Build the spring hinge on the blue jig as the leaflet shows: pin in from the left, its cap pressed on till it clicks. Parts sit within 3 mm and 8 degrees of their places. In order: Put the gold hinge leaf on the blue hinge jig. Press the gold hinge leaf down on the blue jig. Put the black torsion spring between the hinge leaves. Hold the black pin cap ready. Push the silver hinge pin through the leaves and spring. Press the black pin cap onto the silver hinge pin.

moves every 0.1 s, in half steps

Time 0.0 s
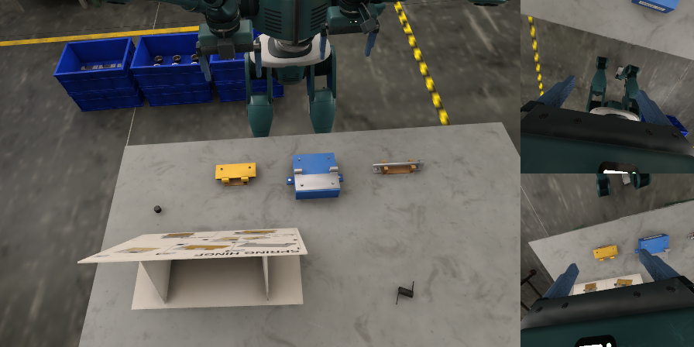C559 R476634401500600500600500503110e412593437 L549649433500600499400500497110e623606432

R500500500500500500460
R498506496500506500460
R498518492500514500460
R496530487500524500461
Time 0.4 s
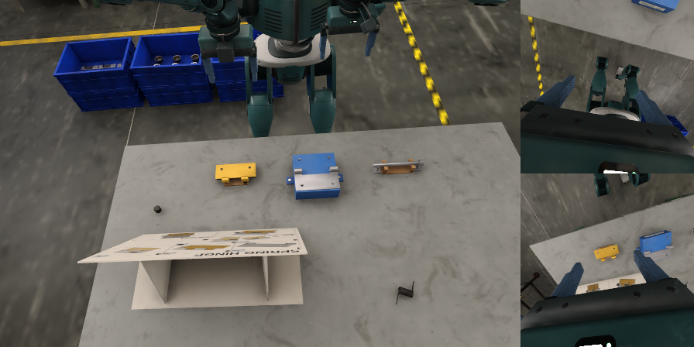C559 R476636400500600500600500498091e412593436 L549649433500600499400500497110e623606432

R494538483500532500500
R495544480500536500500
R495546480500538500500
R494544478500540500500
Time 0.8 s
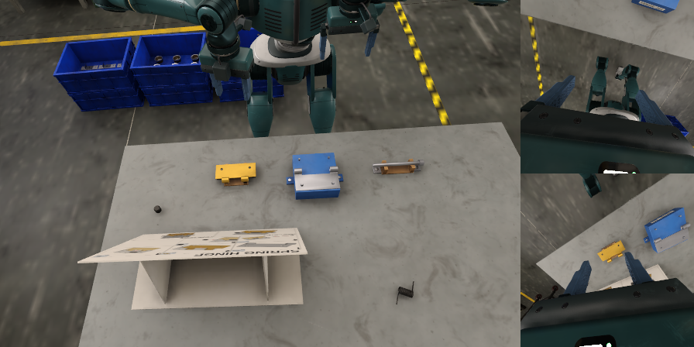C559 R475645396500600500596500472061e411596435 L549649433500600499400500497110e623606432

R494544478500538500500e500506496
R494546478498538501500e502504495
R495544480498538501500e501508493
R495544480499538498500e500512491
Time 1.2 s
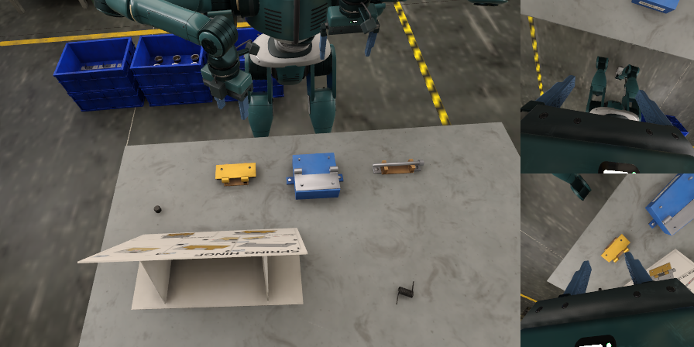C559 R473656391500600500582500442061e412598433 L549649433500600499400500497110e623606432

R495546480499538498500e502512490
R494546478500538500500
R494544478500538500500
R495544480500538500500
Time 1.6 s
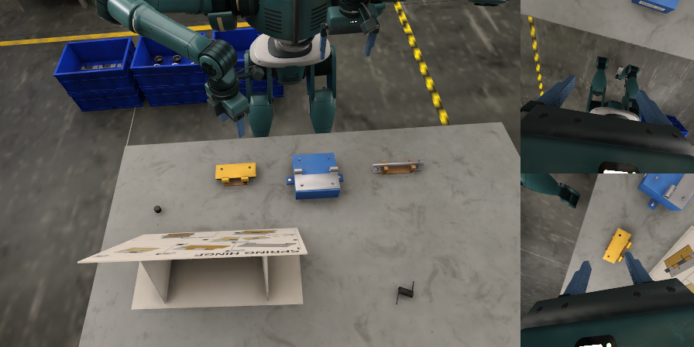C559 R472666387500600500562500421061e412600431 L549649433500600499400500497110e623606432

R495544480498538501500
R495546480498538501500
R494546478500538500500
R494546478499536498500e509512487
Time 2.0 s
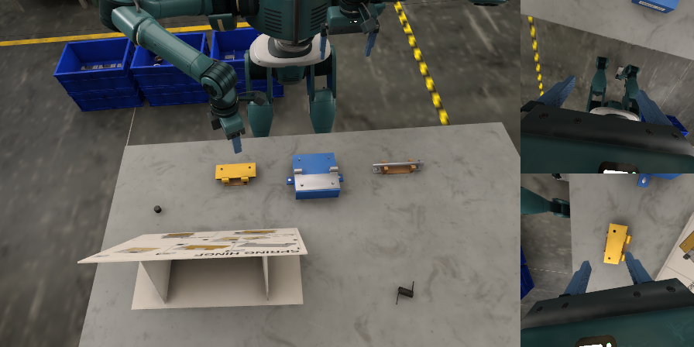C559 R471676382500600501537501407061e414604428 L549649433500600499400500497110e623606432

R494546478499536498500e510508488
R494548483500536500500e509514487
R495550485500532500500e508518485
R496548487500526500500
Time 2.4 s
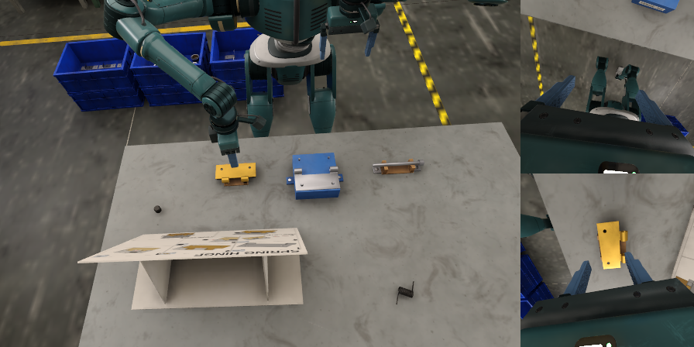C559 R469686378500600501512501401061e416607425 L549649433500600499400500497110e623606432

R496542488498520501500
R498540492498514501500
R500538496500508500500e497532490
R501528497e491530495
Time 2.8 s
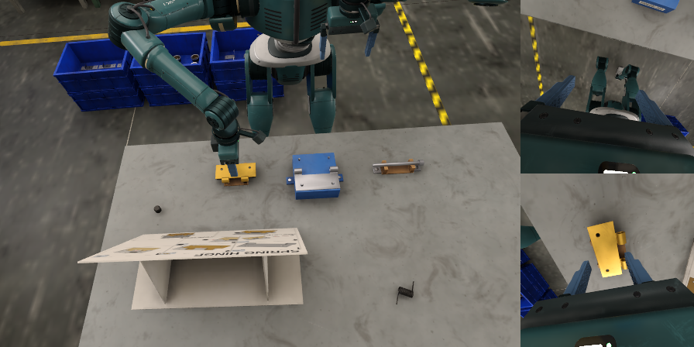C559 R469695377500600501503501400061e417611422 L549649433500600499400500497110e623606432

R500512500e495516498
R500502500
hold
hold
R498512501500500500497
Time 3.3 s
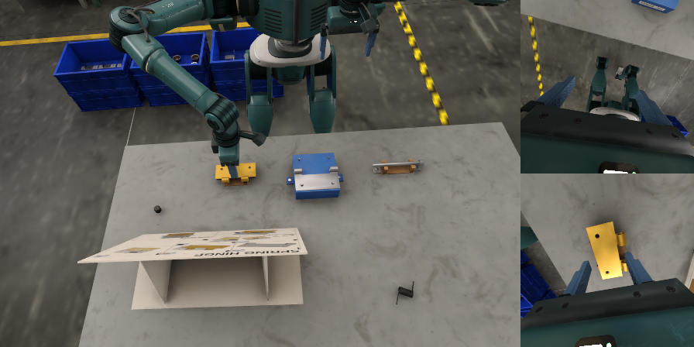C559 R469696377500600500503500400061e416614421 L549649433500600499400500497110e623606432

R496524502
R496528502
R498524501
R500520500
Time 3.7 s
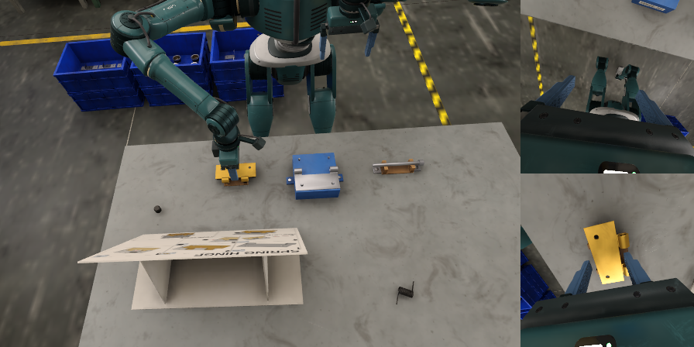C559 R469700377500600500503500400058e416616421 L549649433500600499400500497110e623606432

R500518500
R500512500
hold
hold
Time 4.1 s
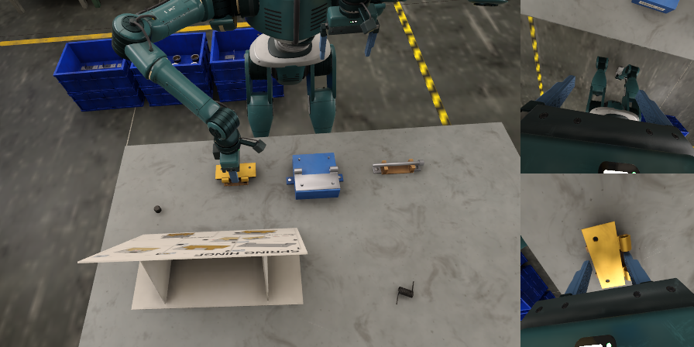C559 R469703377500600500503500400058e417617420 L549649433500600499400500497110e623606432

R501500502499500498460
R500500500499500498460
R500498500500500500460
R500498500500500500490
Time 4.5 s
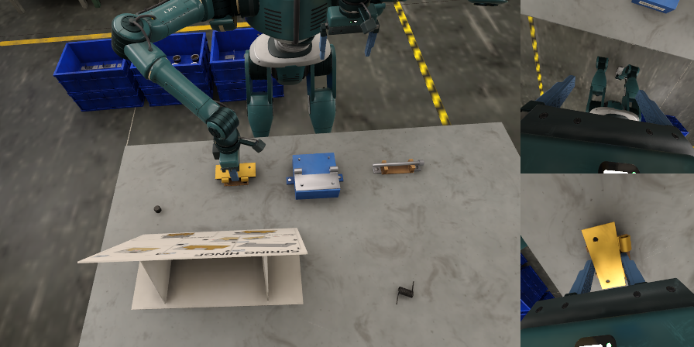C559 R469703377500600500503500400048e416617420 L549649433500600499400500497110e623606432

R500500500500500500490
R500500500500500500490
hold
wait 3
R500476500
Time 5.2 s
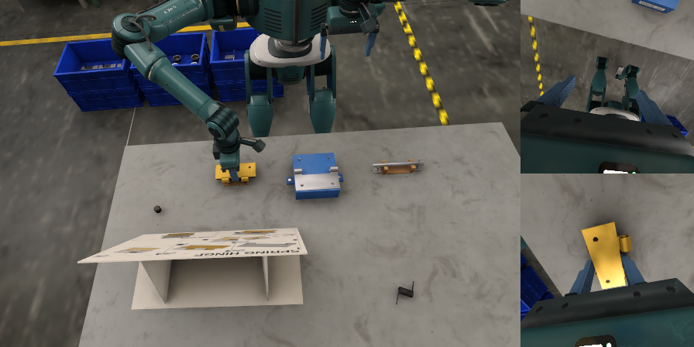C559 R469703377500600500503500400048e416617420 L549649433500600499400500497110e623606432

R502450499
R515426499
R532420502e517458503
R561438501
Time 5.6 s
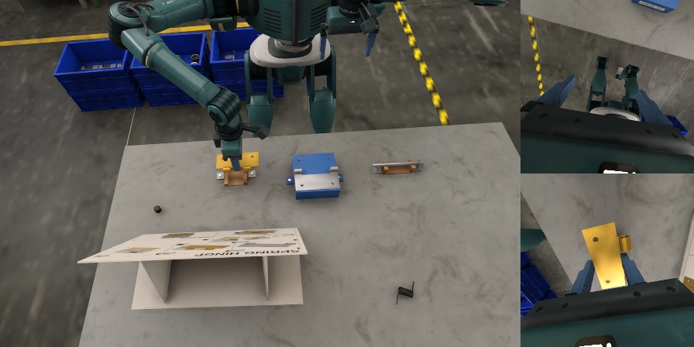C559 R473688377500600500503500400048e417611422 L549649433500600499400500497110e623606432

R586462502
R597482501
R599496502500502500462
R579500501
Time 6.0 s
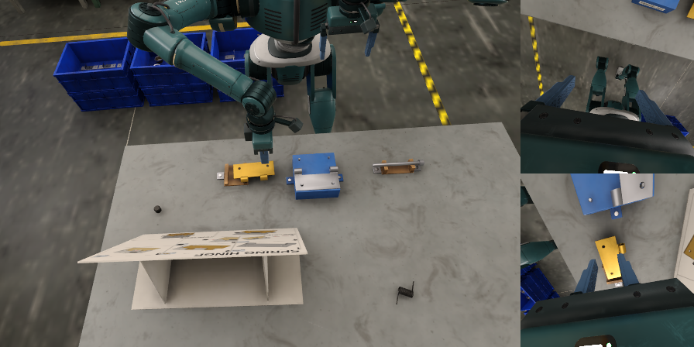C559 R494685378500600500502500400032e431608415 L549649433500600499400500497110e623606432

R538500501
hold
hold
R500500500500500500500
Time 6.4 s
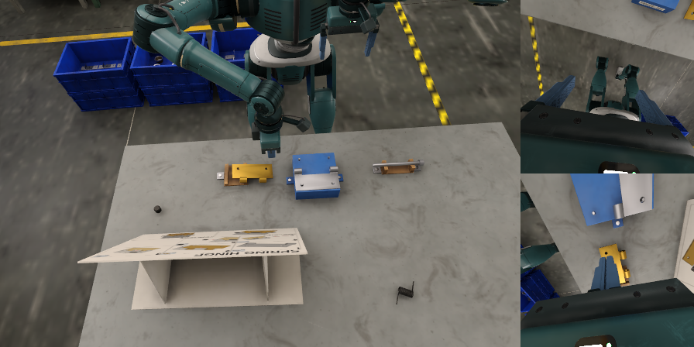C559 R496684377500600500502500400000e435608414 L549649433500600499400500497110e623606432

hold
R500500500500500500540
R484512499500498504540
R466526499499498512540
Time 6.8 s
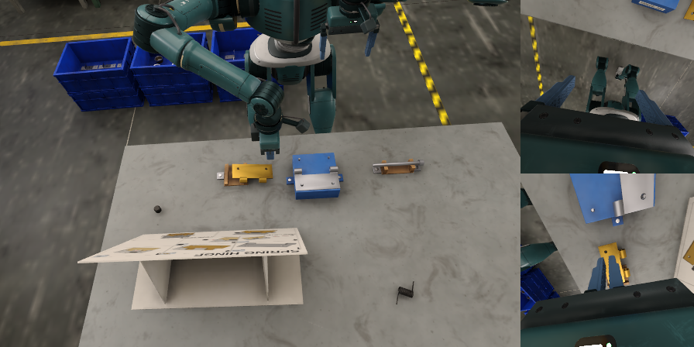C559 R494686377497600500503500400012e435608414 L549649433500600499400500497110e623606432

R454536496499496516540
R449540496498496519540
R452538497498496519536
R461530497498498514500
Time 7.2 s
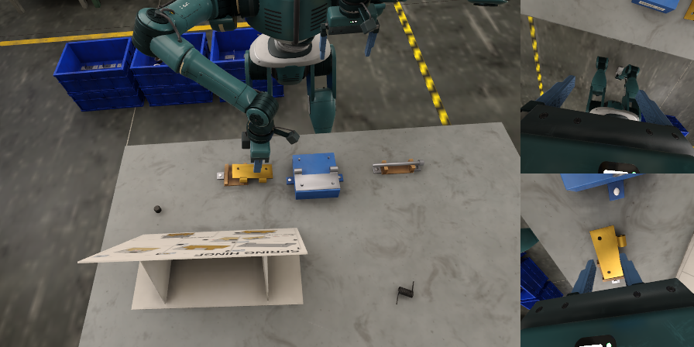C559 R484694377485599499506500400048e434610413 L549649433500600499400500497110e623606432

R476518496500498509500
R490508498
hold
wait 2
R500500500500500500497
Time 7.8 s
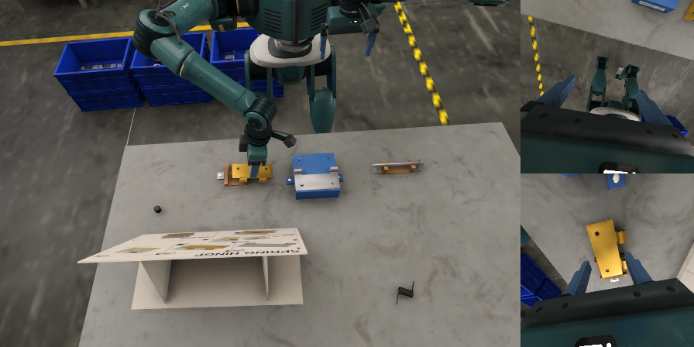C559 R482696377482598499506500400061e434611413 L549649433500600499400500497110e623606432

R498506501
R498510501
R498512501
R500510500
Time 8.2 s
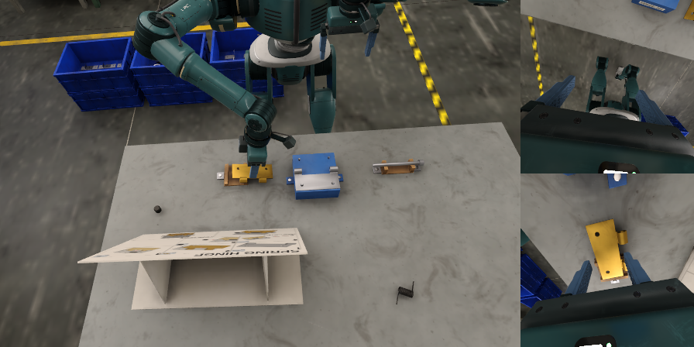C559 R482698377482598499506500400058e434612413 L549649433500600499400500497110e623606432

R500510500
R497510499
R497512499
R498512501
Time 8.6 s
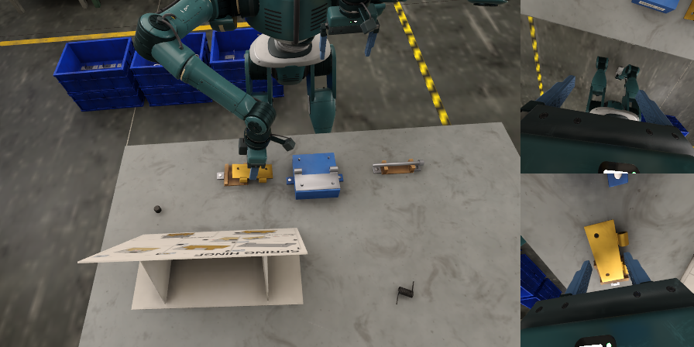C559 R481700377482598499506500400058e434613412 L549649433500600499400500497110e623606432

R498512501
R498510501
R497510499
R497510499
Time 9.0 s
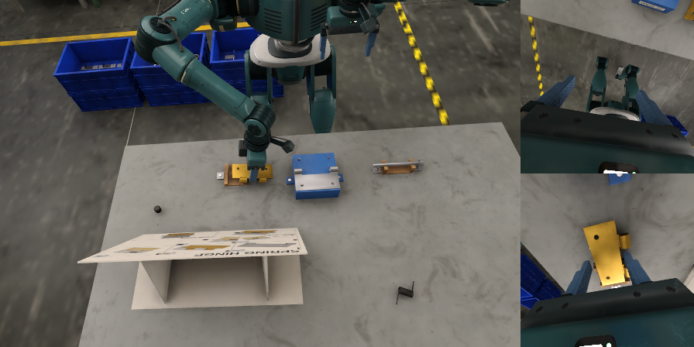C559 R481702377482598499506500400058e434615412 L549649433500600499400500497110e623606432

R497510499
R500510500
hold
hold
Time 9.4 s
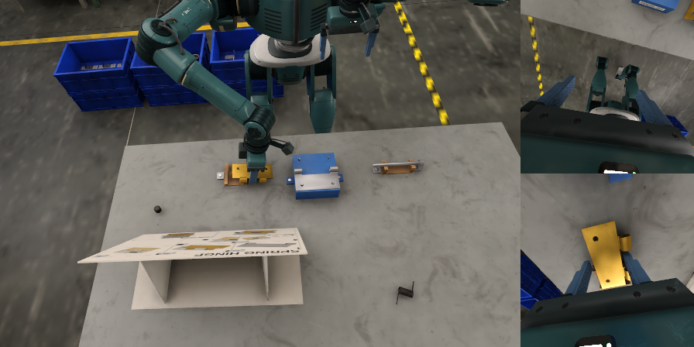C559 R481704377482598499506500400058e434616412 L549649433500600499400500497110e623606432

hold
hold
R500500500500500500460
R500500500500500500460
R500500500500500500460
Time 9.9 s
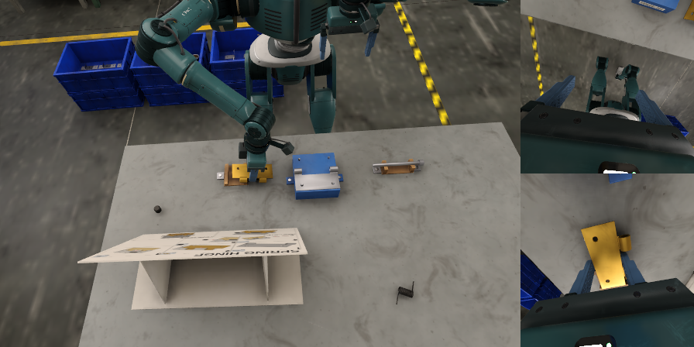C559 R481704377482598499506500400048e434616412 L549649433500600499400500497110e623606432

R500500500500500500460
R500500500500500500490
R500500500500500500490
R500500500500500500490
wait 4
R500476500
R500450500e492472511
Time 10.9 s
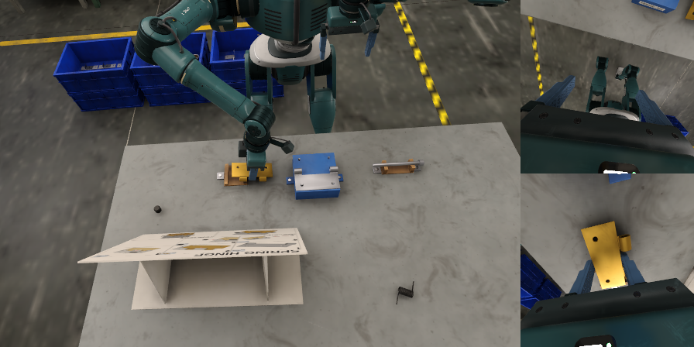C559 R481701377482598499506500400048e434615412 L549649432500600499400500497110e623606432

R506424499499500498500e494460514
R518412500501500497500e501456515
R547424501502502495500e521466505
R578448504501502493500e543480492
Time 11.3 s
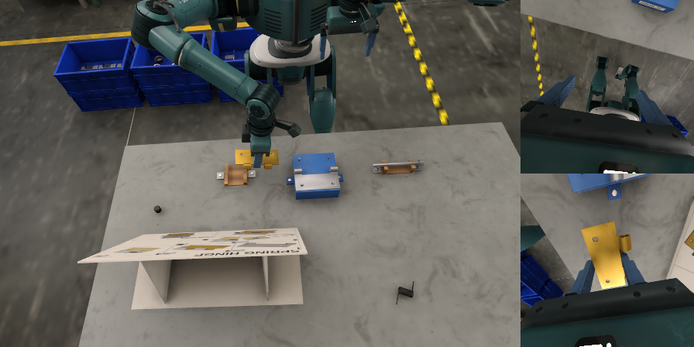C559 R488685377485599499505500400048e435607414 L549649433500600499400500497110e623606432

R597476503499502489500e556496483
R605494504501502488500e563504482
R605502504501502488500
R603502505500502487500
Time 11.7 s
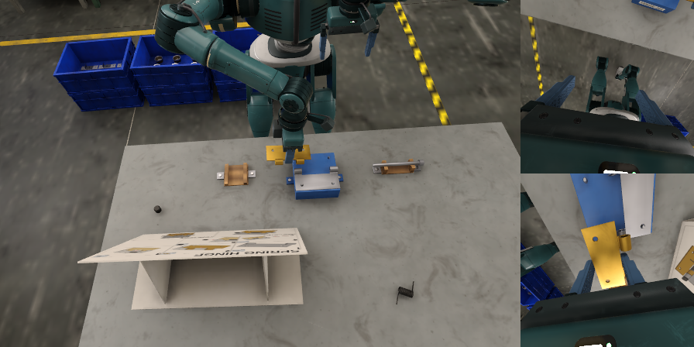C559 R510683377493600500504500400048e449607411 L549649433500600499400500497110e623606432

R591506504501502488500
R573510504500502491500
R550514502499502494500
R531518500
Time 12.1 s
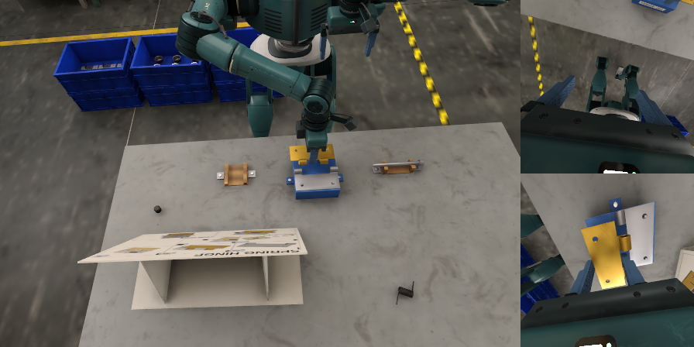C559 R524686378499600500502500400048e459611408 L549649433500600499400500497110e623606432

R518522500498500496500
R509522500
R503512501
hold
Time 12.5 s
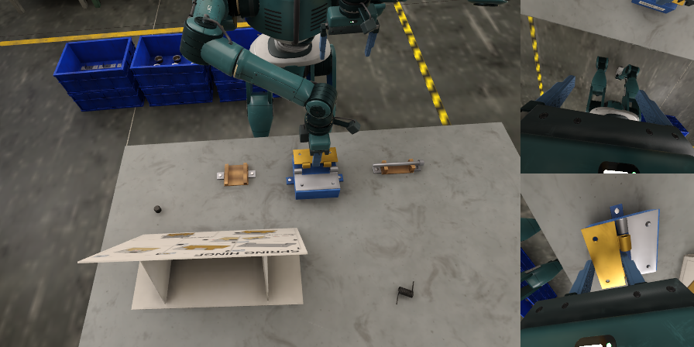C559 R526690378500600500502500400048e461613408 L549649433500600499400500497110e623606432

R500500500
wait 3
R499500498
R498502496
R497506495
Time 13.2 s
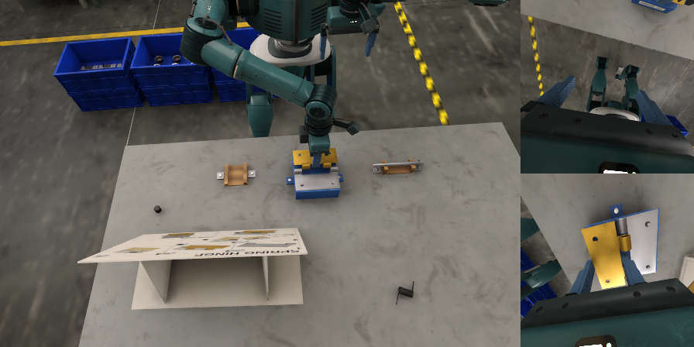C559 R526690377500600500503500400048e461614408 L549649433500600499400500497110e623606432

R498508496
R499508498
R500508500
R500508500
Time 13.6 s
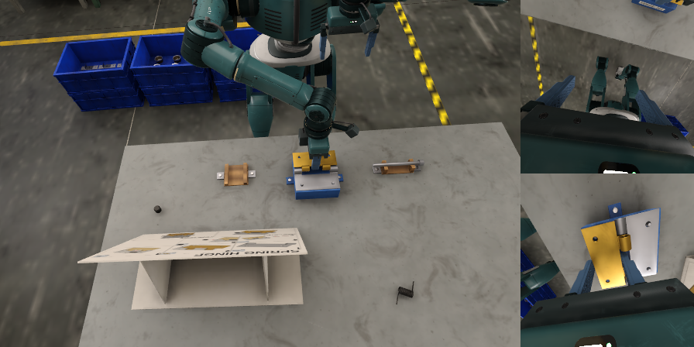C559 R526692377500600500503500400048e461615407 L549649433500600499400500497110e623606432

R500508500
R500508500
R500508500
R500508500
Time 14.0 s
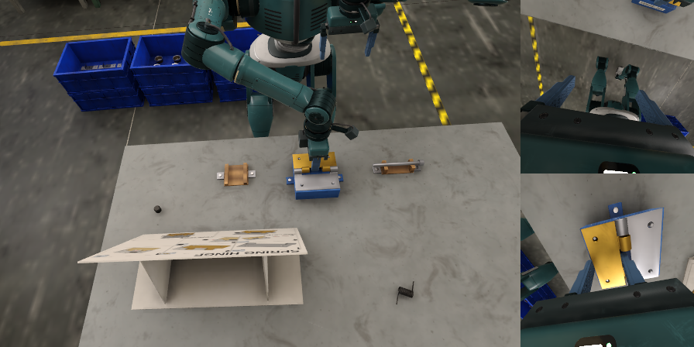C559 R526694377500600500502500400048e461616407 L549649433500600499400500497110e623606432

R500510500
hold
R500502500
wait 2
R499504498500500500510
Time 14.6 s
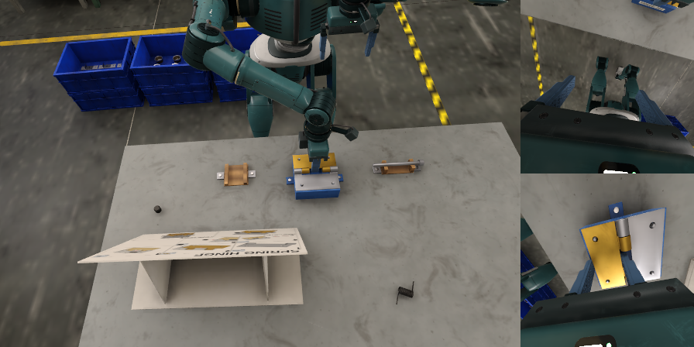C559 R526695377500600500502500400048e462617407 L549649433500600499400500497110e623606432

R499504498500500500507
hold
hold
R499490503
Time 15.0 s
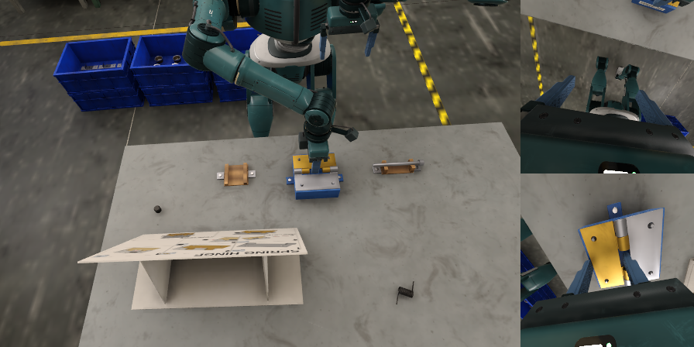C559 R526695377500600500502500400055e462617407 L549649433500600499400500497110e623606432

R499466503
R500446500
R501446502
R500460500
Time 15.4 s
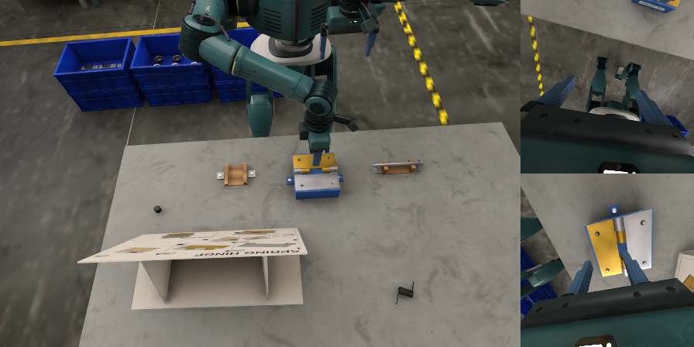C559 R526685377500600500502500400055e460612408 L549649433500600499400500497110e623606432

R500480500
hold
hold
hold
B503501499
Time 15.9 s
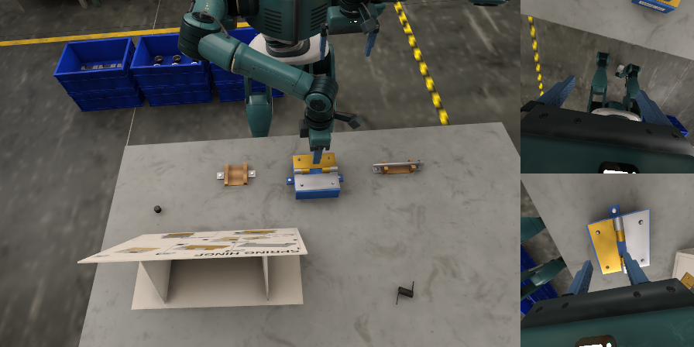C559 R526684377500600500502500400055e460611408 L549649433500600499400500497110e623606432

B513505495
B527510489
B540514483
B549517480
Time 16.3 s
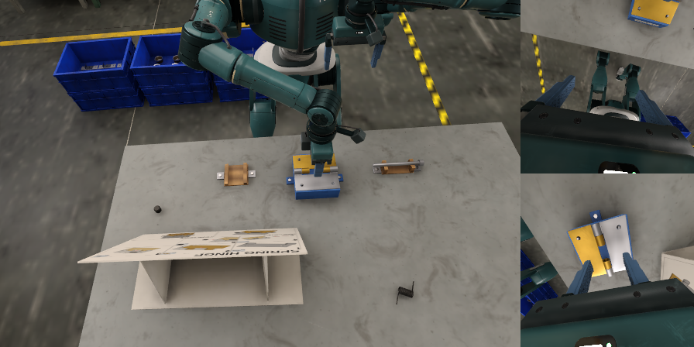C559 R526684364500600500499500400055e461611400 L551649419500600499400500501110e625606419

R499502498 B554519478
B556520477
B553519478
B546516481
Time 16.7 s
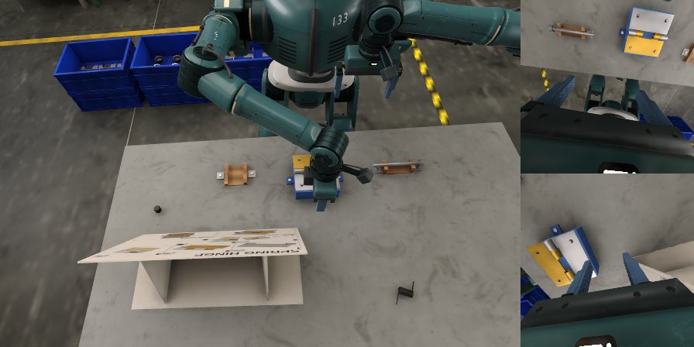C559 R526684343500600500493500400055e464611380 L555649396500600499400500507110e628606389

B536513485
B523508490
hold
hold
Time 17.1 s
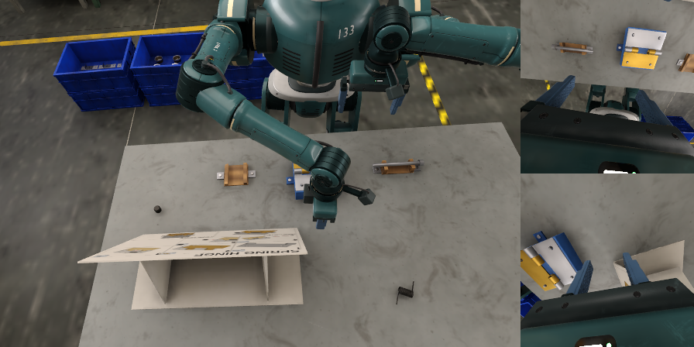C559 R525684332500600500490500401055e464611371 L555649384500600499400500510110e629606374

hold
hold
hold
hold
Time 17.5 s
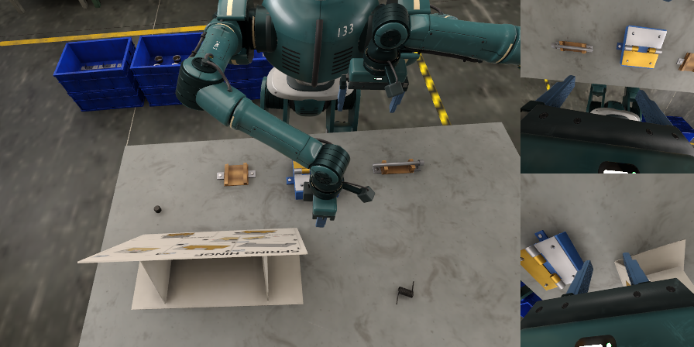C559 R525684332500600500490500401055e464611372 L555649384500600499400500510110e629606375

hold
hold
hold
R475502503500500504491 L505510478500492500460
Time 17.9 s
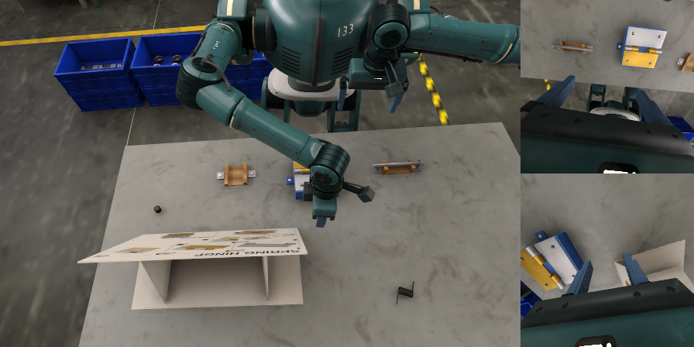C559 R525684332500600500490500401055e464611372 L555649384499600499400500509109e629606375

R445502507501498506500 L510520453500482500460
R419504508501498511500 L513530431500472500461
R401504511502496513500 L517534416500466500500
R393504513503496514500 L518538411499464498500e513524500
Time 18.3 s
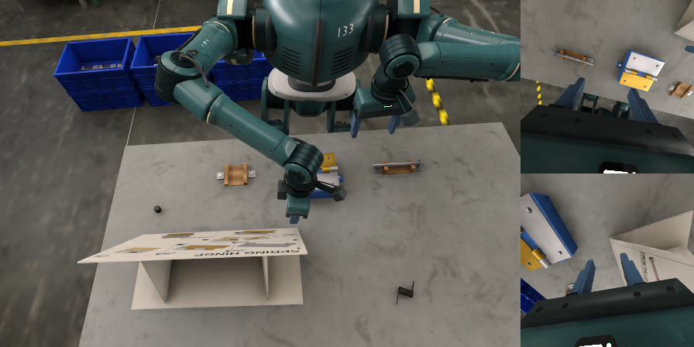C559 R506685335492600501492500400046e454609374 L558655368499600500401499488073e632612374

R391504514503496514500 L519538408499462498500e508522498
R391504514501496515500 L518538406499462498500e502520495
R391504514501498515500 L518540404500462500500
R391504514501498515500 L518540406498464501500
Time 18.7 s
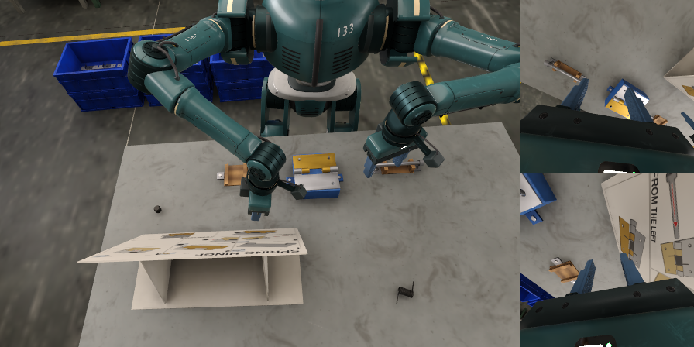C559 R485685338483598501494500400046e440607381 L562663350500600500407500463066e632617373

R392504511501496515500e448490535 L518538406497464499500
R390504512501496515500e452492535 L518538406497462499500
R391504514501496515500e450498538 L518540406499462498500
R393504513501496515500e442516540 L517540407499464498500
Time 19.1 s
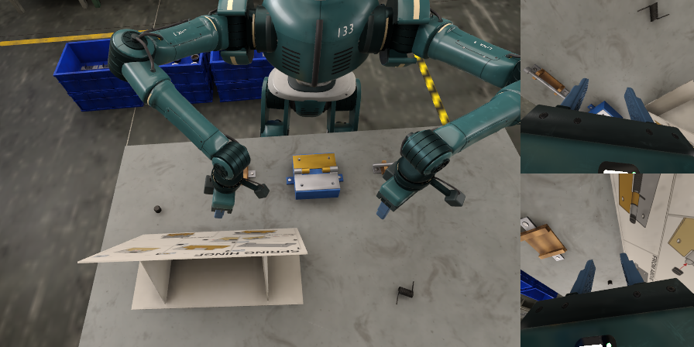C559 R459687341471596500498500400046e428606389 L566672328501600501423501437066e629621370

R393502513501496515500e440526541 L516538405498462501500
R391504514501498515500e440532545 L518538404498462501500
R393504513501498515500e447530546 L518538404497462499500
R392504511501496515500e450536547 L517538407497464499500
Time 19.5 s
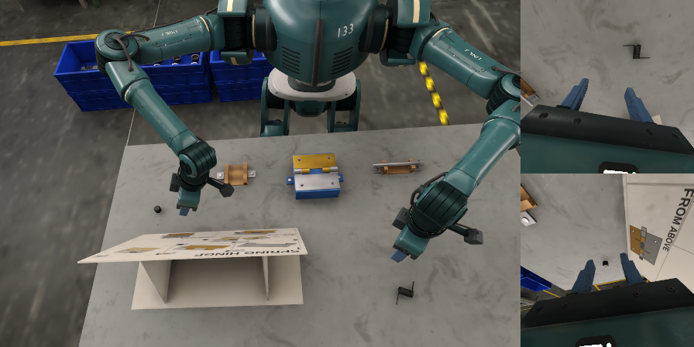C559 R438687344462592500499500400046e415612398 L570679310500600501441501420066e620625364

R392504511501496515500 L516538410498464501500
R399510512500498513500e462528545 L514542420498468501500
R411514510499498512500e468530540 L510546435497474499500
R437522509500498509500 L506544457497484499500
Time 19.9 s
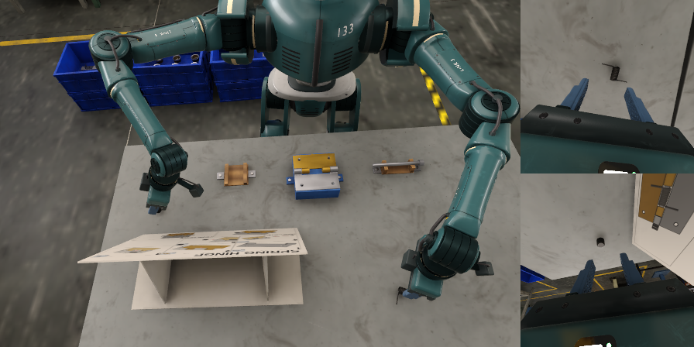C559 R415690347453588499502500400046e407619408 L573690292500600501463501407066e607631359

R460530504499498507500 L502540472498490501500
R480534501 L502538486
R492534502 L499534494
R498520501 L498522496
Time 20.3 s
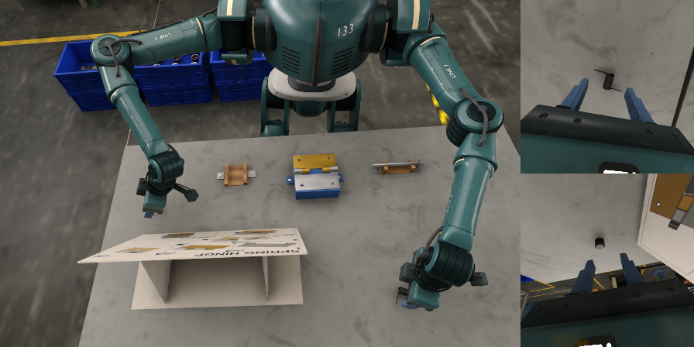C559 R411696347451587499503500400046e405622409 L574697289500600501465500406066e602635358

hold
R500500500 L500500500
hold
hold
hold
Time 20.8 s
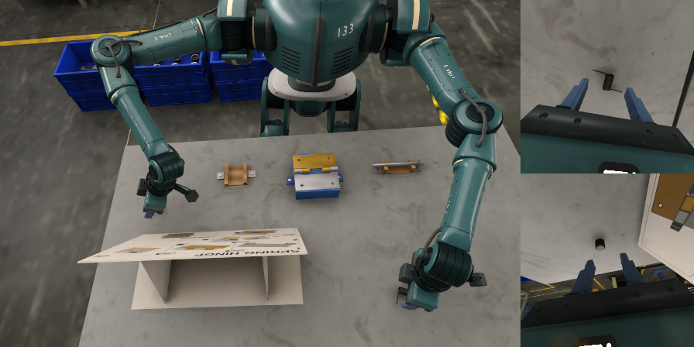C559 R411697347451587499503500400046e405623409 L574698289500600500465500406066e602636358

R505512506500500500482 L503512496499498498460
R509526513 L506526495499496498460
R506530513e496522502 L503532496500498500461
R504524507e496524502 L500526500
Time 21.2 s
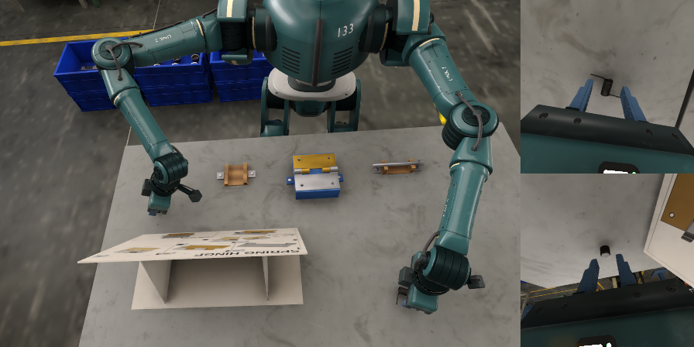C559 R412701349450587499503500400028e405625409 L574702288500600500467500406045e601638358

R502522504 L500514500
R502520499
L500500500
R500504500
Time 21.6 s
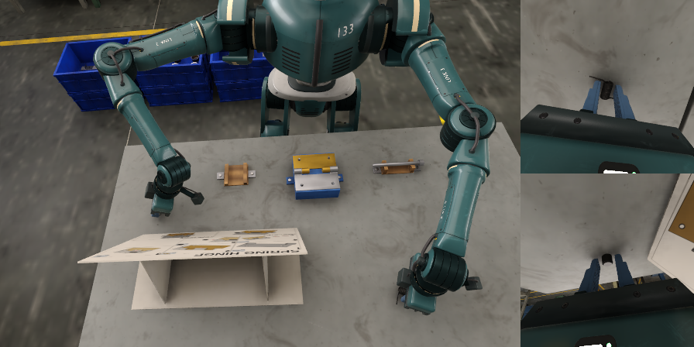C559 R412705349450587499503500400028e405628409 L574704288500600500467500406024e601639358

hold
R498500501500500500472 L500500500500498500475
R500500500
L500500500500500500500
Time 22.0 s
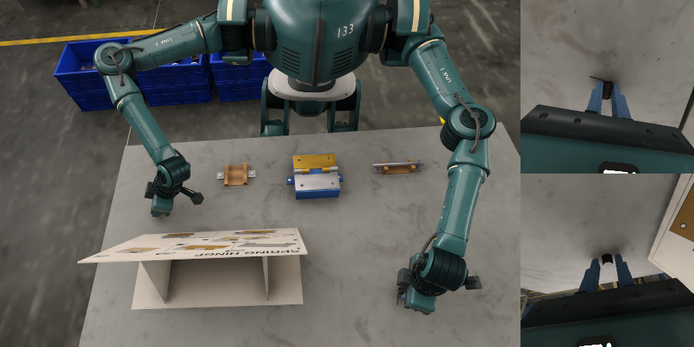C559 R412705349450587498503500400028e405628409 L574704288500600500468500405016e601639358

hold
hold
hold
hold
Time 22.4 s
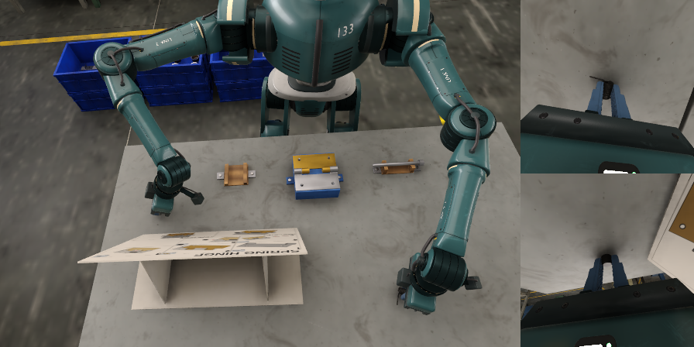C559 R412705349450587498503500400017e405628409 L574704288500600500467500406015e601639358

hold
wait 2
L500472500
L498442501
L489420514500498500500
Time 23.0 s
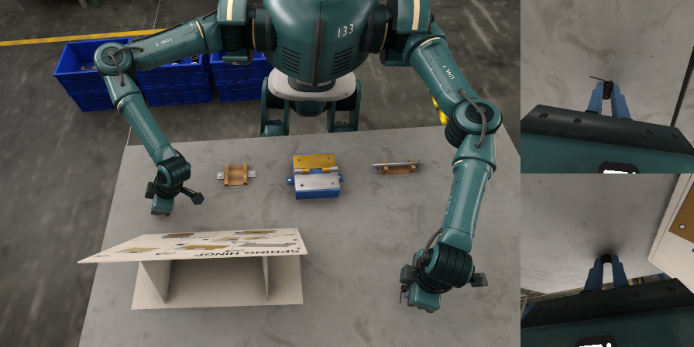C559 R412705349450587498503500400017e405628409 L574696289500600500467500405015e602636358

L477416536500496500500
L463438561500492500500
L452466584501488502500
L444486594503486501500
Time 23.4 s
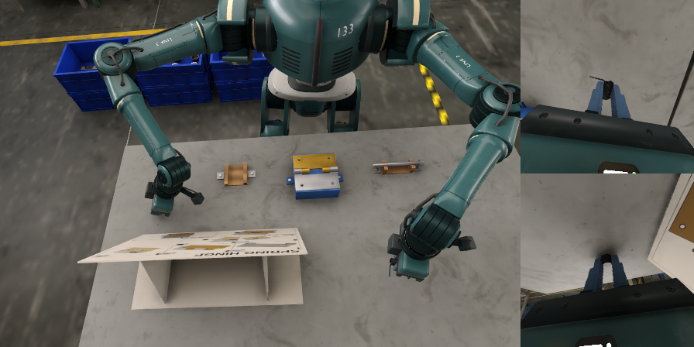C559 R412705349450587498503500400017e405628409 L566685303500600499474499404015e612628361

L443492597503486501500e528484511
L441496598502486499500e518482509
L441498598500488500500
L441498598501488502500
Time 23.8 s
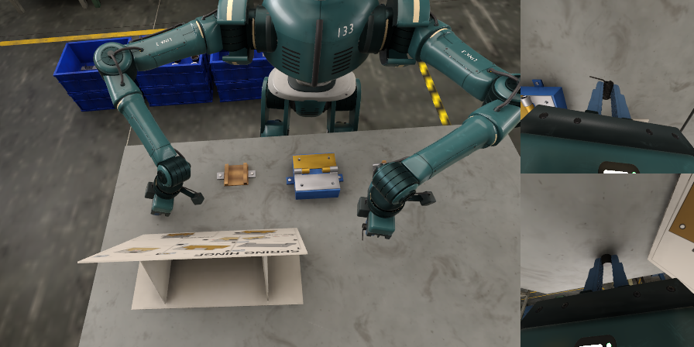C559 R412705349450587498503500400017e405628409 L555684322501600499482499402015e617625363

L441496598501486502500
L440496596503486501500
L440496596502486499500
L441496598500486500500
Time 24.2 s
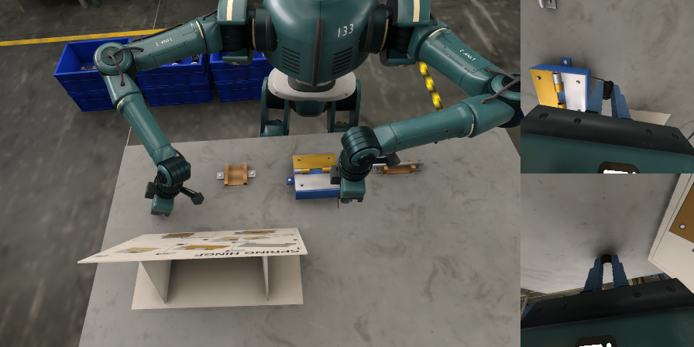C559 R412705349450587499503500400017e405628409 L541683346501600499494499400015e614623362

L443496597501488502500e462484490
L446500589501488502500
L454504578502490499500
L466510557502492499500
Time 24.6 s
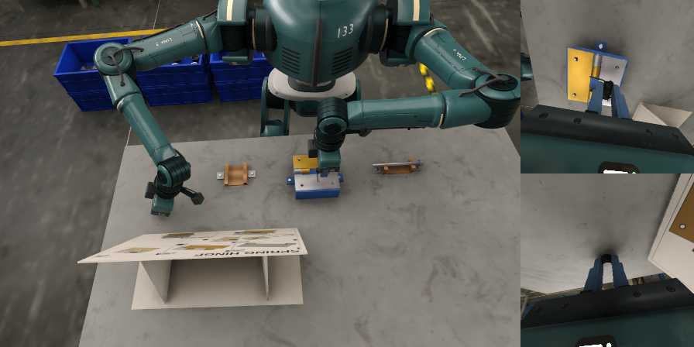C559 R412705349450587498503500400017e405628409 L530683364501600500501500400015e605620360

L477516536
L487524520501498502500
L495526512
L498516505
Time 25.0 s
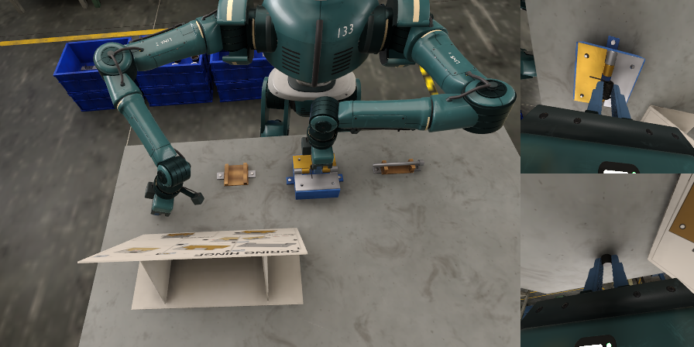C559 R412705349450587498503500400017e405628409 L528688368500600500503500400015e601623359

hold
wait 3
L500502500500500500508
L500504504
L499508507
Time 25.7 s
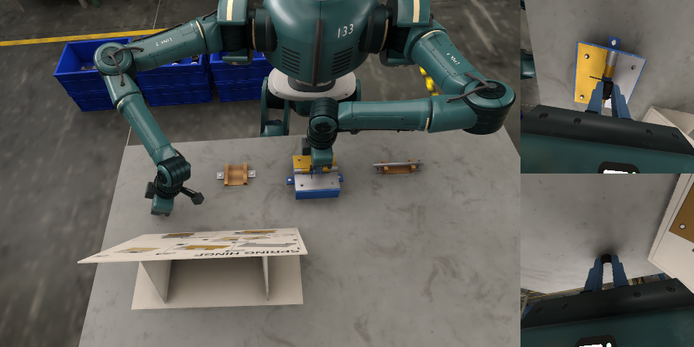C559 R412705349450587498503500400017e405628409 L528689368500600500503500400015e601623358

L499510503
L500510500
L500510500
L500510500
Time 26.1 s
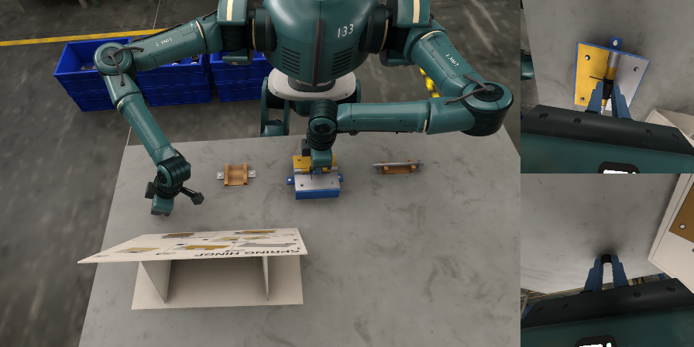C559 R412705349450587498503500400017e405628409 L528691369500600500503500400016e601624358

L498512501
L500510500
L500508500
L500508500
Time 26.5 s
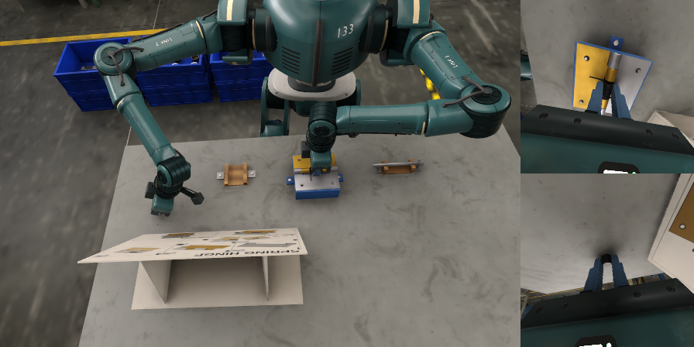C559 R412705349450587498503500400017e405628409 L528693369500600500503500400016e601625358

L500508500500500500508
L500506500
L500500500
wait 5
L500500500500500500510
L500500500500500500507
hold
hold
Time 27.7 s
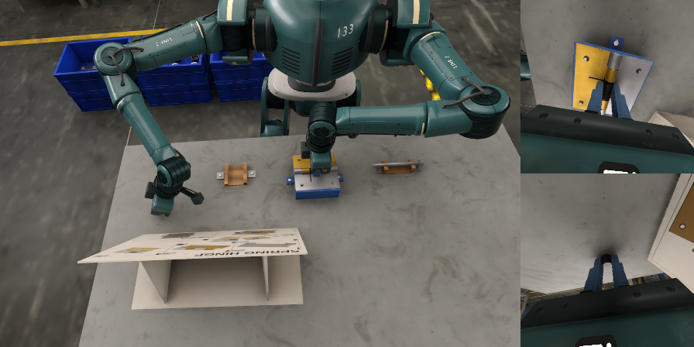C559 R412705349450587498503500400017e405628409 L527693369500600500503500400016e600626358

hold
hold
R500494500 L500494500
R500472500 L504474498
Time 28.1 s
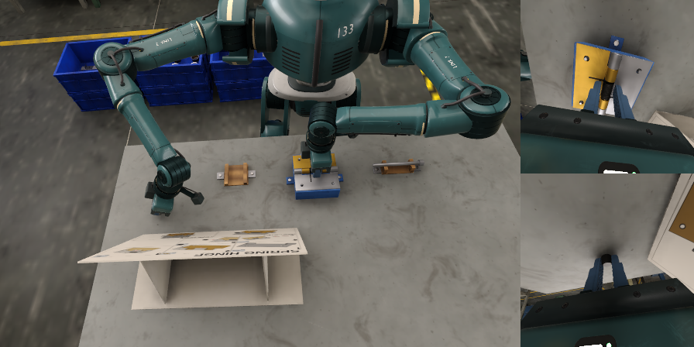C559 R412705349450587498503500400017e405628409 L527693369500600500503500400023e600626358

R503444501499500498500 L512456496499500503511
R515420504501500493500 L527450491498500510500
R530414507501500484500 L548458483499500516500
R552438510501500475500 L572480474501500524500
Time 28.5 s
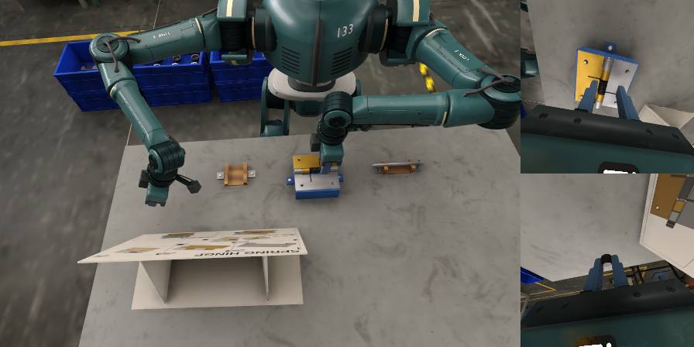C559 R416690350456590498503499400017e403623413 L533683367493600499503499400034e611622361

R567470514503500465500 L589498467500500531500
R572492516504500462500 L597506466501500533500
R573502517501500462500 L597508470500500531500
R573508517501502462500e495502512 L599508480498500532500
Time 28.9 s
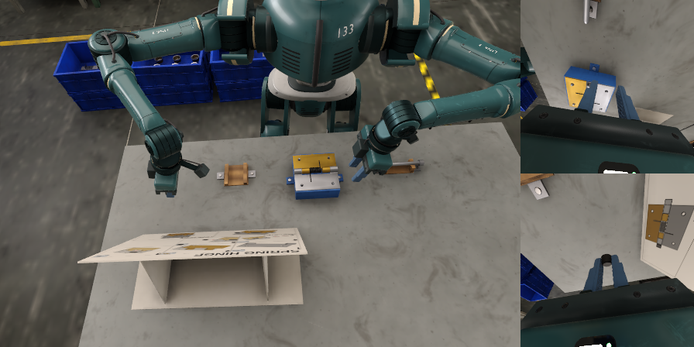C559 R429686353477597499503500400017e402623416 L551684361473596499503500400034e642630379

R572508516503502461500 L601508493499498534500
R574506515501500462500 L603508510499498534500
R572506516501500462500 L599508525499500534500
R573504517500500460500 L595506538498500532500
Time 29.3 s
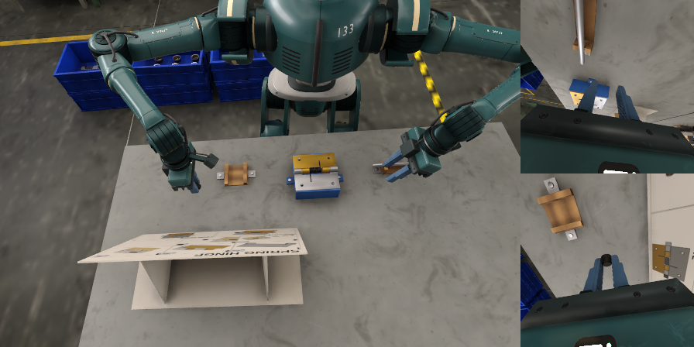C559 R447687356509600500502500400017e401625418 L575685361446584498503500400034e661634411

R572504516500500460500 L594506545500500531500
R572502516501500462500 L592506551500500531500e514492632
R572502516503500461500e496510506 L586506549499502530500e499498612
R571502516503500461500 L571510541499502525500
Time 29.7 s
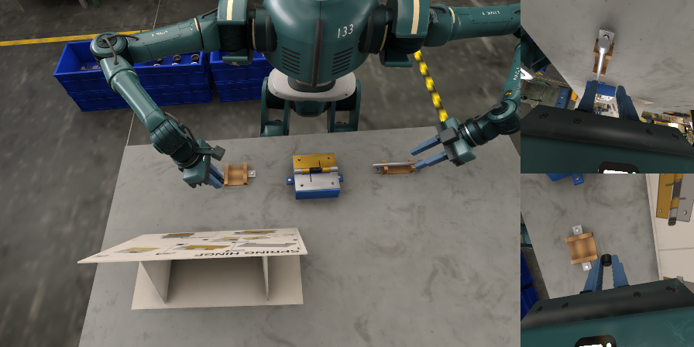C559 R463688360538593501502500400017e400628420 L595687372428569497504500400034e664633440

R571500516501500462500 L553518530500502518500
R572500516501500462500 L534528519501500511500
R572500516501500462500 L519530511500500504500
R571498516501500462500 L507518505
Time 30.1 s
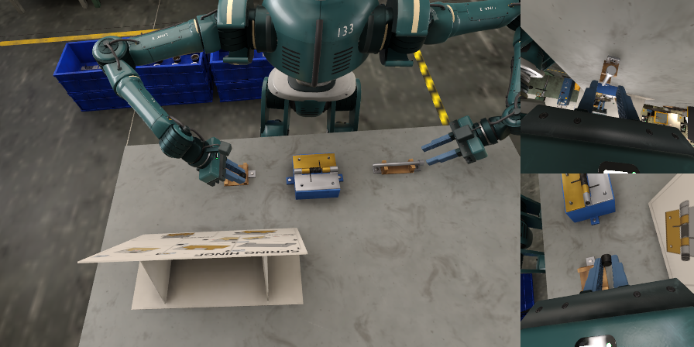C559 R478688363562578502502500400017e400632420 L603692376422562497504500400034e664633446

R571498516501500462500 L503506501500502500500
R568500516501500462500
R564502513501500466500e504522489
R554508511500500473500e507516483
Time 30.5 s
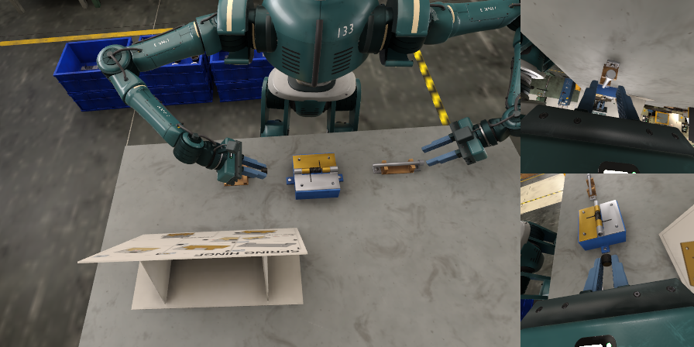C559 R493688366581558503503501400017e400637419 L603692376421562497503500400034e664633446

R545514509500500482500e507516483
R535518507501500488500e508522485
R526518503499500494500e505518488
R521520501e506510486
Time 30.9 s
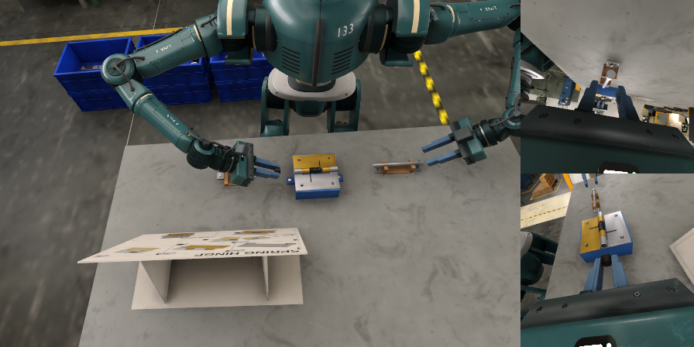C559 R501691368587550502503500400017e402641415 L603692376421562497503500400034e664633446

R518520500
R512512501
hold
hold
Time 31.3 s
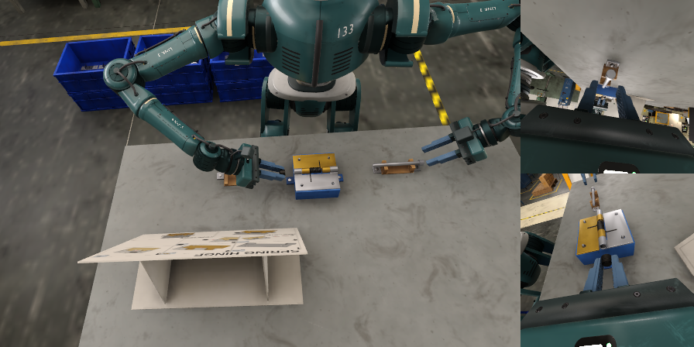C559 R504694368587550502503500400017e403642413 L603692376421562497503499400034e664633446

hold
hold
L496514497500500500493
L493528495
L496530496
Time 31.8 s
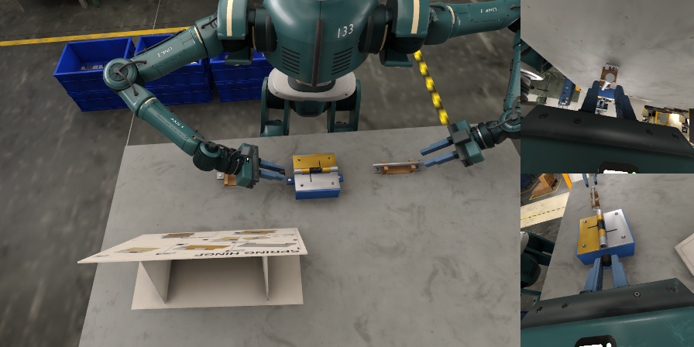C559 R504694368587550502503500400017e403642413 L602695376421562497503500400027e664633444

L499524498
L500520500
L499518503
L500512500
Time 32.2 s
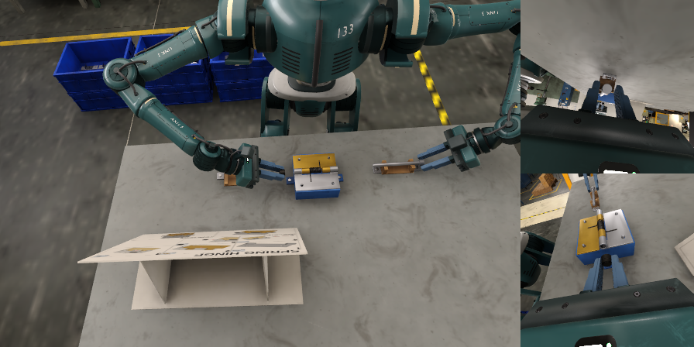C559 R504694368587550502503500400017e403642413 L602700375421562497503500400027e664633442

R500502500
hold
R500500500 L500500500500500500473
hold
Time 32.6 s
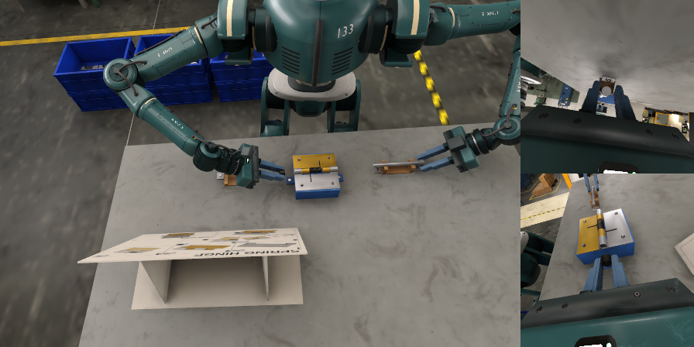C559 R503694368587550502503500400017e403642413 L602700375421562497503500400022e664633441

hold
hold
hold
hold
L500480500
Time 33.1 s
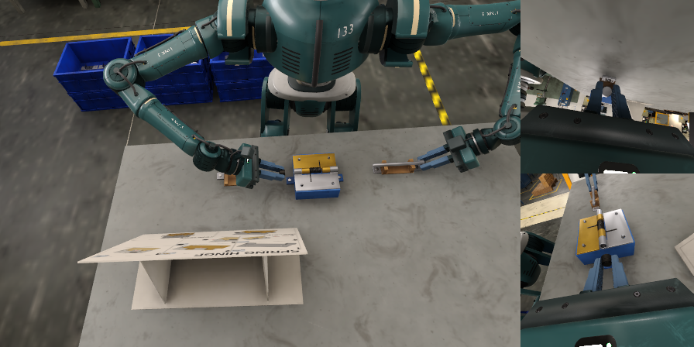C559 R504694368587550502503500400017e403642413 L602700375421562497503500400017e664633441

L495460498
L474462493
L451476486
L432490480501500502500
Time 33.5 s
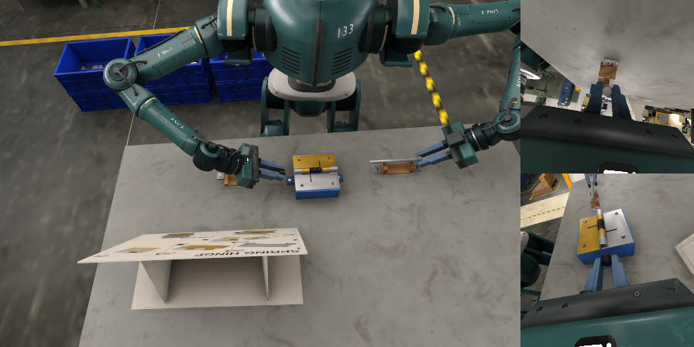C559 R503694368587550502503500400017e403642413 L597694374422562497503500400017e664633441

L425498479
R500500500501500497500 L438502484
L458504492
L470504497
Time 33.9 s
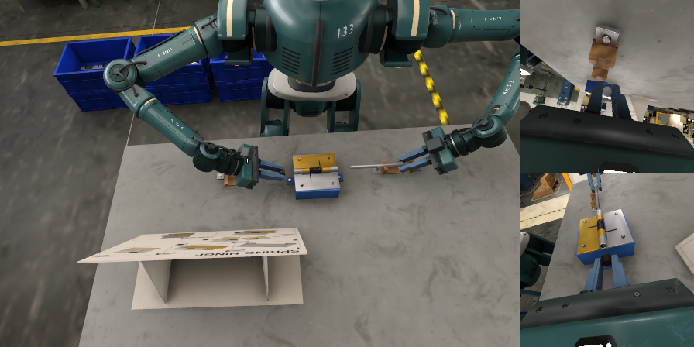C559 R504694368587549503503500400017e403643413 L584694370421562498503500400017e665634431

L475504499
L487502500
hold
L500500500
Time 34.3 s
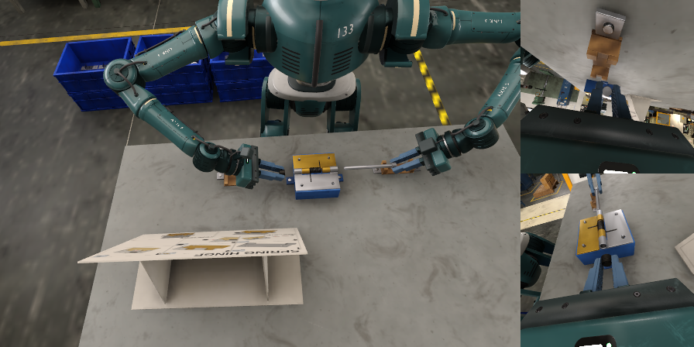C559 R503694368587549503503500400017e403643413 L580695370421562498503500400017e665634429

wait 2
L499498498
L496496497
L494494496
L491494495
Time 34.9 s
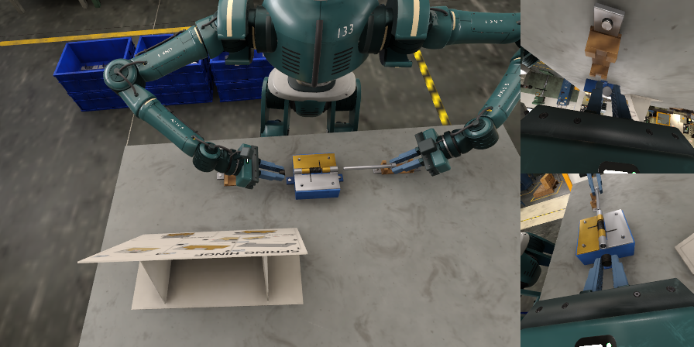C559 R503694368587549503503500400017e403643413 L580694370421562498503500400017e664635428

L491496495
L492498497
L491498500
L491498500
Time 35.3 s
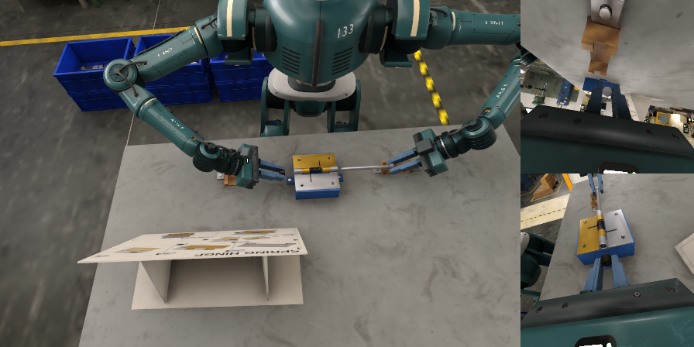C559 R503694368587549503503500400017e403643413 L578694369421562497503500400017e664635427

L491498500
L491500500
L489500501
L488500499
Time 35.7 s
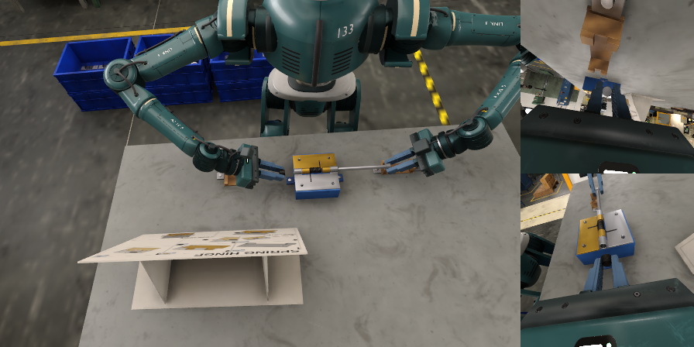C559 R504694368587549503503500400017e403643413 L576693369421562498503500400017e664635425

L490500498
L491498500
L491498500
hold
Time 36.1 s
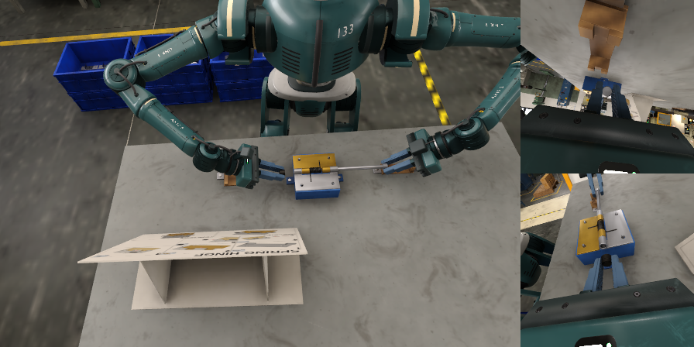C559 R504694368587549503503500400017e403643413 L574693369422562498503500400017e664635423

L499500498499500503500
hold
hold
L500498500
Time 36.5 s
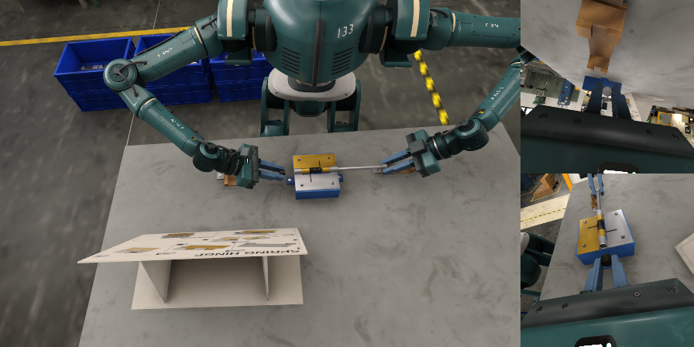C559 R504694368587549503503500400017e403643413 L574694369421561498502500400017e664635423

L491498500
L476498501
L464498500
L462500499
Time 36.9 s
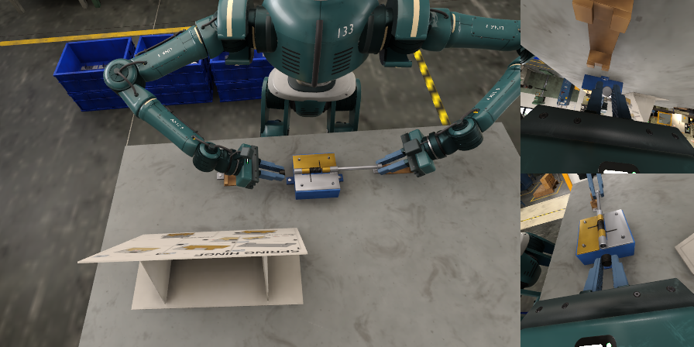C559 R504694368587549503503500400017e403643413 L569693369421562498503500400017e663636420

L461500497
L461498497
L461498497
L461498497e489498461
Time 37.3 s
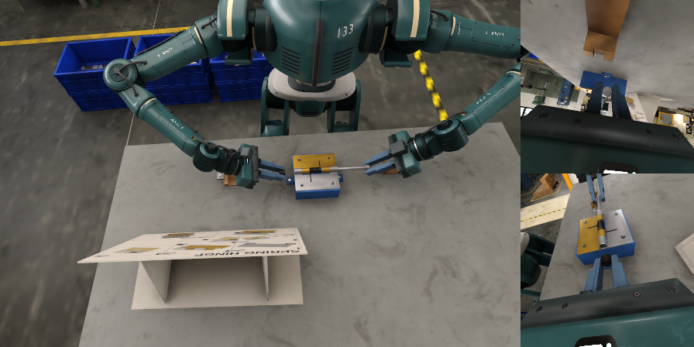C559 R504694368587549503503500400017e403643413 L561694369421562498502500400017e662638412

L462498499
L462498499
L461500497
L461500497
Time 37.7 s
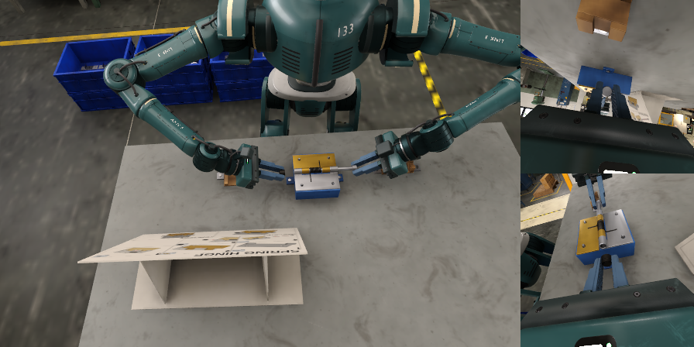C559 R504694368587549502503500400017e403643413 L552694369421561498502500400017e658637404

L465498497
L470498497
L472498498
L476498496
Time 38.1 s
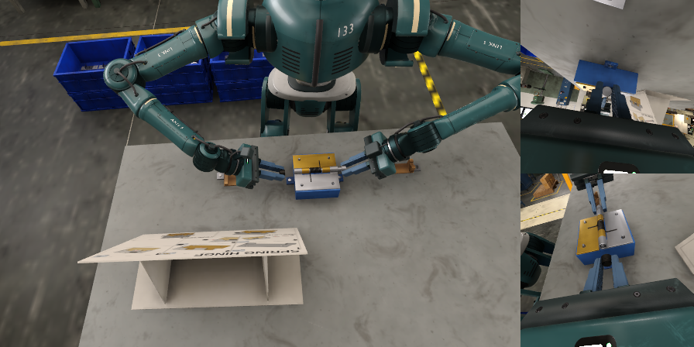C559 R504694368587549503503500400017e403643413 L545694369421561498503500400017e655638397

L485498496
hold
hold
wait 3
R502500499
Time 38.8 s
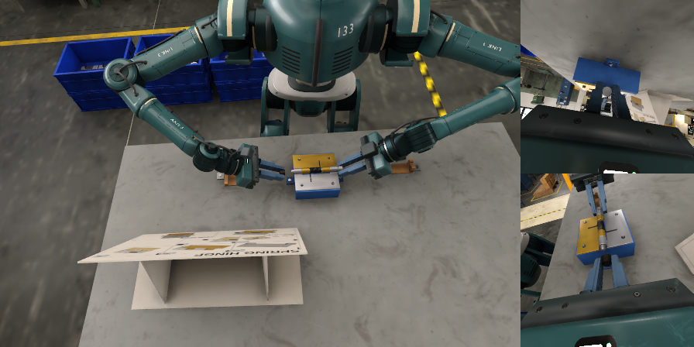C559 R504694368587549502503500400017e403643413 L544694369421562498502500400017e654638395

R505500502500502500500
R509502505
R509502505
R510500502
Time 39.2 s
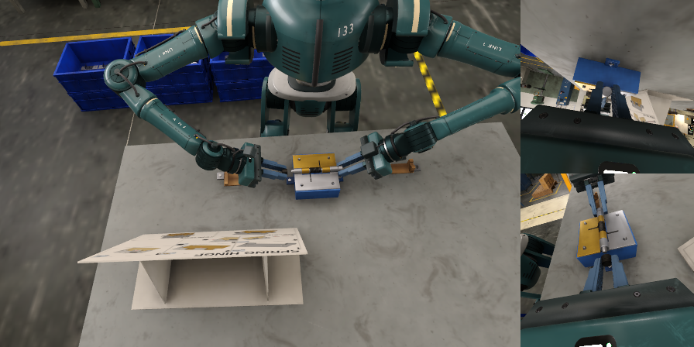C559 R505694369587549502502500400017e403643413 L544694369421562498502500400017e654638395

R510500502
R510500502
R511500499
R511500499
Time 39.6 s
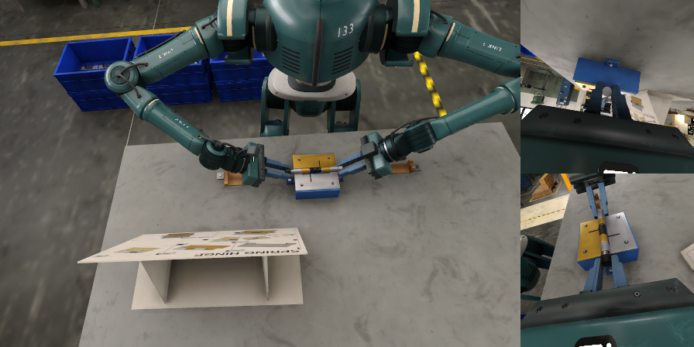C559 R508694369587549502502500400017e404643411 L544694369421562498502500400017e654638395

R511500499
R510500502
R511500499 L496500496
R511500499 L491500495
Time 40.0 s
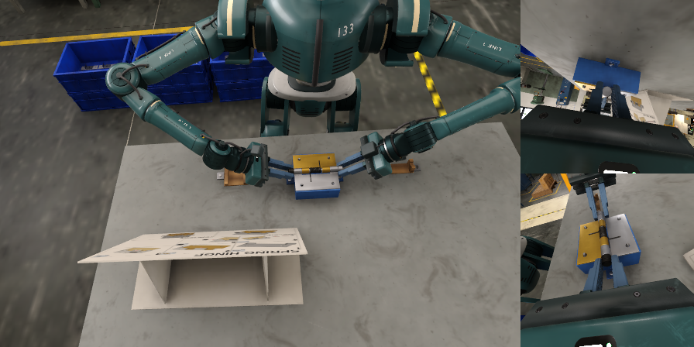C559 R510695369587549502502500400017e405643409 L544694369421562498503500400017e654638395

R511500499 L487498497
R513498500 L487498495
R513498500
hold
hold
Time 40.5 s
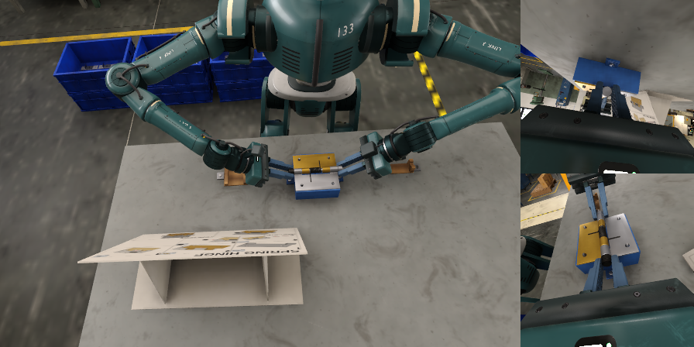C559 R510695369587550502502500400017e405643409 L543694369422562498503501400017e654638394

R507498501 L494498496
R501498502 L500498496
R496500502 L504500496
R494500501 L507500496
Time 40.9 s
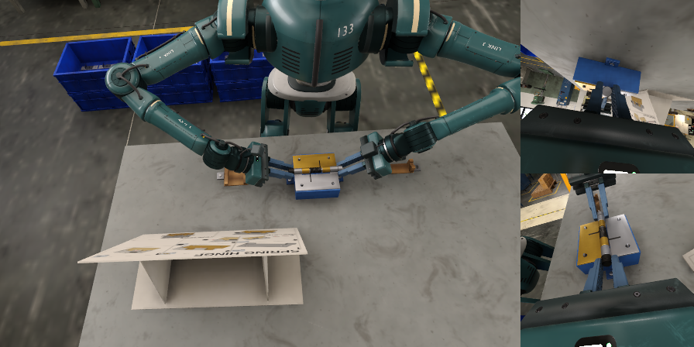C559 R510694369587549501502500400017e405643409 L543693369421562499502500400017e654638395

hold
hold
R500500500500500500500 L500500500
hold
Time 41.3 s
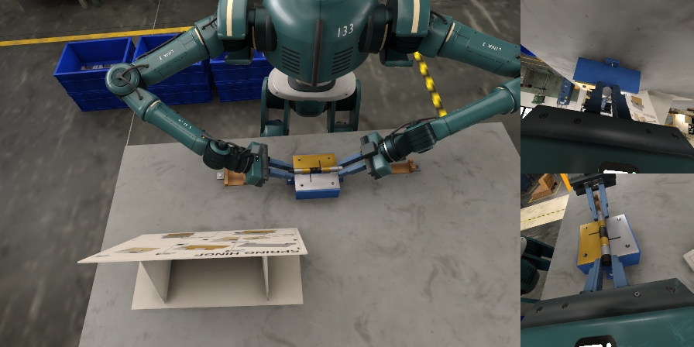C559 R510694369587549501502500400017e405643409 L543694369421561498502500400017e654638395

L500498500501500502500
hold
L500500500
hold
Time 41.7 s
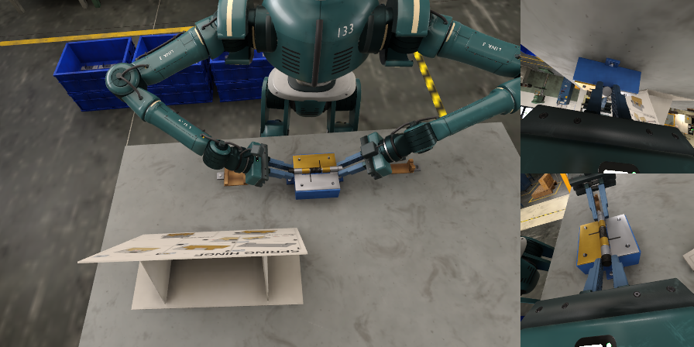C559 R510694369587549501502500400017e405643409 L543694369421561499502500400017e654638395

hold
hold
R500500500500500500513 L500498500500500500513
L500500500
hold
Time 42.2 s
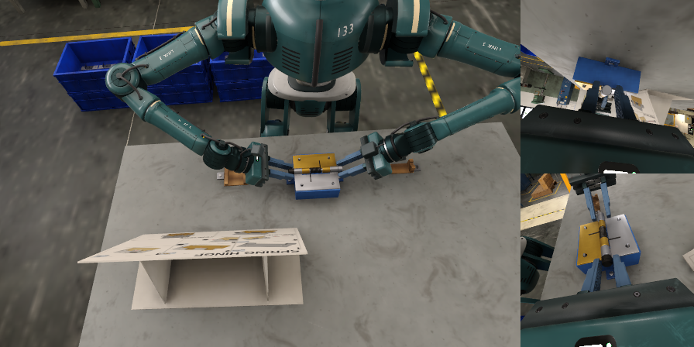C559 R510694369587549501502500400026e405643409 L543693369421561498502500400030e654638395

hold
hold
R491492500 L509492500499500498500
R478480500 L523480497
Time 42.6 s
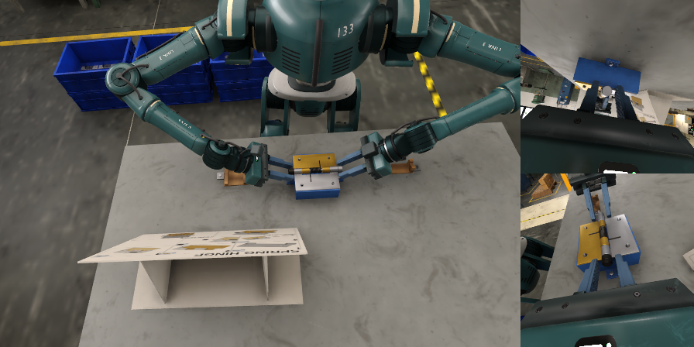C559 R509694369587549502502500400030e405643410 L544693369421561498502500400030e654638396

R470470499 L530470497
R472468498 L527466500
R470458499 L527456500
R466444499 L533444499
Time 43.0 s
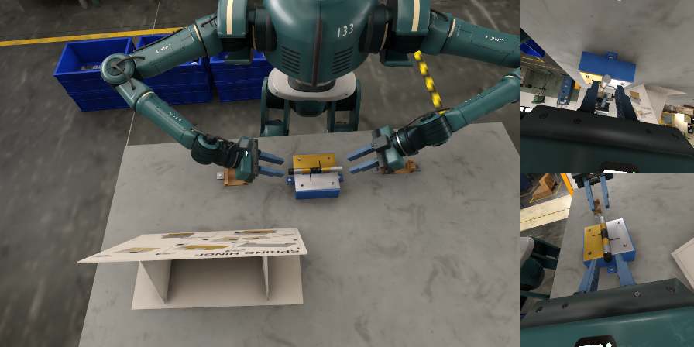C559 R504688369587549501501500400030e402640416 L550687369421562498502500400030e658636404

R462432499 L538434499500498500500
R460428500 L540428500
R464436500 L536434500
R473452500 L527450500
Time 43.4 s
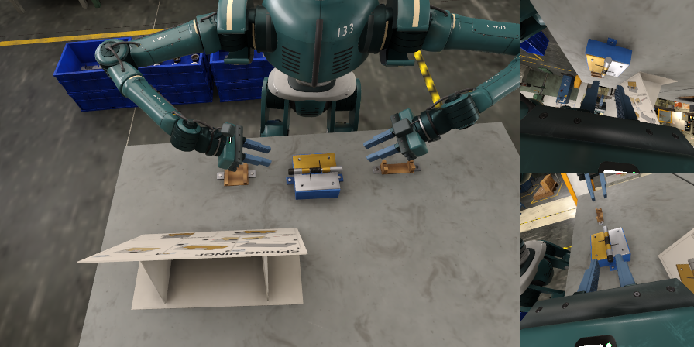C559 R495672369587549501501500400030e399635424 L559671369421562497503500400030e662633415

R484472499 L515472499
R495488498
hold
hold
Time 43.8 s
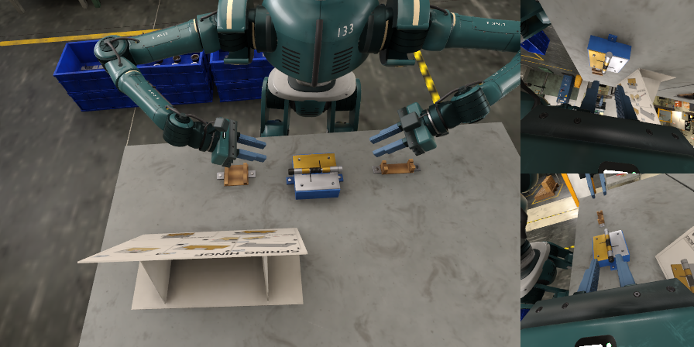C559 R493668369587549501501500400030e398634425 L561667369421562497503500400030e663633417

hold
L500500500
hold
hold
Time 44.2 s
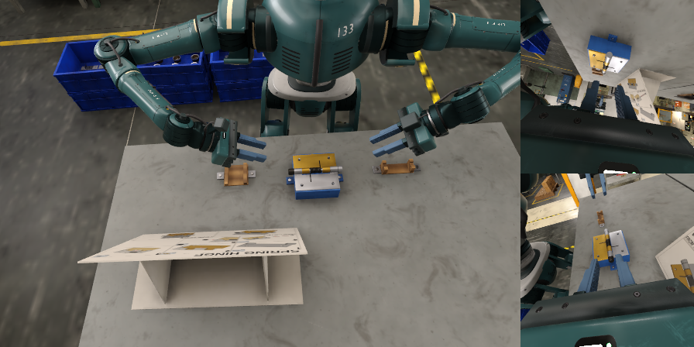C559 R493668369587549501502500400030e398634425 L561667369421562498503500400030e663633417

hold
hold
hold
hold
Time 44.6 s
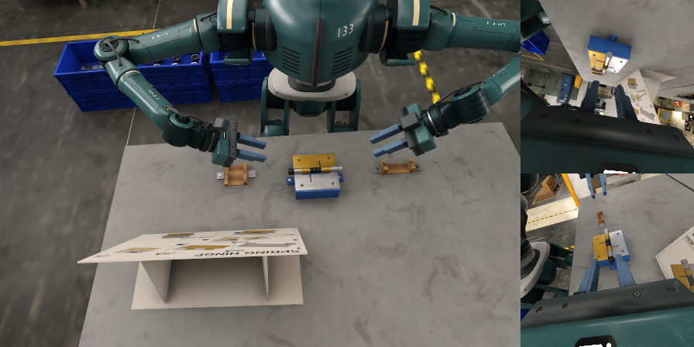C559 R493668369587549501502500400030e398634425 L561667369421562497503500400030e663633417

done
